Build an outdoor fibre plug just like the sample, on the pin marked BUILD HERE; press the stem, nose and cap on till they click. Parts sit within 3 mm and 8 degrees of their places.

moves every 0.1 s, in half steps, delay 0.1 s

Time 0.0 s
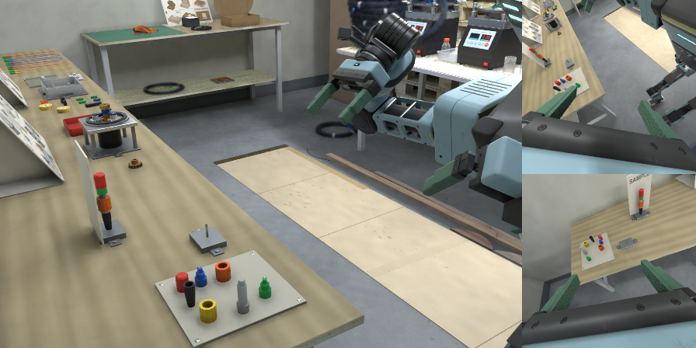C524 R525578485432562460459512590110e564599561 L559575386478564574591541492110e616596314

hold
R485502494
R465506481502498501500
R441514470503494502500
R424520460503492502500
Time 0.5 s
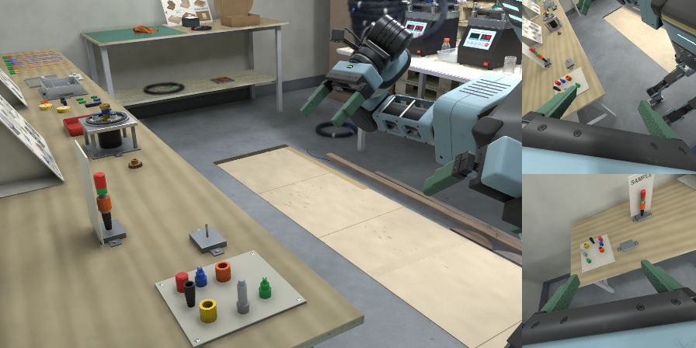C524 R522579483432562460458512590110e564597561 L560575386478564574591541492110e616596314

R415526452505488503500
R415532448508486502500
R420538446507484504500
R426544445507484504500
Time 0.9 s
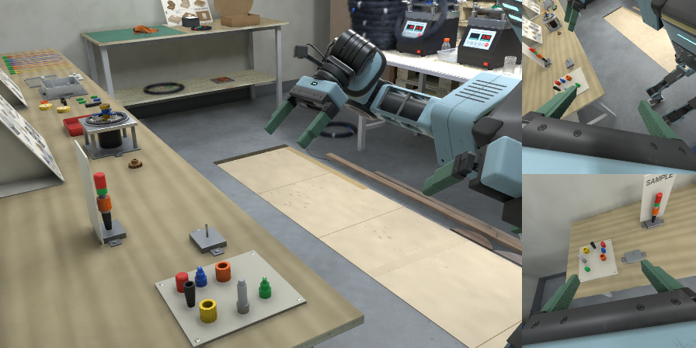C524 R502586472436563457449506586110e561588560 L559575386478564574591541492110e616596314

R432550442507486504500
R441556438505486503500
R455556443505488503500
R470548452502492504500
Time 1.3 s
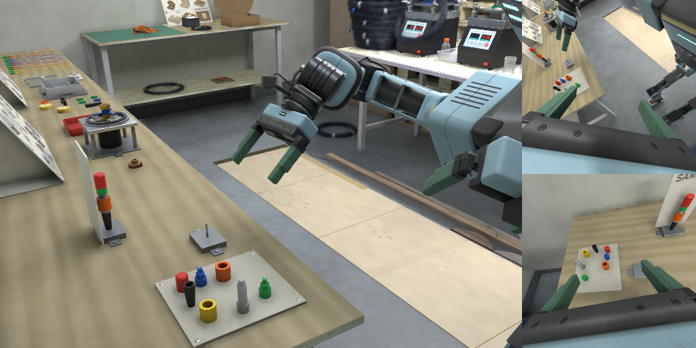C524 R490596460439564453440502580110e555576554 L559575386478564574591541492110e616596314

R484536465501496503500
R493522477e484494484
R496512486
R498508492
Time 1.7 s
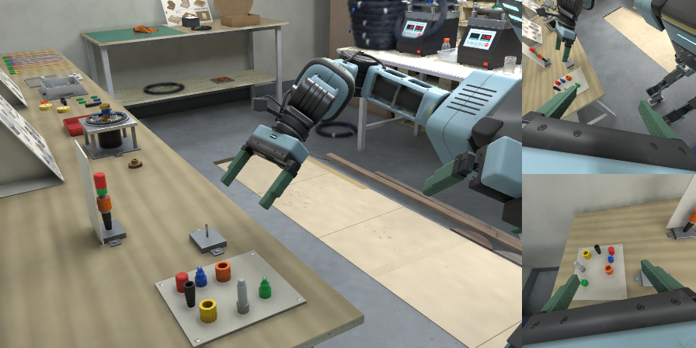C524 R486605452440564452437500578110e550571549 L559575386478564574591541492110e616596314

hold
hold
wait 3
R489510484500498500460
R475520467500498500460
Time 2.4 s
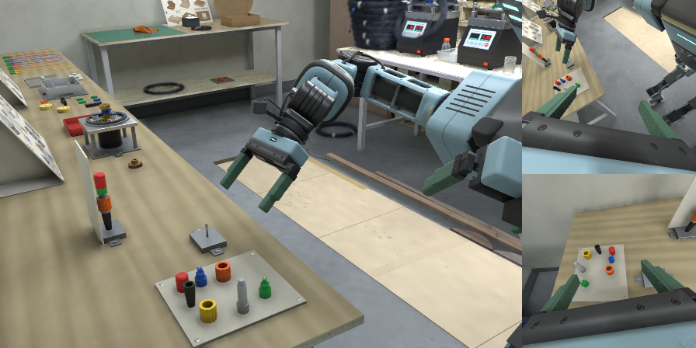C524 R485605451440564452437500578110e549571548 L559575386478564574591541492110e616596314

R459532451500500500460
R452538439500500500460
R449542433500498500460
R450542431499496502469
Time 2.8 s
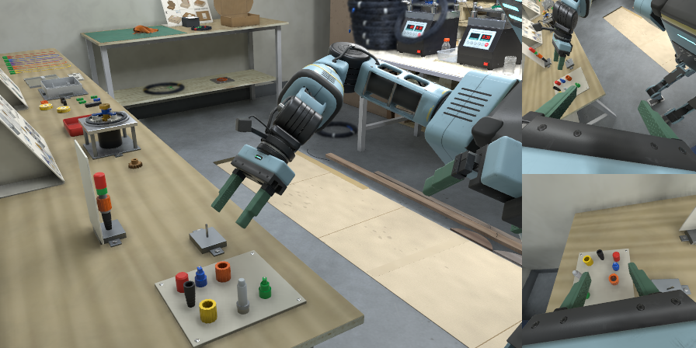C524 R478612441441565452437500577060e542564537 L559575386478564574591541492110e616596314

R451540434e457500424
R453536438e462506427
R460528449e471508439
R470520459499498502500
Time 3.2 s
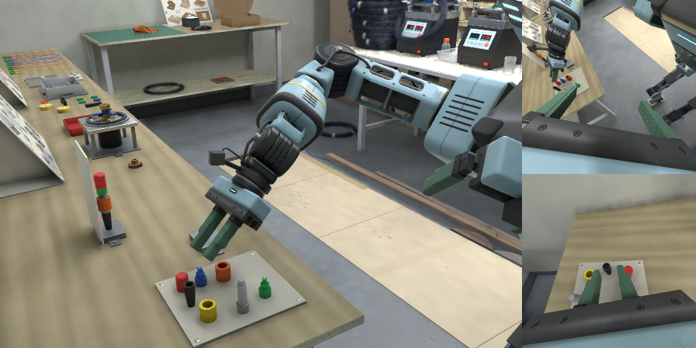C524 R467621427442565450435500576029e532563520 L559575386478564574591541492110e616596314

R480512474
R488506486
R493502491
R498502496
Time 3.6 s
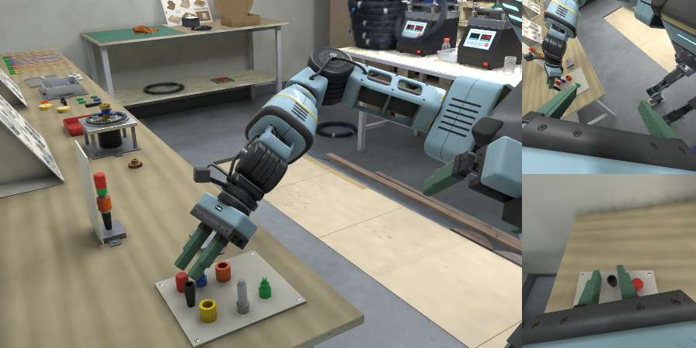C524 R462624420442564450435500576029e529564512 L559575386478564574591541492110e616596314

R498502499
hold
hold
hold
hold
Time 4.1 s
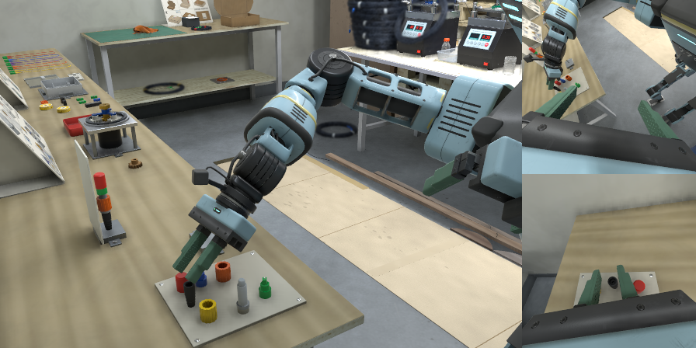C524 R462625420442564450435500576029e529564511 L559575386478564574591541492110e616596314

R501520503
R500538504498500499500
R499542502
R500532500
R500522500
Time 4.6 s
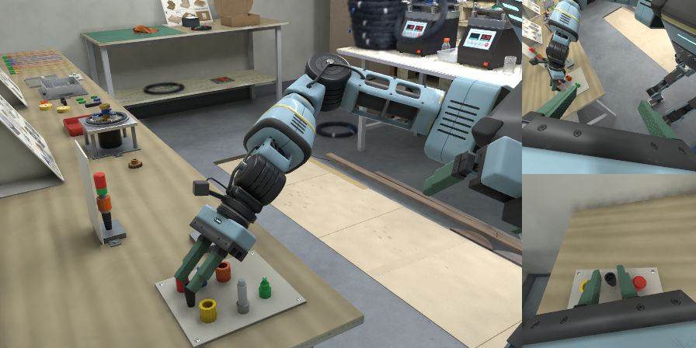C524 R462631420442564449435501576029e528567511 L559575386478564574591541492110e616596314

R500514500
R500508500
R500504500
R500502500
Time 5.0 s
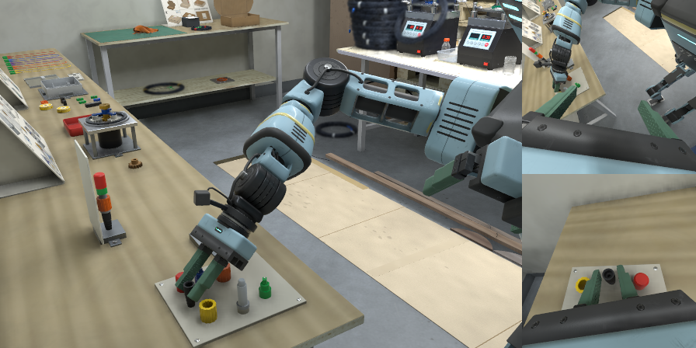C524 R462635420442564449435501576029e527569511 L559575386478564574591541492110e616596314

R500500500500500500471
R500500500
hold
hold
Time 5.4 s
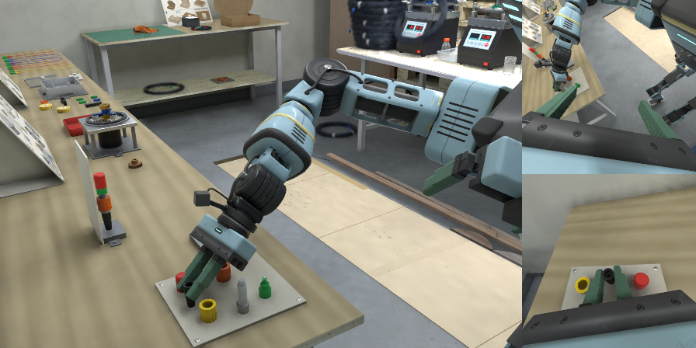C524 R462635420442564449435501576019e527569511 L559575386478564574591541492110e616596314

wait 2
R500482500
R500464504e507484509
R503454527500502500500e513482526
R503454555500506500500e521482547
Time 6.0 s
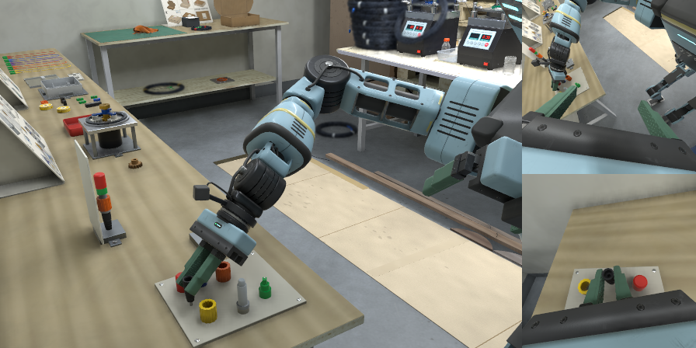C524 R462631420442564449435501576018e528567511 L559575386478564574591541492110e616596314

R502458580500514500500e530486567
R502468599500520500500e534500576
R503480609500524500500e536512577
R502490608501526498500e536520572
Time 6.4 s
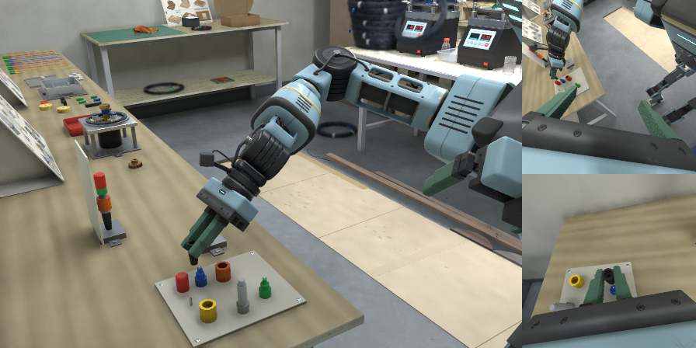C524 R462622437437563455442501582018e534565525 L559575386478564574591541492110e616596314

R501498593500520500500
R502504575500512500500
R502506552500506500500
R501504531
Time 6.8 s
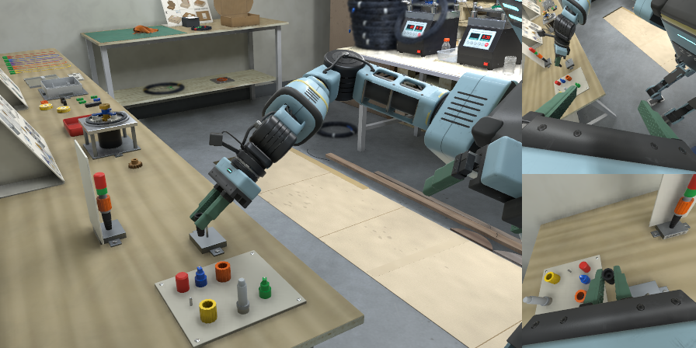C524 R463621457432564464455501589018e542570540 L559575386478564574591541492110e616596314

R500502516
R499500509
R500500504
hold
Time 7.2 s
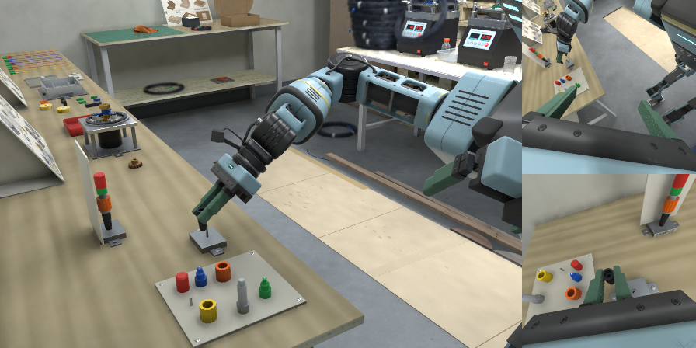C524 R463621462431563465456501590018e544572543 L559575386478564574591541492110e616596314

hold
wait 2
R502502524
R502502548
R500506551
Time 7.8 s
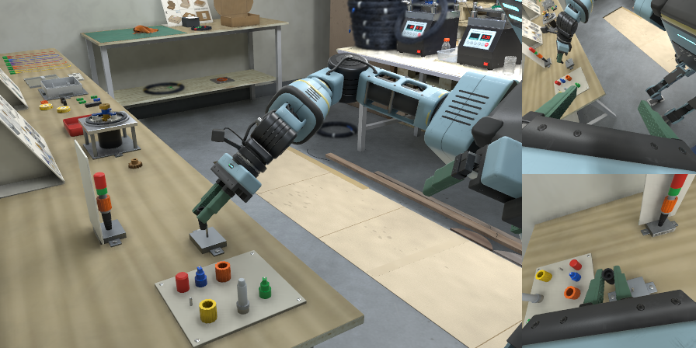C524 R463621464431564465456501590018e545573545 L559575386478564574591541492110e616596314

R500512539
R498516522501502498500
R500516507
R501520503
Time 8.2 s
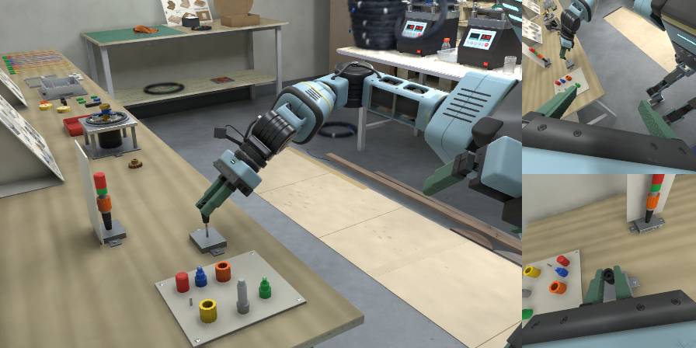C524 R463623472431563465456501590018e549578550 L559575386478564574591541492110e616596314

R500526500
R500534500
R500534500
R500526500
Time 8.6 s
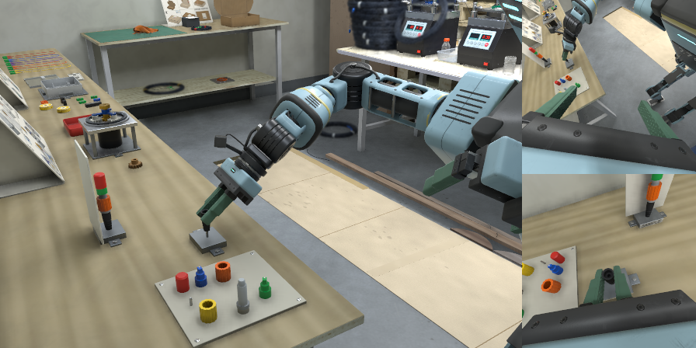C524 R463629473431564466456501590018e549578550 L559575386478564574591541492110e616596314

R500516500
R500508500
hold
hold
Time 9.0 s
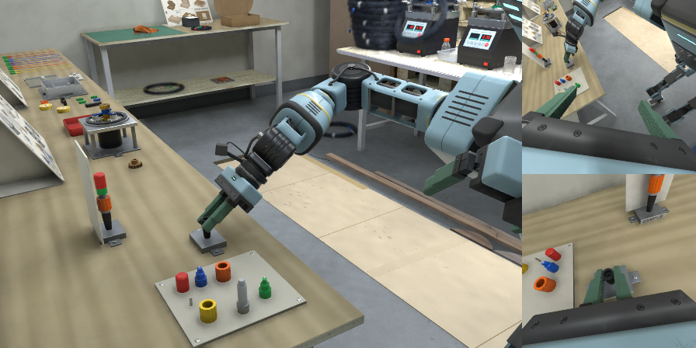C524 R463632473431563465456501590018e548579549 L560575386478564574591541492110e616596314

R500508500500500500513
hold
hold
hold
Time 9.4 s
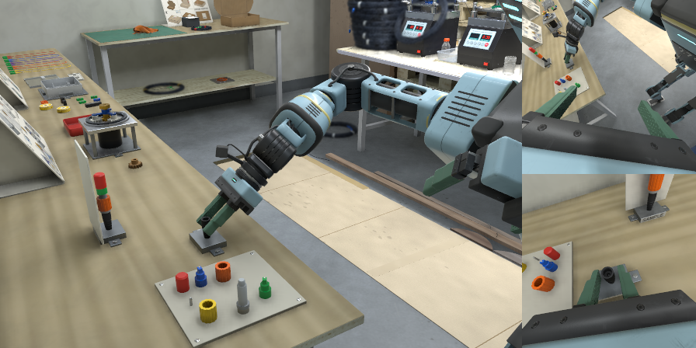C524 R463634473431563465456501590031e548579549 L559575386478564574591541492110e616596314

hold
hold
R519482507
R540464507
R553448492500498500500
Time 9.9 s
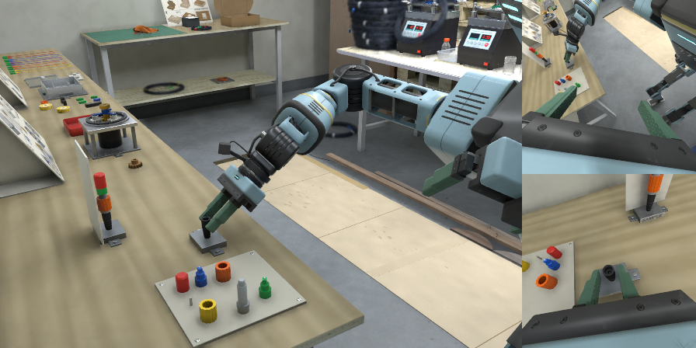C524 R465631474431563465456501590031e550580551 L559575386478564574591541492110e616596314

R560442468501496498500
R553450438501490498500
R542464413501484498500e470458468
R528476401502480497500e458446452
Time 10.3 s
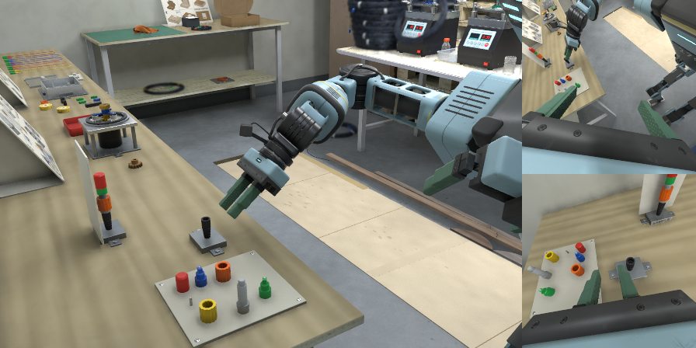C524 R477620464433564462451501587031e552580553 L560575386478564574591541492110e616596314

R520486396502478497495e453442438
R512492393501478498500e453446430
R510500392501478498500
R509506394501478498500
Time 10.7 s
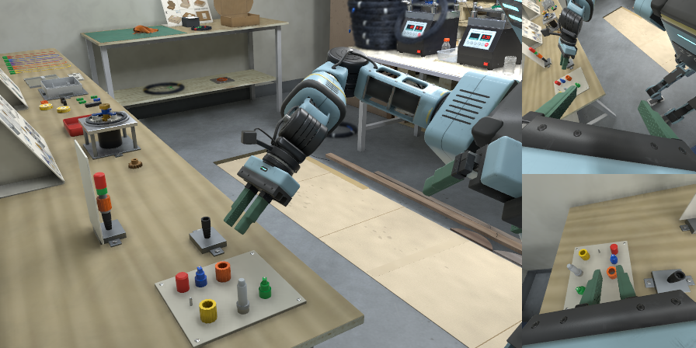C524 R481617444440566454440501580026e543568540 L559575386478564574591541492110e616596314

R509512398501480498500
R507516414501488498500
R507516432500494500500e473498443
R508512456
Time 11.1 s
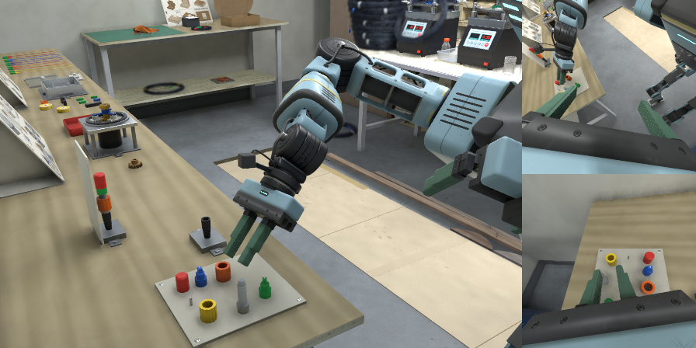C524 R483620423448567447429501571026e534560522 L559575386478564574591541492110e616596314

R504510477
R503506488
R501504494
hold
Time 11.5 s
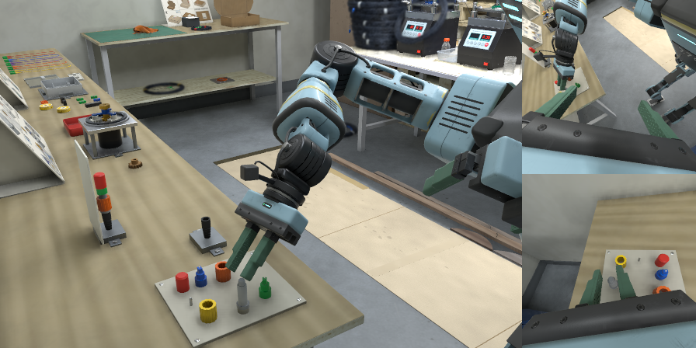C524 R485622416449567447429501570026e531561516 L559575386478564574591541492110e616596314

hold
R500500500
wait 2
R500522500500498500500
R500542500
R500546500
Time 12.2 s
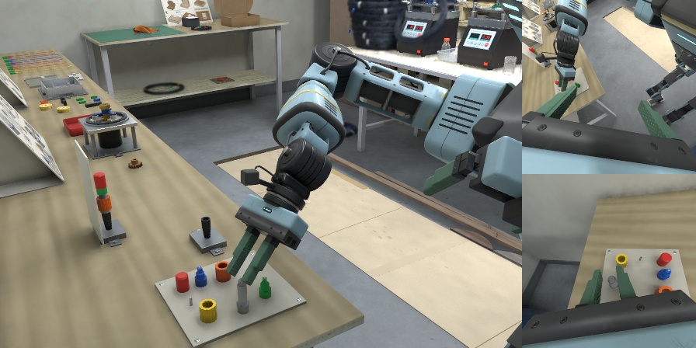C524 R485625415449567446428501569026e531562516 L560575386478564574591541492110e616596314

R498536499
R500524500
R500516500
R500508500
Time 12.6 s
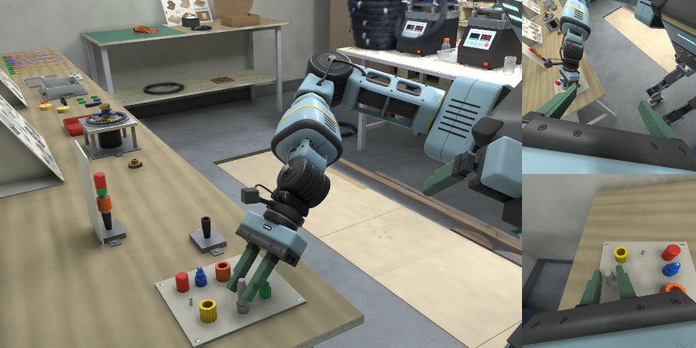C524 R485632415449567446428501569026e529566515 L559575386478564574591541492110e616596314

R500504500
hold
hold
R500500500500500500474
hold
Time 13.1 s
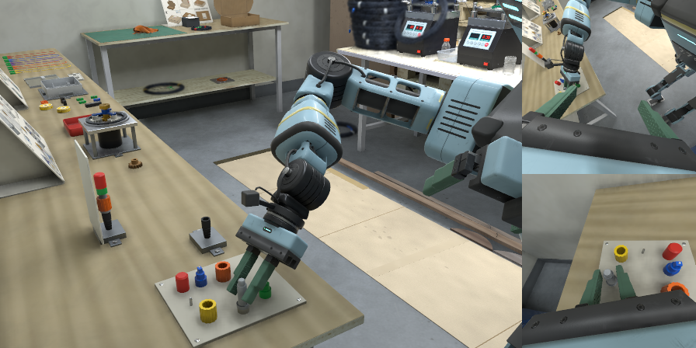C524 R485633415449567446428501569026e529566514 L559575386478564574591541492110e616596314

hold
hold
hold
hold
R500484500
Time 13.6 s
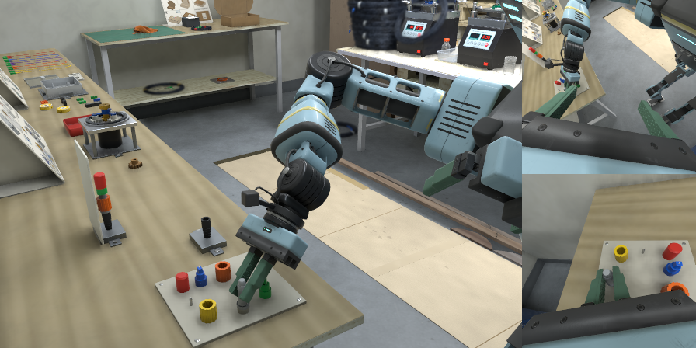C524 R485633415449567446428501569015e529566514 L559575386478564574591541492110e616596314

R500468504e507488511
R493464524
R483468545
R472472572498506499500
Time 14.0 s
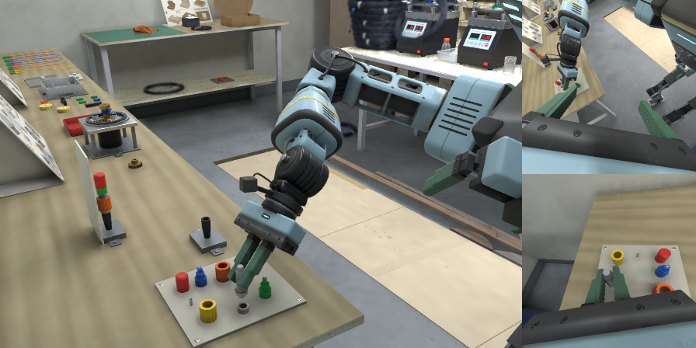C524 R483627419449567446428501569015e531564517 L560575386478564574591541492110e616596314

R465474591498514499500
R466476598500520500500e532516568
R466480598502522501500
R464482597500522500500
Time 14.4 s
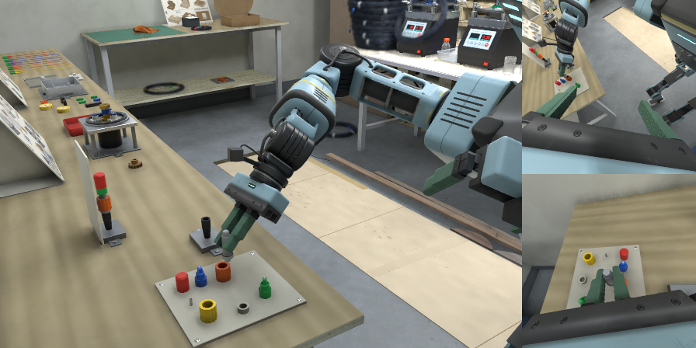C524 R477622436444567450435502576015e537565531 L559575386478564574591541492110e616596314

R463482594500522500500
R468486581500516500500
R476490565500508500500
R484492544500504500500
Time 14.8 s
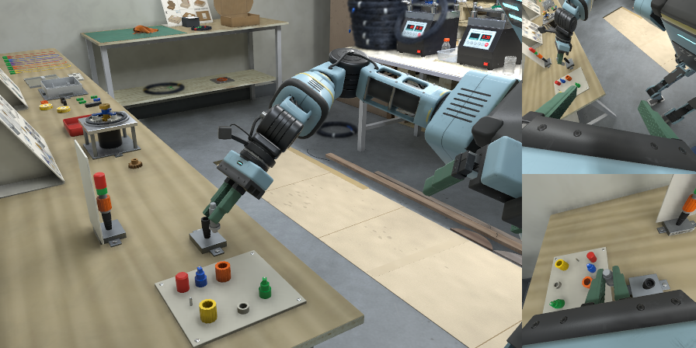C524 R468618457437566459447502585015e544569542 L560575386478564574591541492110e616596314

R491496527
R495498513
R496498507
hold
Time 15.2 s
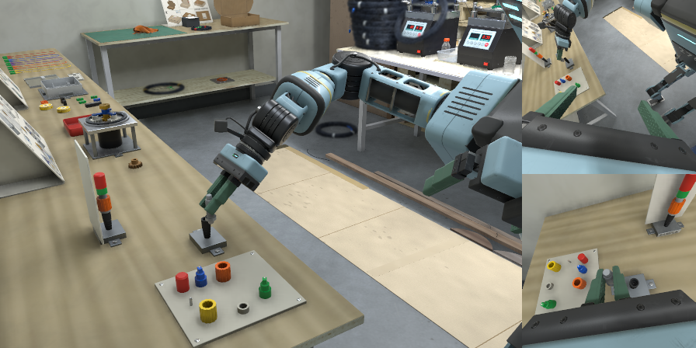C524 R466617462437566460448502585015e547571546 L559575386478564574591541492110e616596314

hold
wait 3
R493500519e507514511
R487502539e512526519
R484506544
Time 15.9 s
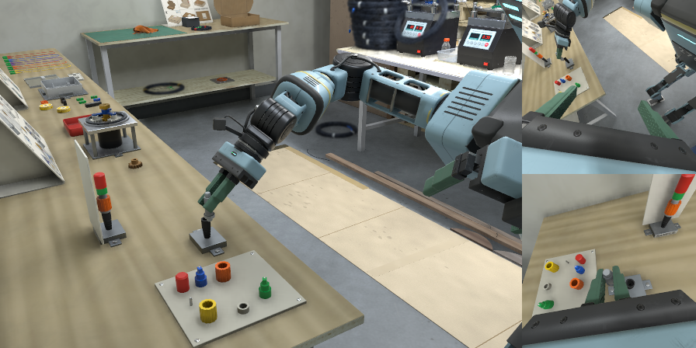C524 R465617466437566460448502585015e547572547 L559575386478564574591541492110e616596314

R485510538
R490512524
R496512511
R498516503
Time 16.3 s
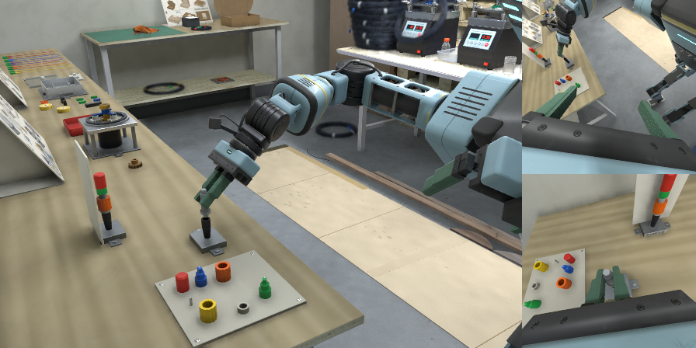C524 R462619472437566460448502585015e550577550 L559575386478564574591541492110e616596314

R500520500
R500516500
R500510500
R500506500
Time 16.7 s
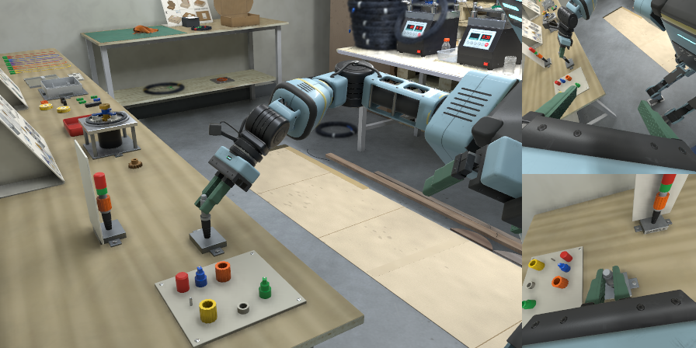C524 R462622472436566460448501585015e550577550 L559575386478564574591541492110e616596314

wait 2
R500514500501500498500
R498520499
R497526501502500497500
R497532501503500495500
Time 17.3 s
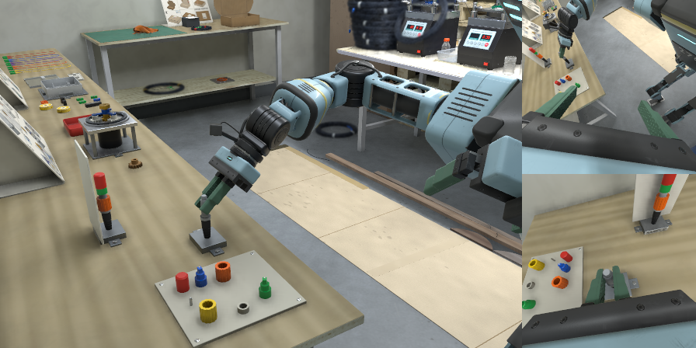C524 R462622472436565460448501585015e549577550 L560575386478564574591541492110e616596314

hold
hold
R499520502500500496500
R499508502499500497500
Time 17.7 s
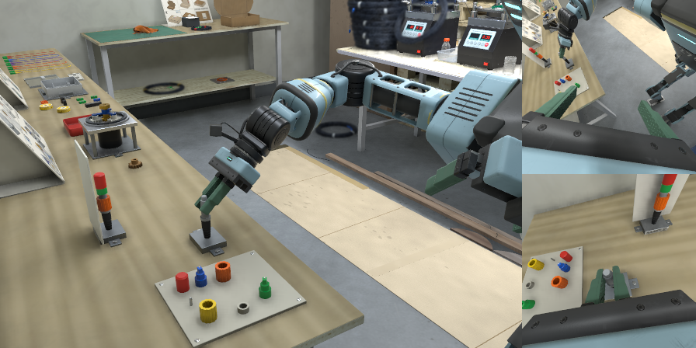C524 R462622472436566460448501585015e549577550 L560575386478564574591541492110e616596314

R499500502
R500492500
R500490500
hold
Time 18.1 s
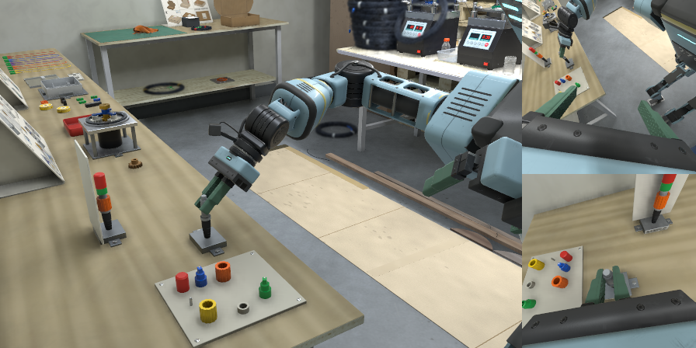C524 R462622473437566460448502585015e550577550 L559575386478564574591541492110e616596314

R500498500
hold
hold
R500506500
R500514500
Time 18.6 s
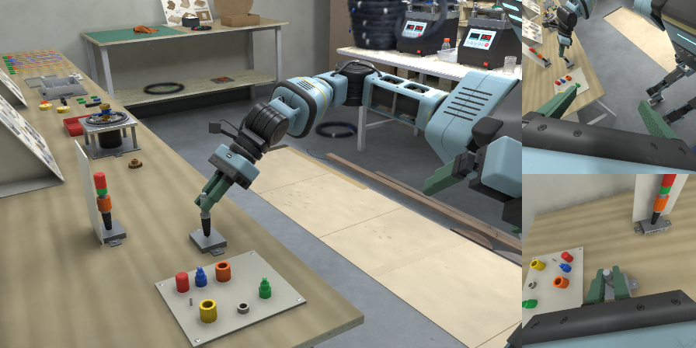C524 R462621473437566460448502585015e550577550 L559575386478564574591541492110e616596314

hold
R500504500500500500523
hold
hold
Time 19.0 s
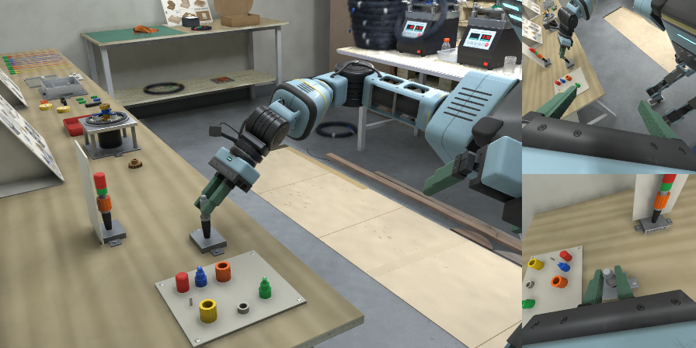C524 R462623473437566460448501585021e550577550 L560575386478564574591541492110e616596314

hold
hold
hold
R515484506
R532470512
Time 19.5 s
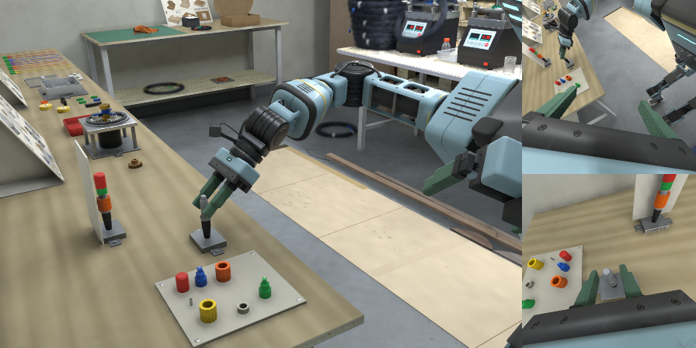C524 R463623473437566460448501585038e550577550 L559575386478564574591541492110e616596314

R546462509
R550462494
R540480463500498500500
R526502436500496500500
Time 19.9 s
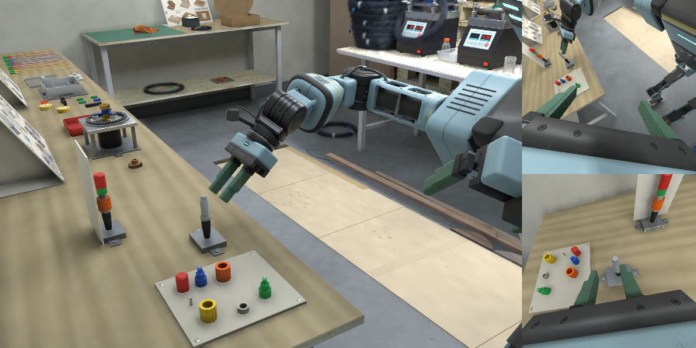C524 R472614473436566460448502585038e555582555 L560575386478564574591541492110e616596314

R510522420502494501500
R501534412502494501500e450450443
R496538412500494500500e446462434
R493540417500494500500
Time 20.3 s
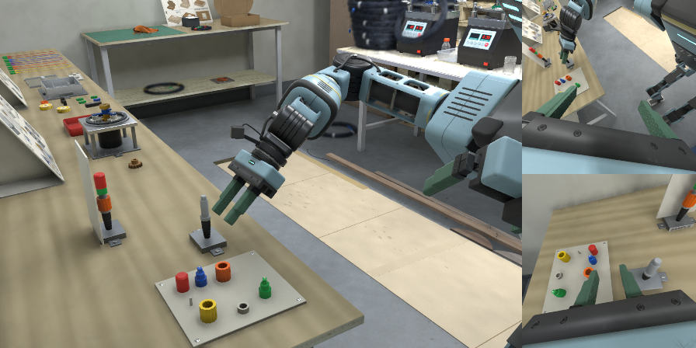C524 R475619457438566458445501583038e547572547 L560575386478564574591541492110e616596314

R494534431
R497526450500498500500
R499516467
R501508479
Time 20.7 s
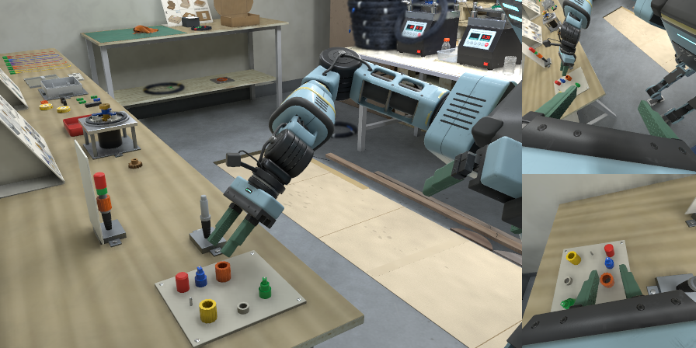C524 R474627441440567456442501581038e538567533 L559575386478564574591541492110e616596314

R502504489
R501502494
hold
hold
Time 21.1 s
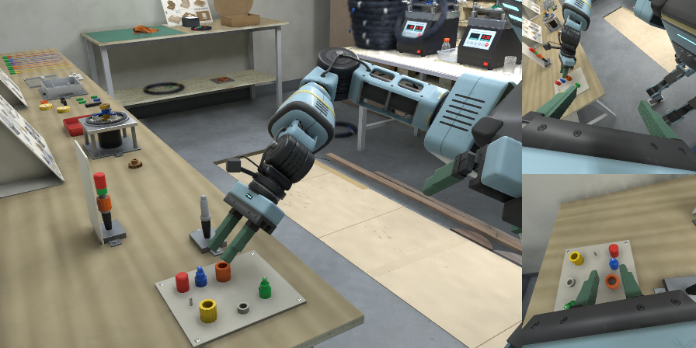C524 R474628439440567456442501581038e536567530 L559575386478564574591541492110e616596314

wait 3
R499522502498500499500
R499540502
R499544502
R500534500500498500500
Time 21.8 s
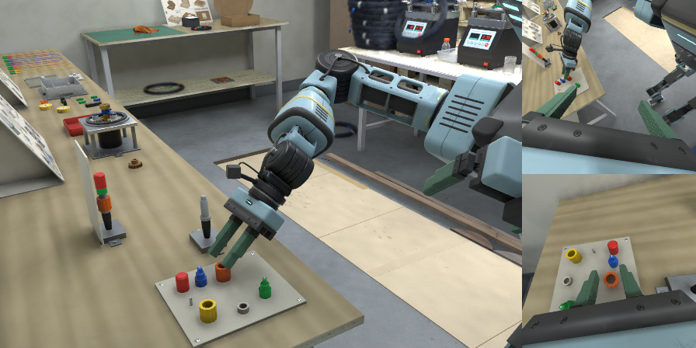C524 R474632439440567456442502581038e535569530 L560575386478564574591541492110e616596314

R500524500
R500514500
R501508498
hold
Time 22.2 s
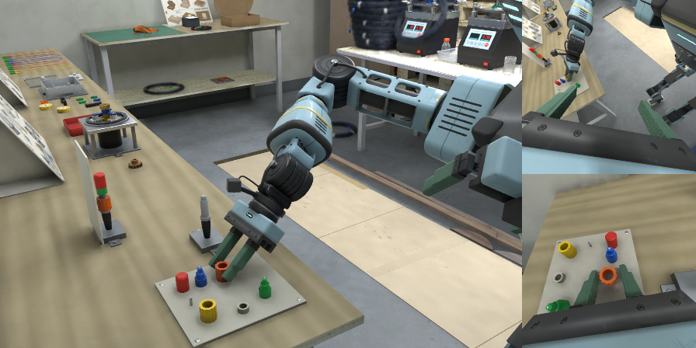C524 R474638439440567455441502581038e534571529 L559575386478564574591541492110e616596314

R500502500
hold
R500500500500500500462
hold
hold
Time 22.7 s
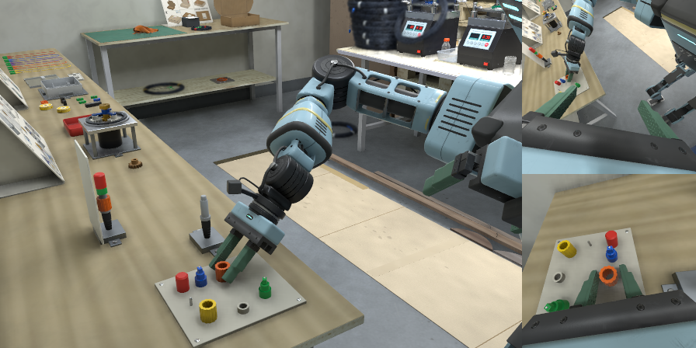C524 R474639439440567455441502581032e534571529 L559575386478564574591541492110e616596314

hold
hold
hold
R498478508e507498511
R494452518500502500500
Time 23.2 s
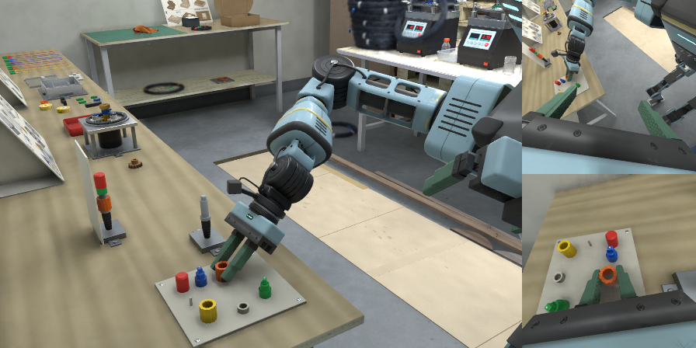C524 R474639439440567455441502581027e534571529 L559575386478564574591541492110e616596314

R489432535500506500500
R485422549500512500500
R482420559500516500500
R481426561500518500500e528496535
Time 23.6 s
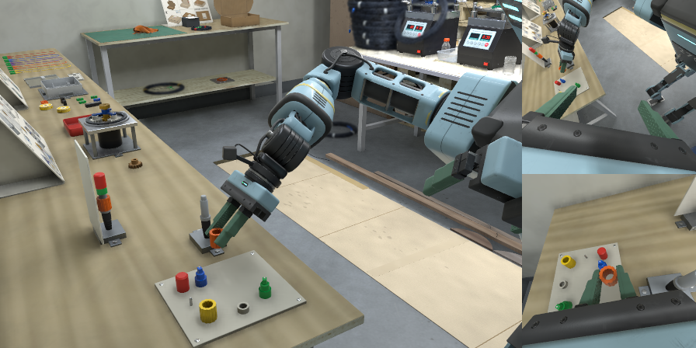C524 R471623448437566459446502584027e539567535 L559575386478564574591541492110e616596314

R482440554500516500500e522504529
R485456545500512500500
R491472532
R493484519
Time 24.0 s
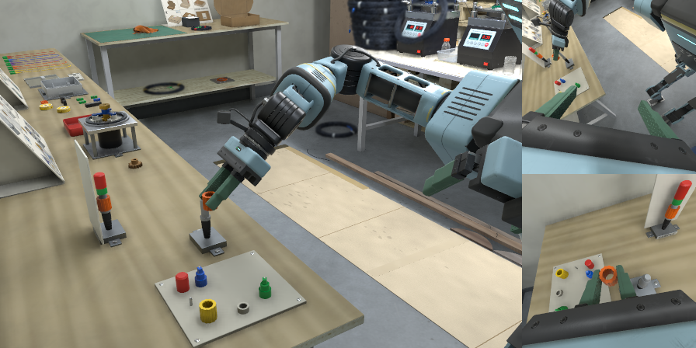C524 R468611458434566465455502589027e544567542 L559575386478564574591541492110e616596314

R496492511
R498498508
hold
hold
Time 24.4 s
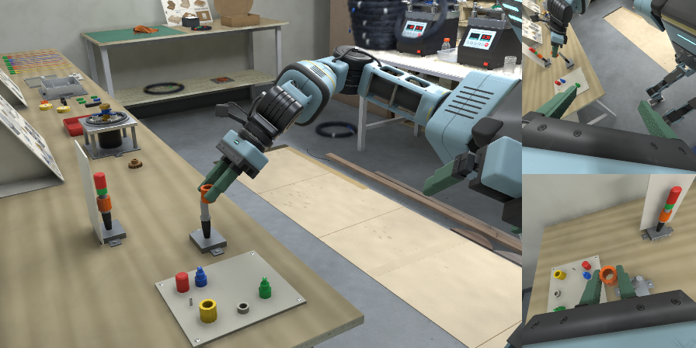C524 R467609461433566466455501590027e546568544 L559575386478564574591541492110e616596314

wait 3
R491500523
R483500545
R480504553
R484510546
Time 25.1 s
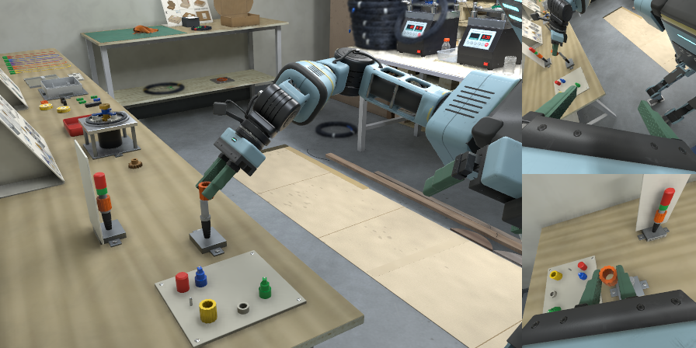C524 R465609466433566466455501590027e547570546 L559575386478564574591541492110e616596314

R490512529
R495514513
R498518503
R500524500
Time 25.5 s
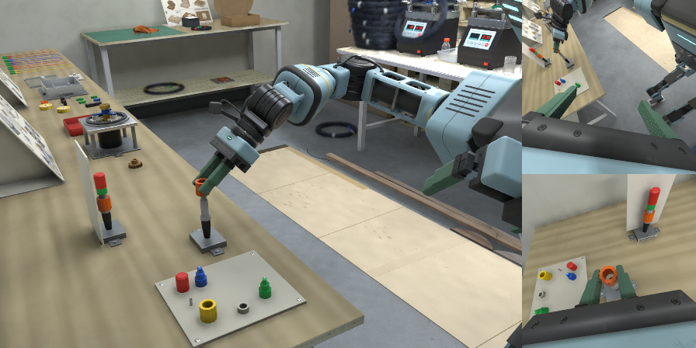C524 R462611473433566466455501590027e550574549 L559575386478564574591541492110e616596314

R500530500
R500536500
R500540500
R500538500
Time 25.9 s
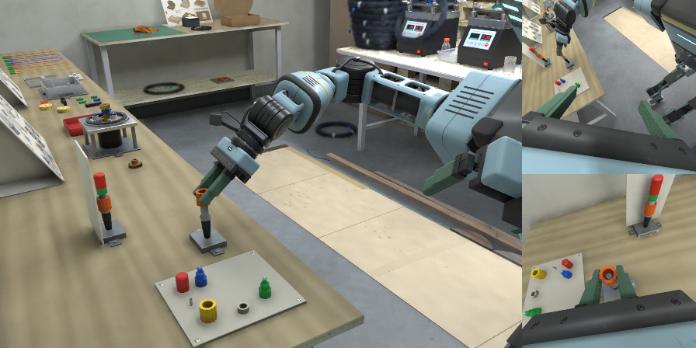C524 R462618473433566466456501590027e549575549 L559575386478564574591541492110e616596314

R500528500
R500518500
hold
hold
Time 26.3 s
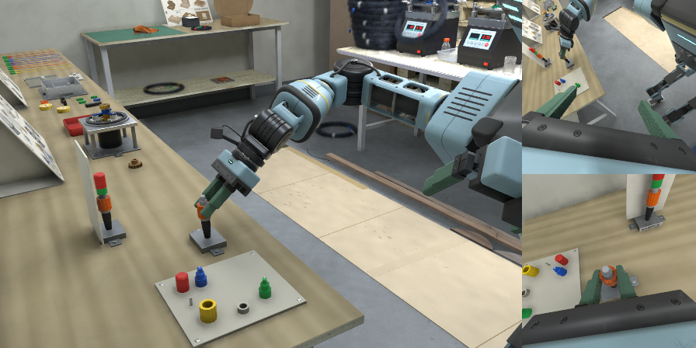C524 R462624473433566466455502590027e549576549 L559575386478564574591541492110e616596314

hold
R499506502501500498513
hold
hold
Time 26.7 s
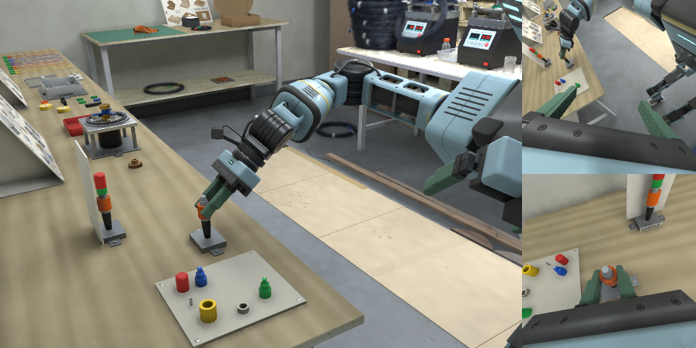C524 R462624473433566466455501589028e549576549 L560575386478564574591541492110e616596314

hold
hold
hold
R518484506
R537468508
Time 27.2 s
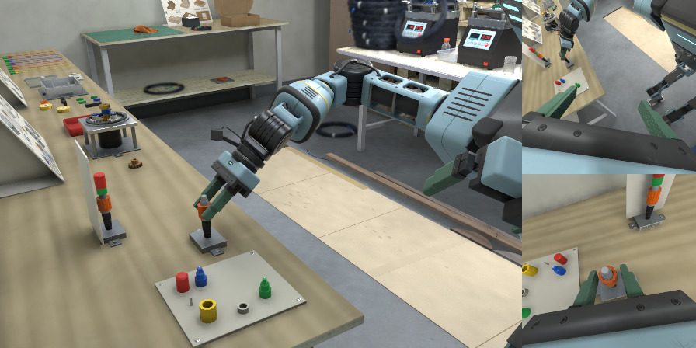C524 R462625473434566466455501590040e549576549 L560575386478564574591541492110e616596314

R555460497
R565462480500498500500
R565476452500492500500
R559492428501486498500
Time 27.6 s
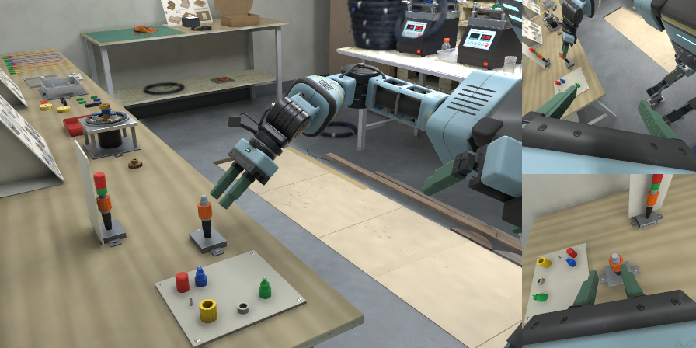C524 R473617472434566465455501589040e554580554 L560575386478564574591541492110e616596314

R546508414501480498500e472462469
R538518408501478498486e462460454
R531528407502478497500e459456448
R527530407501478498500e457460440
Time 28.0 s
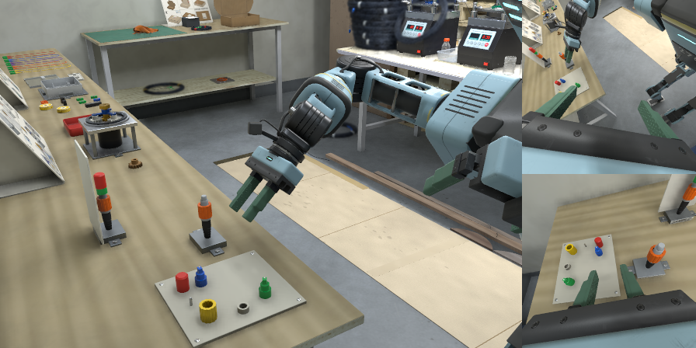C524 R484618455439567457444501583036e548573548 L559575386478564574591541492110e616596314

R523530409501480498500e457466435
R523530414501484498500e458474433
R521526429500490500500
R518518446500494500500
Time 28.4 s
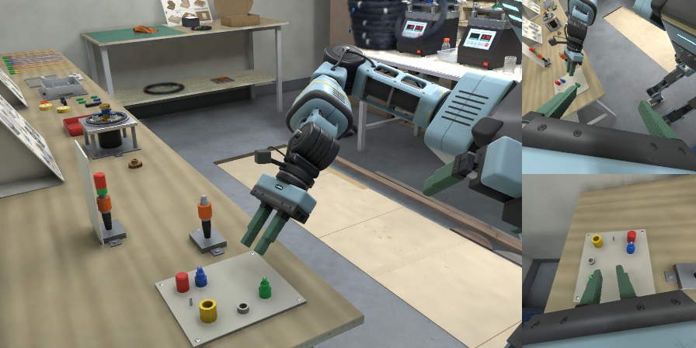C524 R490625435447569450432501573026e539565534 L559575386478564574591541492110e616596314

R513512466
R508506479
R504504489
R503502495
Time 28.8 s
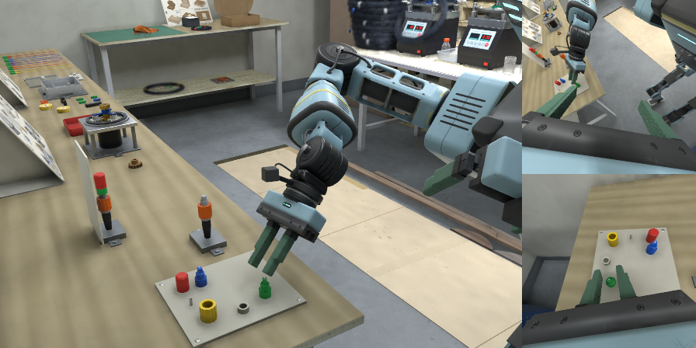C524 R493628426449569449430501572026e535563526 L559575386478564574591541492110e616596314

hold
hold
hold
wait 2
R500516500
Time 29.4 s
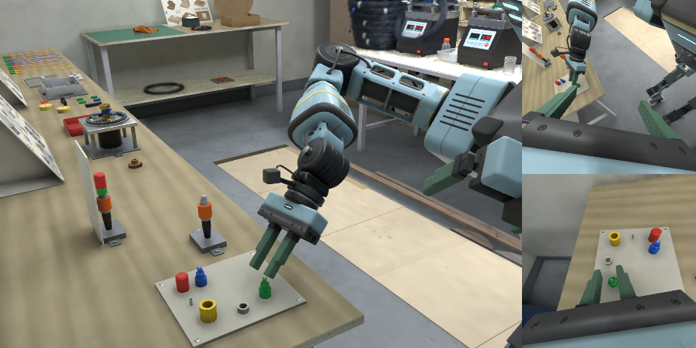C524 R494628426449569449430501572026e534563525 L559575386478564574591541492110e616596314

R500530500497500501500
R500532500
R500524500
R500516500
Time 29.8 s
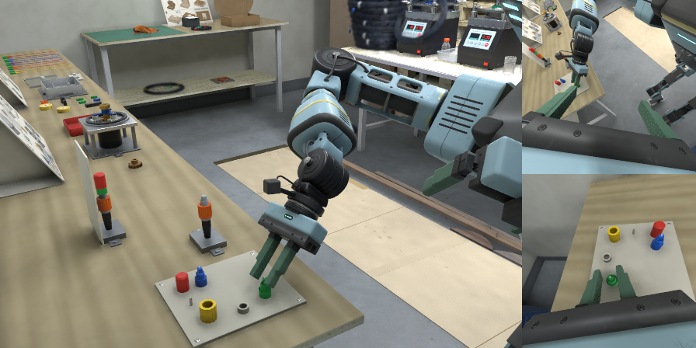C524 R494633426449568448430502572026e533566525 L559575386478564574591541492110e616596314

R500510500
R499506502
R500504500
hold
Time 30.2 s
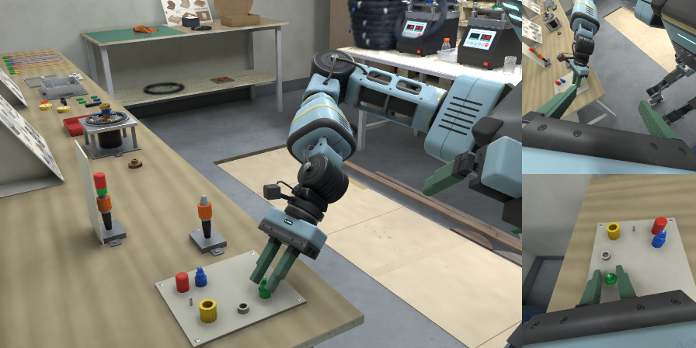C524 R494635426449568448430502572026e533567524 L559575386478564574591541492110e616596314

hold
R500500500500500500474
hold
hold
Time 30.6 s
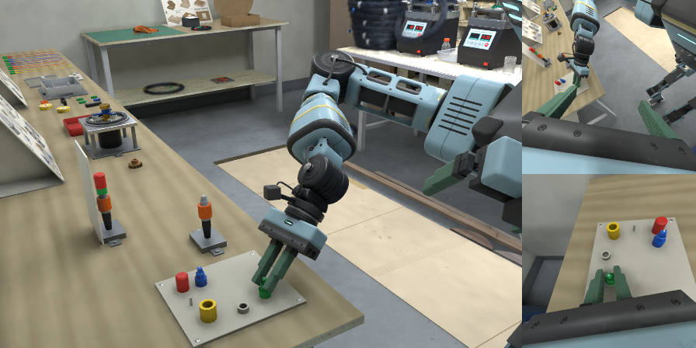C524 R494636425449568448430502572015e533567524 L559575386478564574591541492110e616596314

hold
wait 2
R495482509e508496514
R488462521e517490526
R475448539e526486539
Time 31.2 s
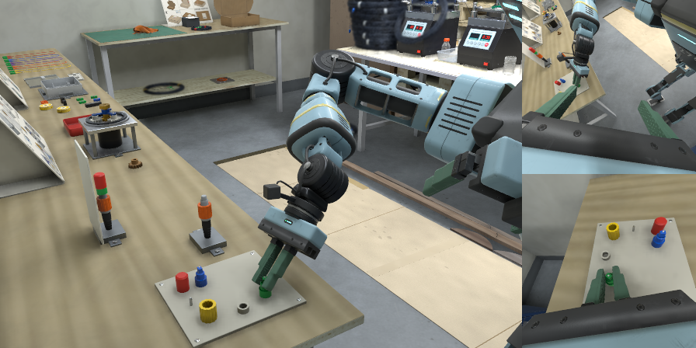C524 R494635426449568448430502572014e533567525 L559575386478564574591541492110e616596314

R464444558500504500500e533490550
R459444566500510500500
R455446569500516500500
R454448570500518500500
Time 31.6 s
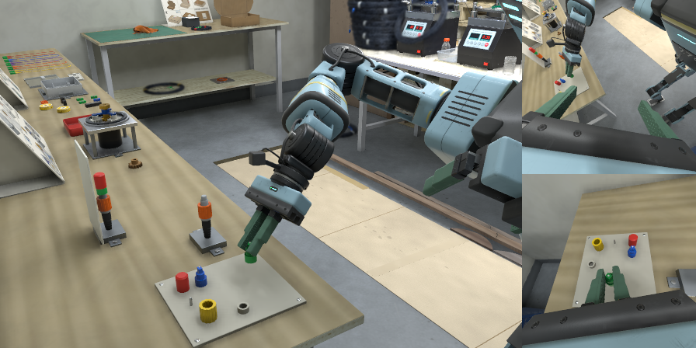C524 R486622437447568450433502574014e540565535 L559575386478564574591541492110e616596314

R453450572500520500500
R453454572502518501500
R455460569502516501500
R462470557500510500500e512516519
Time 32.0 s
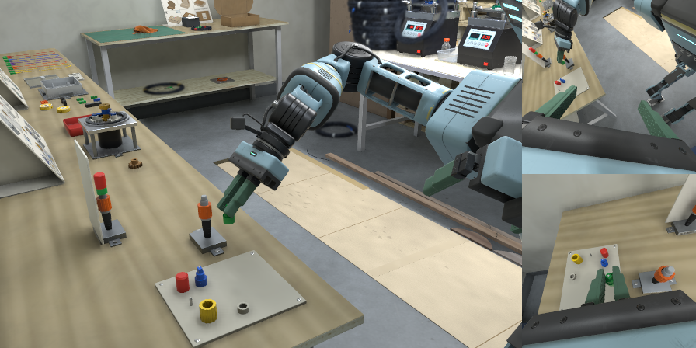C524 R475611453440568458444502583014e546566543 L559575386478564574591541492110e616596314

R472480544500506500500
R480488530
R487494518
R492498509
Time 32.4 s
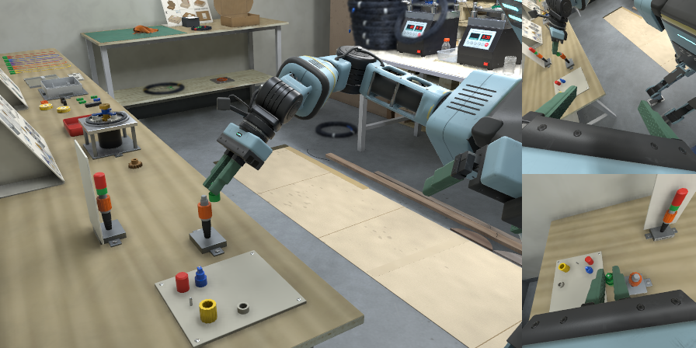C524 R469606463438568461448502585014e548568547 L559575386478564574591541492110e616596314

R497498505
hold
hold
hold
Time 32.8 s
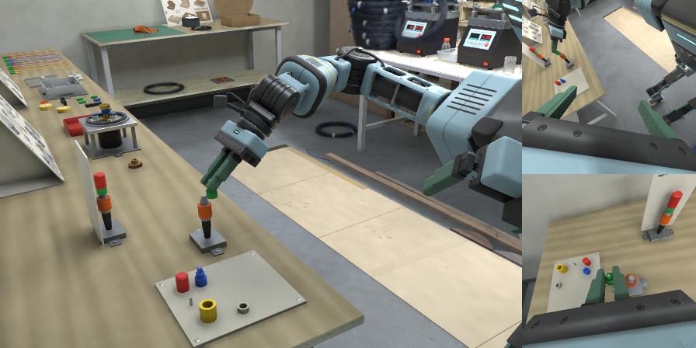C524 R468606464438568461448501586014e549569547 L559575386478564574591541492110e616596314

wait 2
R487502518
R477502535
R477506540
R482510531
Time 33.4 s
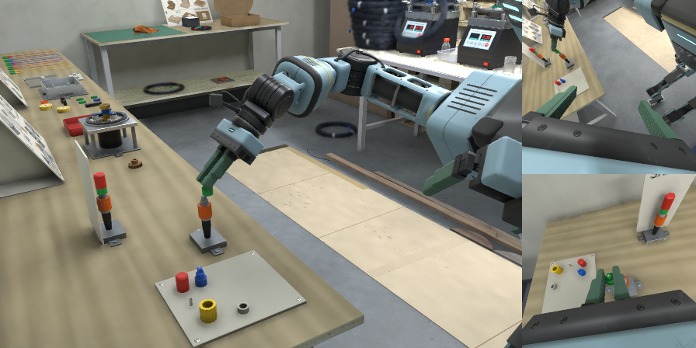C524 R464606469438568461448501586014e549570548 L559575386478564574591541492110e616596314

R487510518
R493512508
R499516502
R500518500
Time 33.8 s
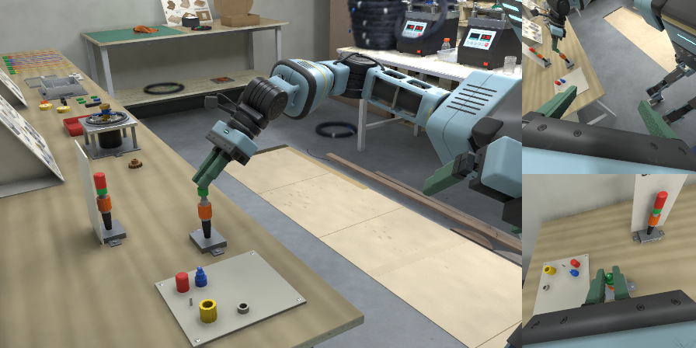C524 R462609473437568461448501586014e550572549 L559575386478564574591541492110e616596314

R500516500
R500512500
R500506500
hold
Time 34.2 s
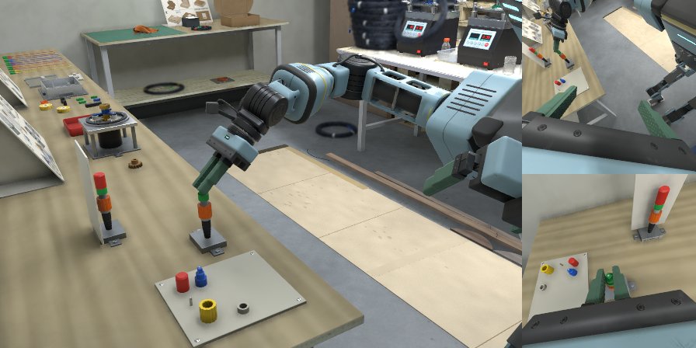C524 R462611473437567461448501586014e550573550 L560575386478564574591541492110e616596314

hold
R500516500501500498500
R498524499502500497500
R497532501501500494500
R496538502502500492500
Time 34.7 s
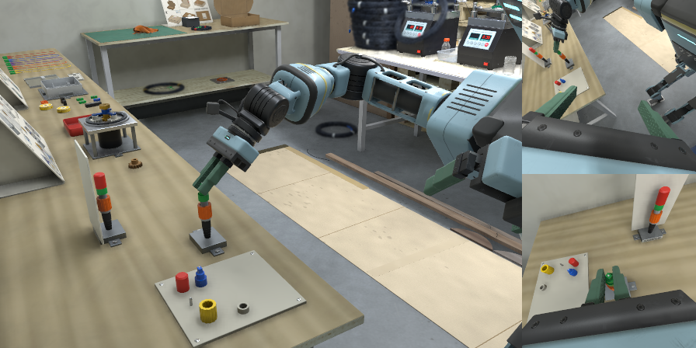C524 R462611472437567461448501585014e550573549 L560575386478564574591541492110e616596314

R498538503
hold
R500526504503502495500
R501514505
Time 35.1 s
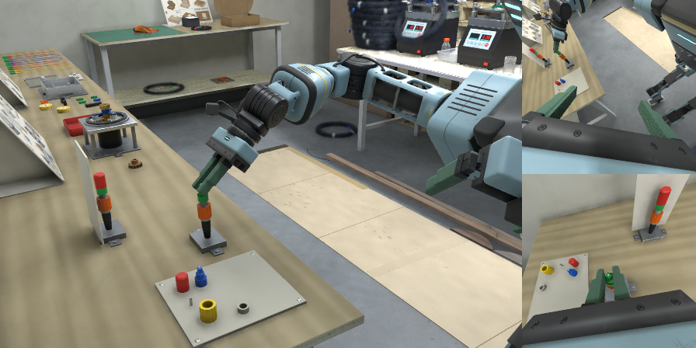C524 R462612472437567461448501585014e549573549 L560575386478564574591541492110e616596314

R501504503500500496500
R501494503
R502492501
hold
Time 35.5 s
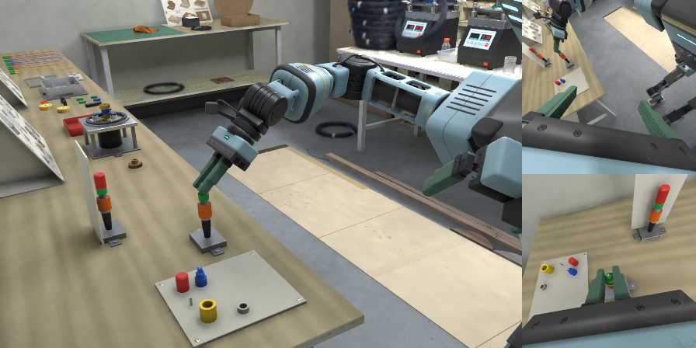C524 R462612473438568461448502586014e550573550 L559575386478564574591541492110e616596314

R500498500
hold
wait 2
R500506500
R500510500
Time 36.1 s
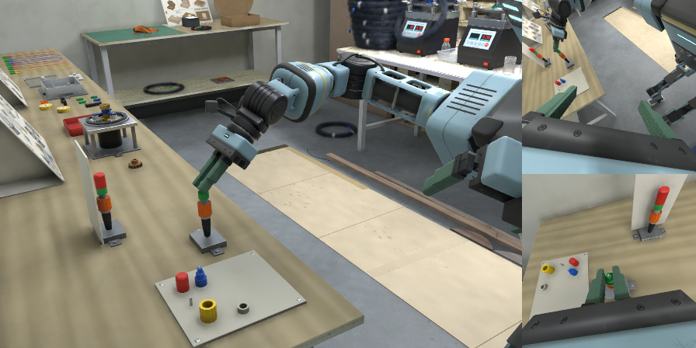C524 R462611473438568461448502585014e550573550 L559575386478564574591541492110e616596314

R500508500
R500504500500500500519
hold
hold
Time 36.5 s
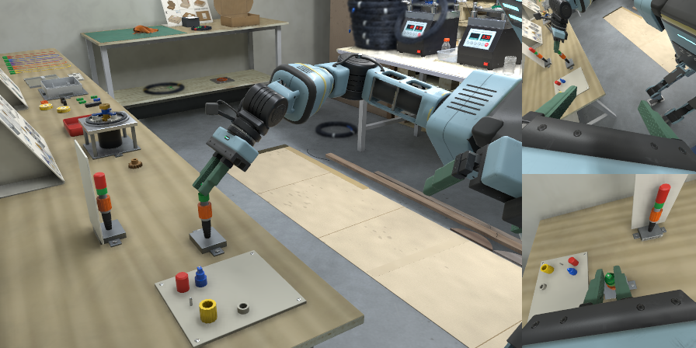C524 R462612473438568461448502585025e550573550 L560575386478564574591541492110e616596314

hold
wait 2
R498480492
R496464479
R493476452
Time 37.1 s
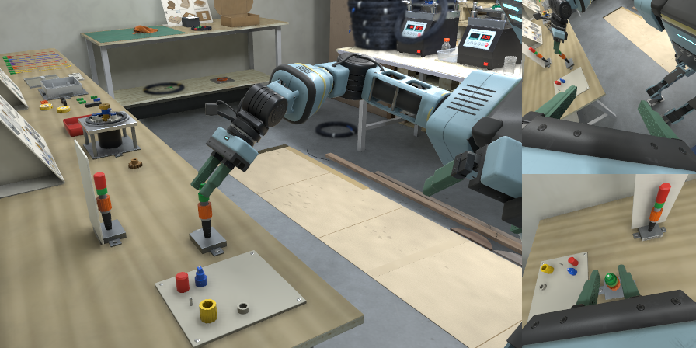C524 R462612473438568461448502586033e549572549 L559575386478564574591541492110e616596314

R489504428501500503500e465462449
R485532415e458470438
R484550409498502503500e454476429
R484558409497502505500e453488426
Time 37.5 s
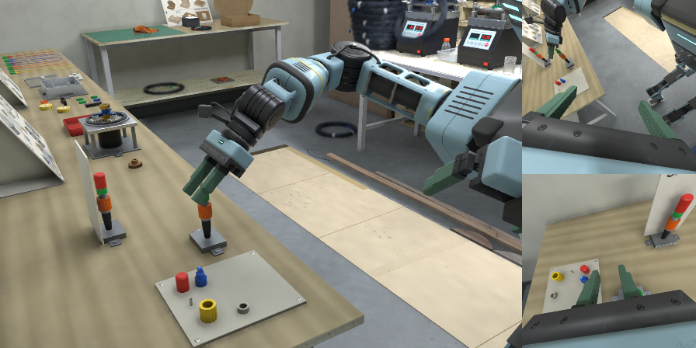C524 R460611458437568461448501585033e543564539 L560575386478564574591541492110e616596314

R487560411497500505500e454500424
R487556423e462508434
R489544436498500503500
R493528456
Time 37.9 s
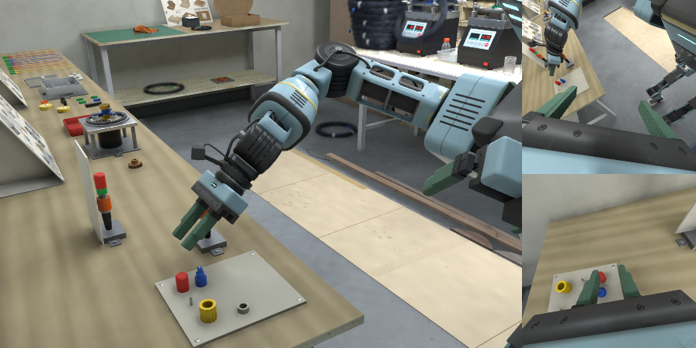C524 R457624439436566460449501586033e533563522 L559575386478564574591541492110e616596314

R497516473
R499508486
R497502494
hold
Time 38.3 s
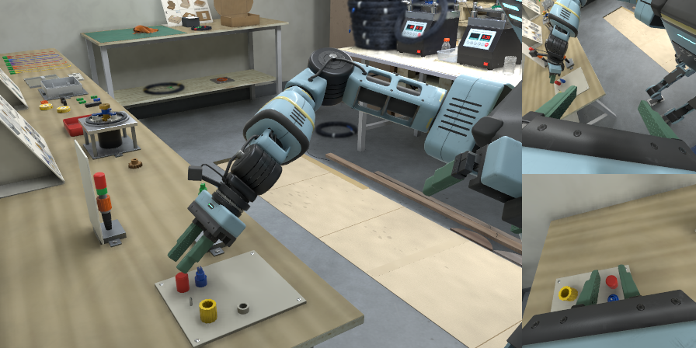C524 R456628432435565460449501586033e530565515 L559575386478564574591541492110e616596314

R500502500
hold
R500500500
hold
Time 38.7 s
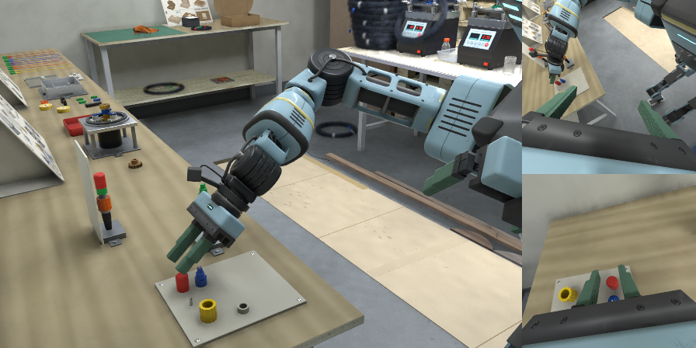C524 R456628432435565460449501586033e530565515 L559575386478564574591541492110e616596314

hold
R501520498
R503538499
R502542501
R500532500
R500522500
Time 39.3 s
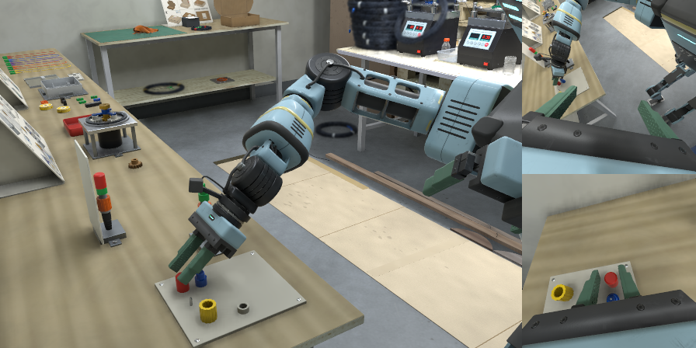C524 R456634432435565460449501586033e529568514 L559575386478564574591541492110e616596314

R500514500
R500506500
R500504500
hold
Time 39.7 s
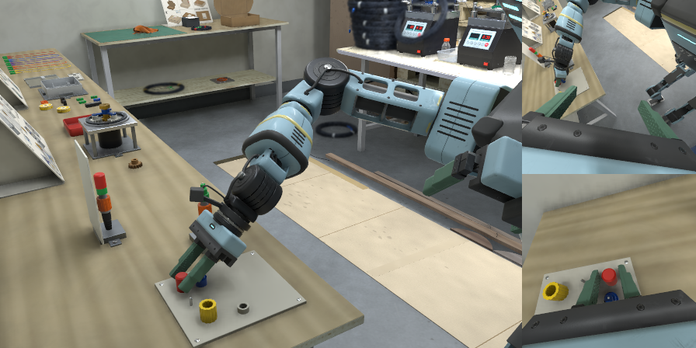C524 R456638432435565460449501586033e528569514 L559575386478564574591541492110e616596314

hold
R500500500500500500467
hold
hold
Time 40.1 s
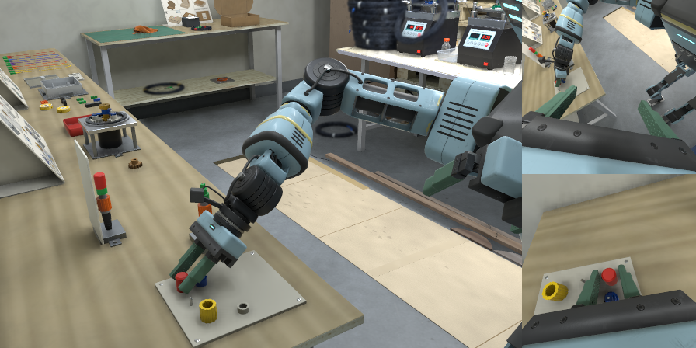C524 R456638432435565460449501586030e528570514 L559575386478564574591541492110e616596314

hold
hold
hold
R502478508e507494516
R506454517
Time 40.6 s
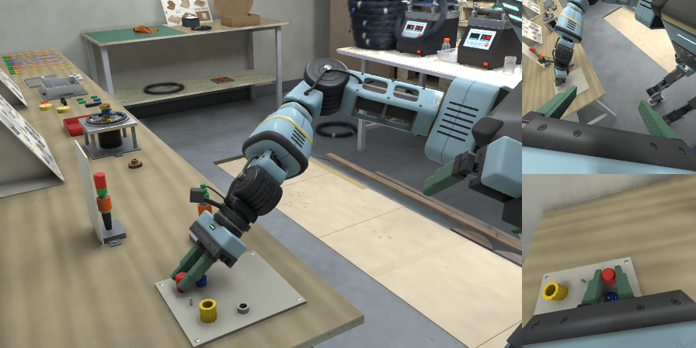C524 R456638432435565460449501586022e528570514 L559575386478564574591541492110e616596314

R513432533
R520422549500504500500
R524420558500506500500
R525422561500506500500e540486566
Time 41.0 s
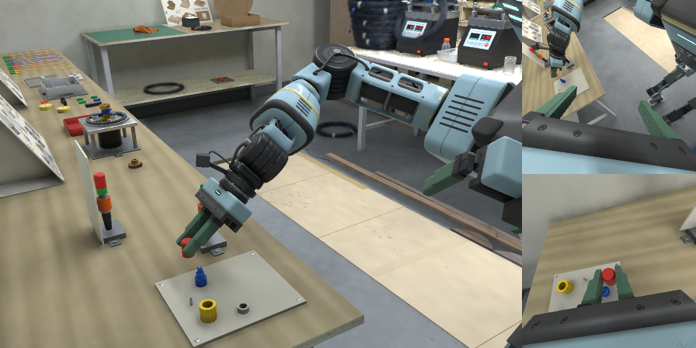C524 R459622440434564461450501587022e533564522 L559575386478564574591541492110e616596314

R523426564501508498500e541494564
R523430564501508498500e540500558
R522446557500506500500
R518460545
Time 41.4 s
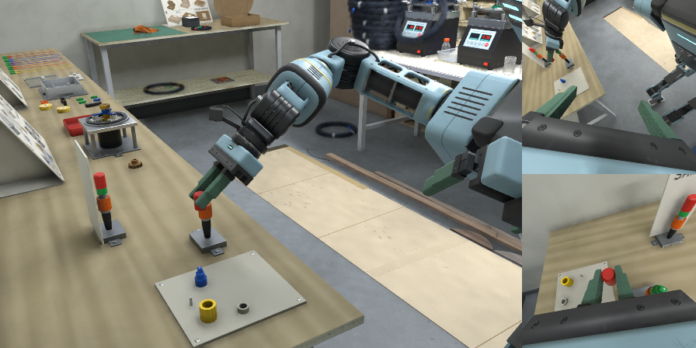C524 R464606454432564464455501589022e542562537 L559575386478564574591541492110e616596314

R511476532501502498500
R507488520
R505494512
R502496508
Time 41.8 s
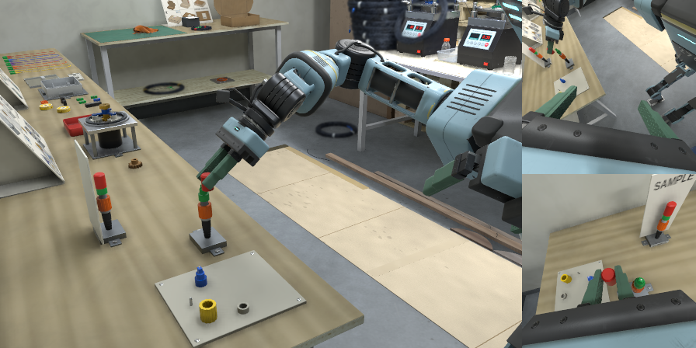C524 R467602460432564465455501590022e547564543 L559575386478564574591541492110e616596314

hold
hold
hold
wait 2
R491500523
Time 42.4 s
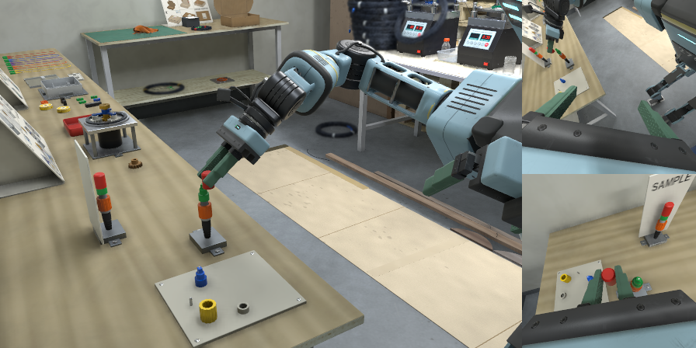C524 R467601461432564465456501590022e547565544 L559575386478564574591541492110e616596314

R483502545
R480506553
R482510547
R487512530
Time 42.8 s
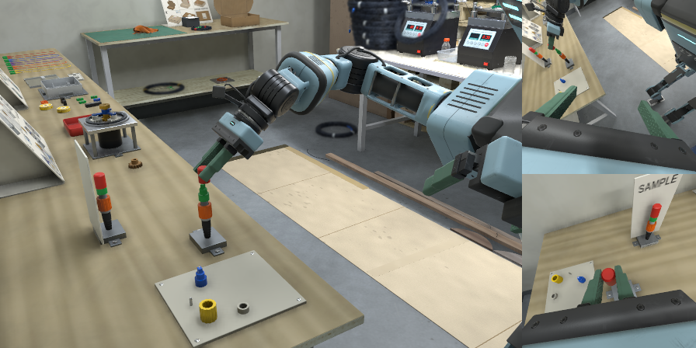C524 R463602470432564465456501590022e549569548 L559575386478564574591541492110e616596314

R495514513
R500518504
R500522500
R500524500
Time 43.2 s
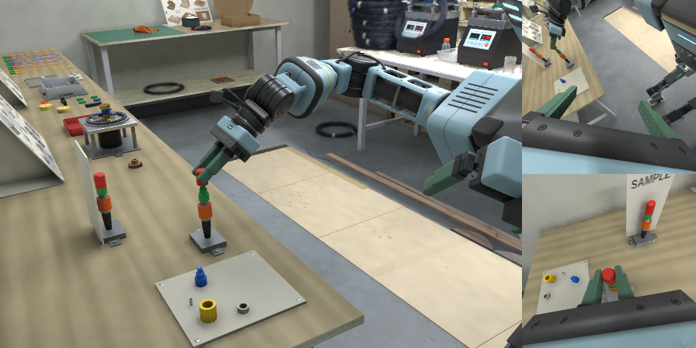C524 R462606473431564466456501590022e550572550 L559575386478564574591541492110e616596314

R500526500
R500522500
R500514500
hold
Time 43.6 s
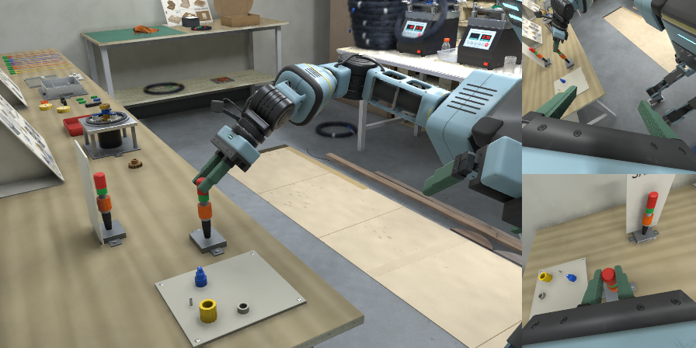C524 R462610473431564465456501590022e550573550 L559575386478564574591541492110e616596314

hold
R499508502
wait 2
R499512502
R497518501
R499522502500500496500
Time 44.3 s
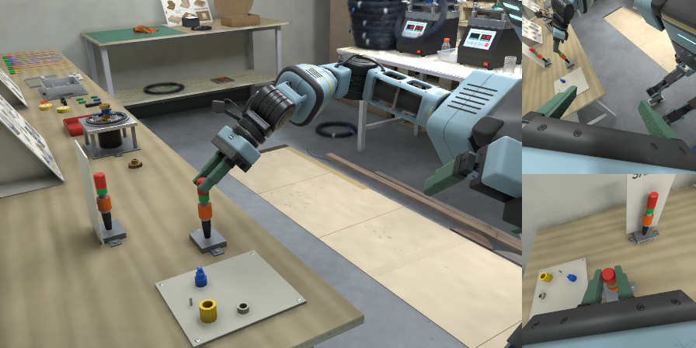C524 R462610473431563465456501590022e550573550 L560575386478564574591541492110e616596314

R499522502
R497524501
R497522501
R498516503
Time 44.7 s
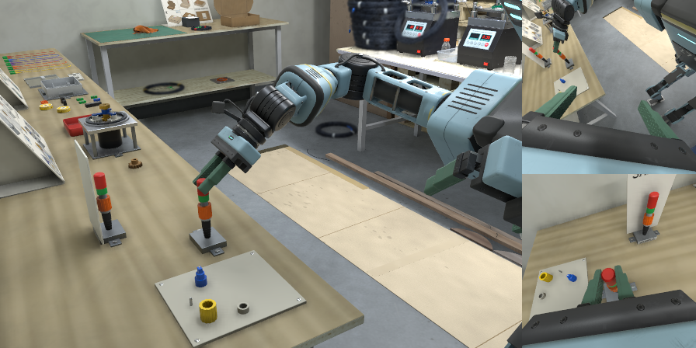C524 R462610472431563465455501589022e550573550 L560575386478564574591541492110e616596314

R498506503501500498500
R499498502
R500492500
R500490500
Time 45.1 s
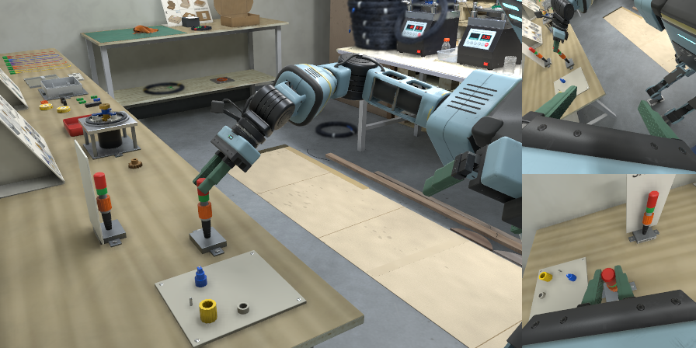C524 R462610473432564465455501589022e550573550 L559575386478564574591541492110e616596314

hold
hold
hold
R500506500
R500512500
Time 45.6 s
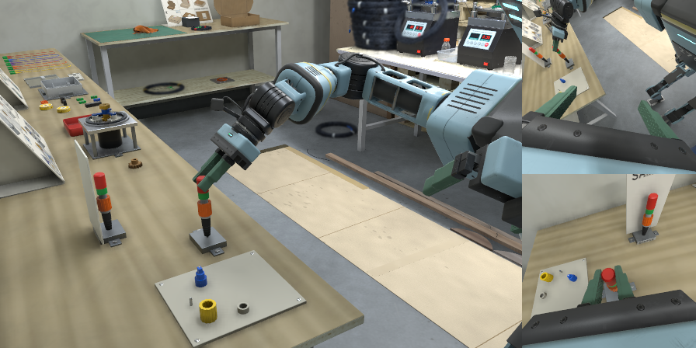C524 R462609473432564465455501589022e550573550 L559575386478564574591541492110e616596314

R500512500
R500504500500500500521
hold
hold
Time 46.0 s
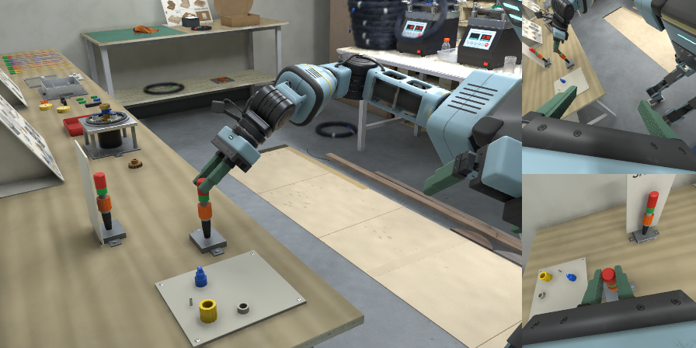C524 R462611473431564465455501589027e550573550 L560575386478564574591541492110e616596314

hold
R503496502
R518482508
R535462516
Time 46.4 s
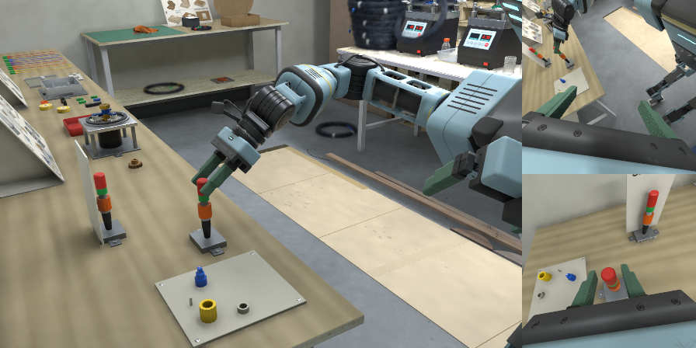C524 R462611473431564465455501589043e550573550 L559575386478564574591541492110e616596314

R551440523
R560428528
R555430525
R543442521
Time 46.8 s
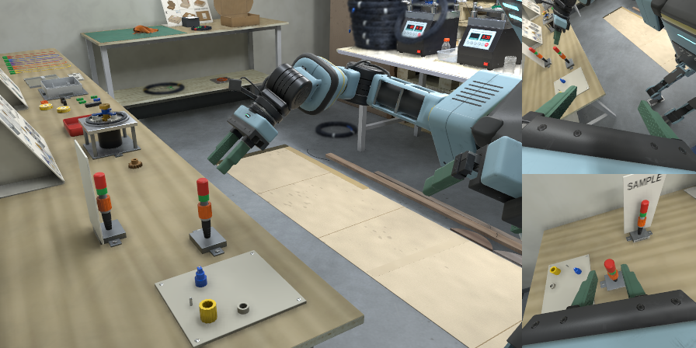C524 R472598478431563465455501590043e556580556 L560575386478564574591541492110e616596314

R529458515
R517474510
R510486503
R504492500
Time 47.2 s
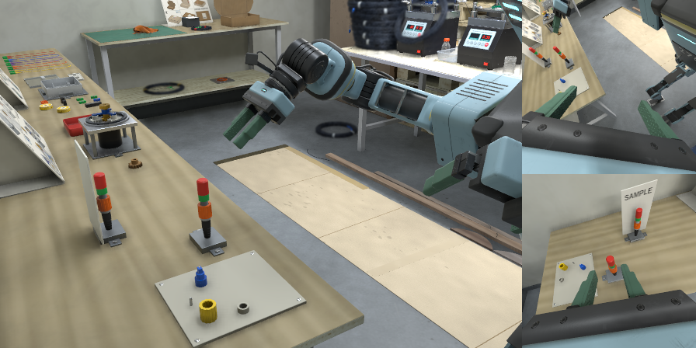C524 R479589481431564465455501590043e558583558 L560575386478564574591541492110e616596314

hold
hold
hold
hold
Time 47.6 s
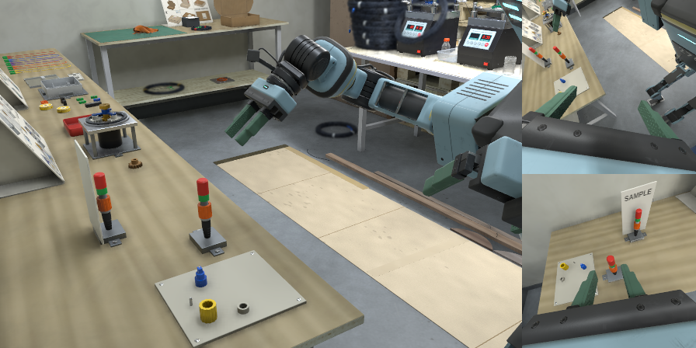C524 R480588481431564466456500590043e558583558 L559575386478564574591541492110e616596314

hold
hold
hold
hold
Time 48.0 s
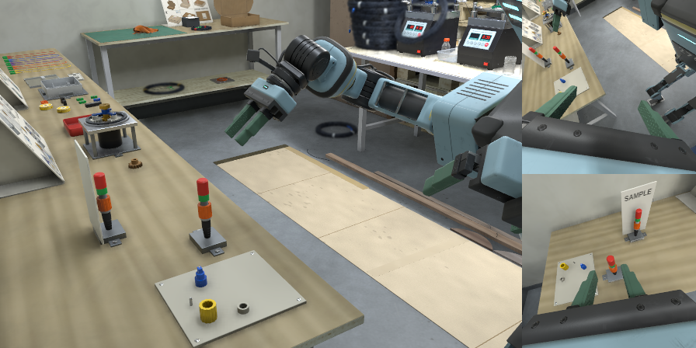C524 R480588481431564465456500590043e558583558 L559575386478564574591541492110e616596314

hold
hold
hold
hold
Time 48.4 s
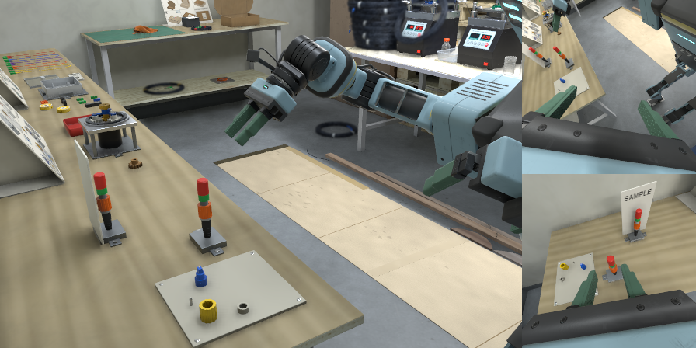C524 R480588481431564465456500590043e558583558 L559575386478564574591541492110e616596314

done
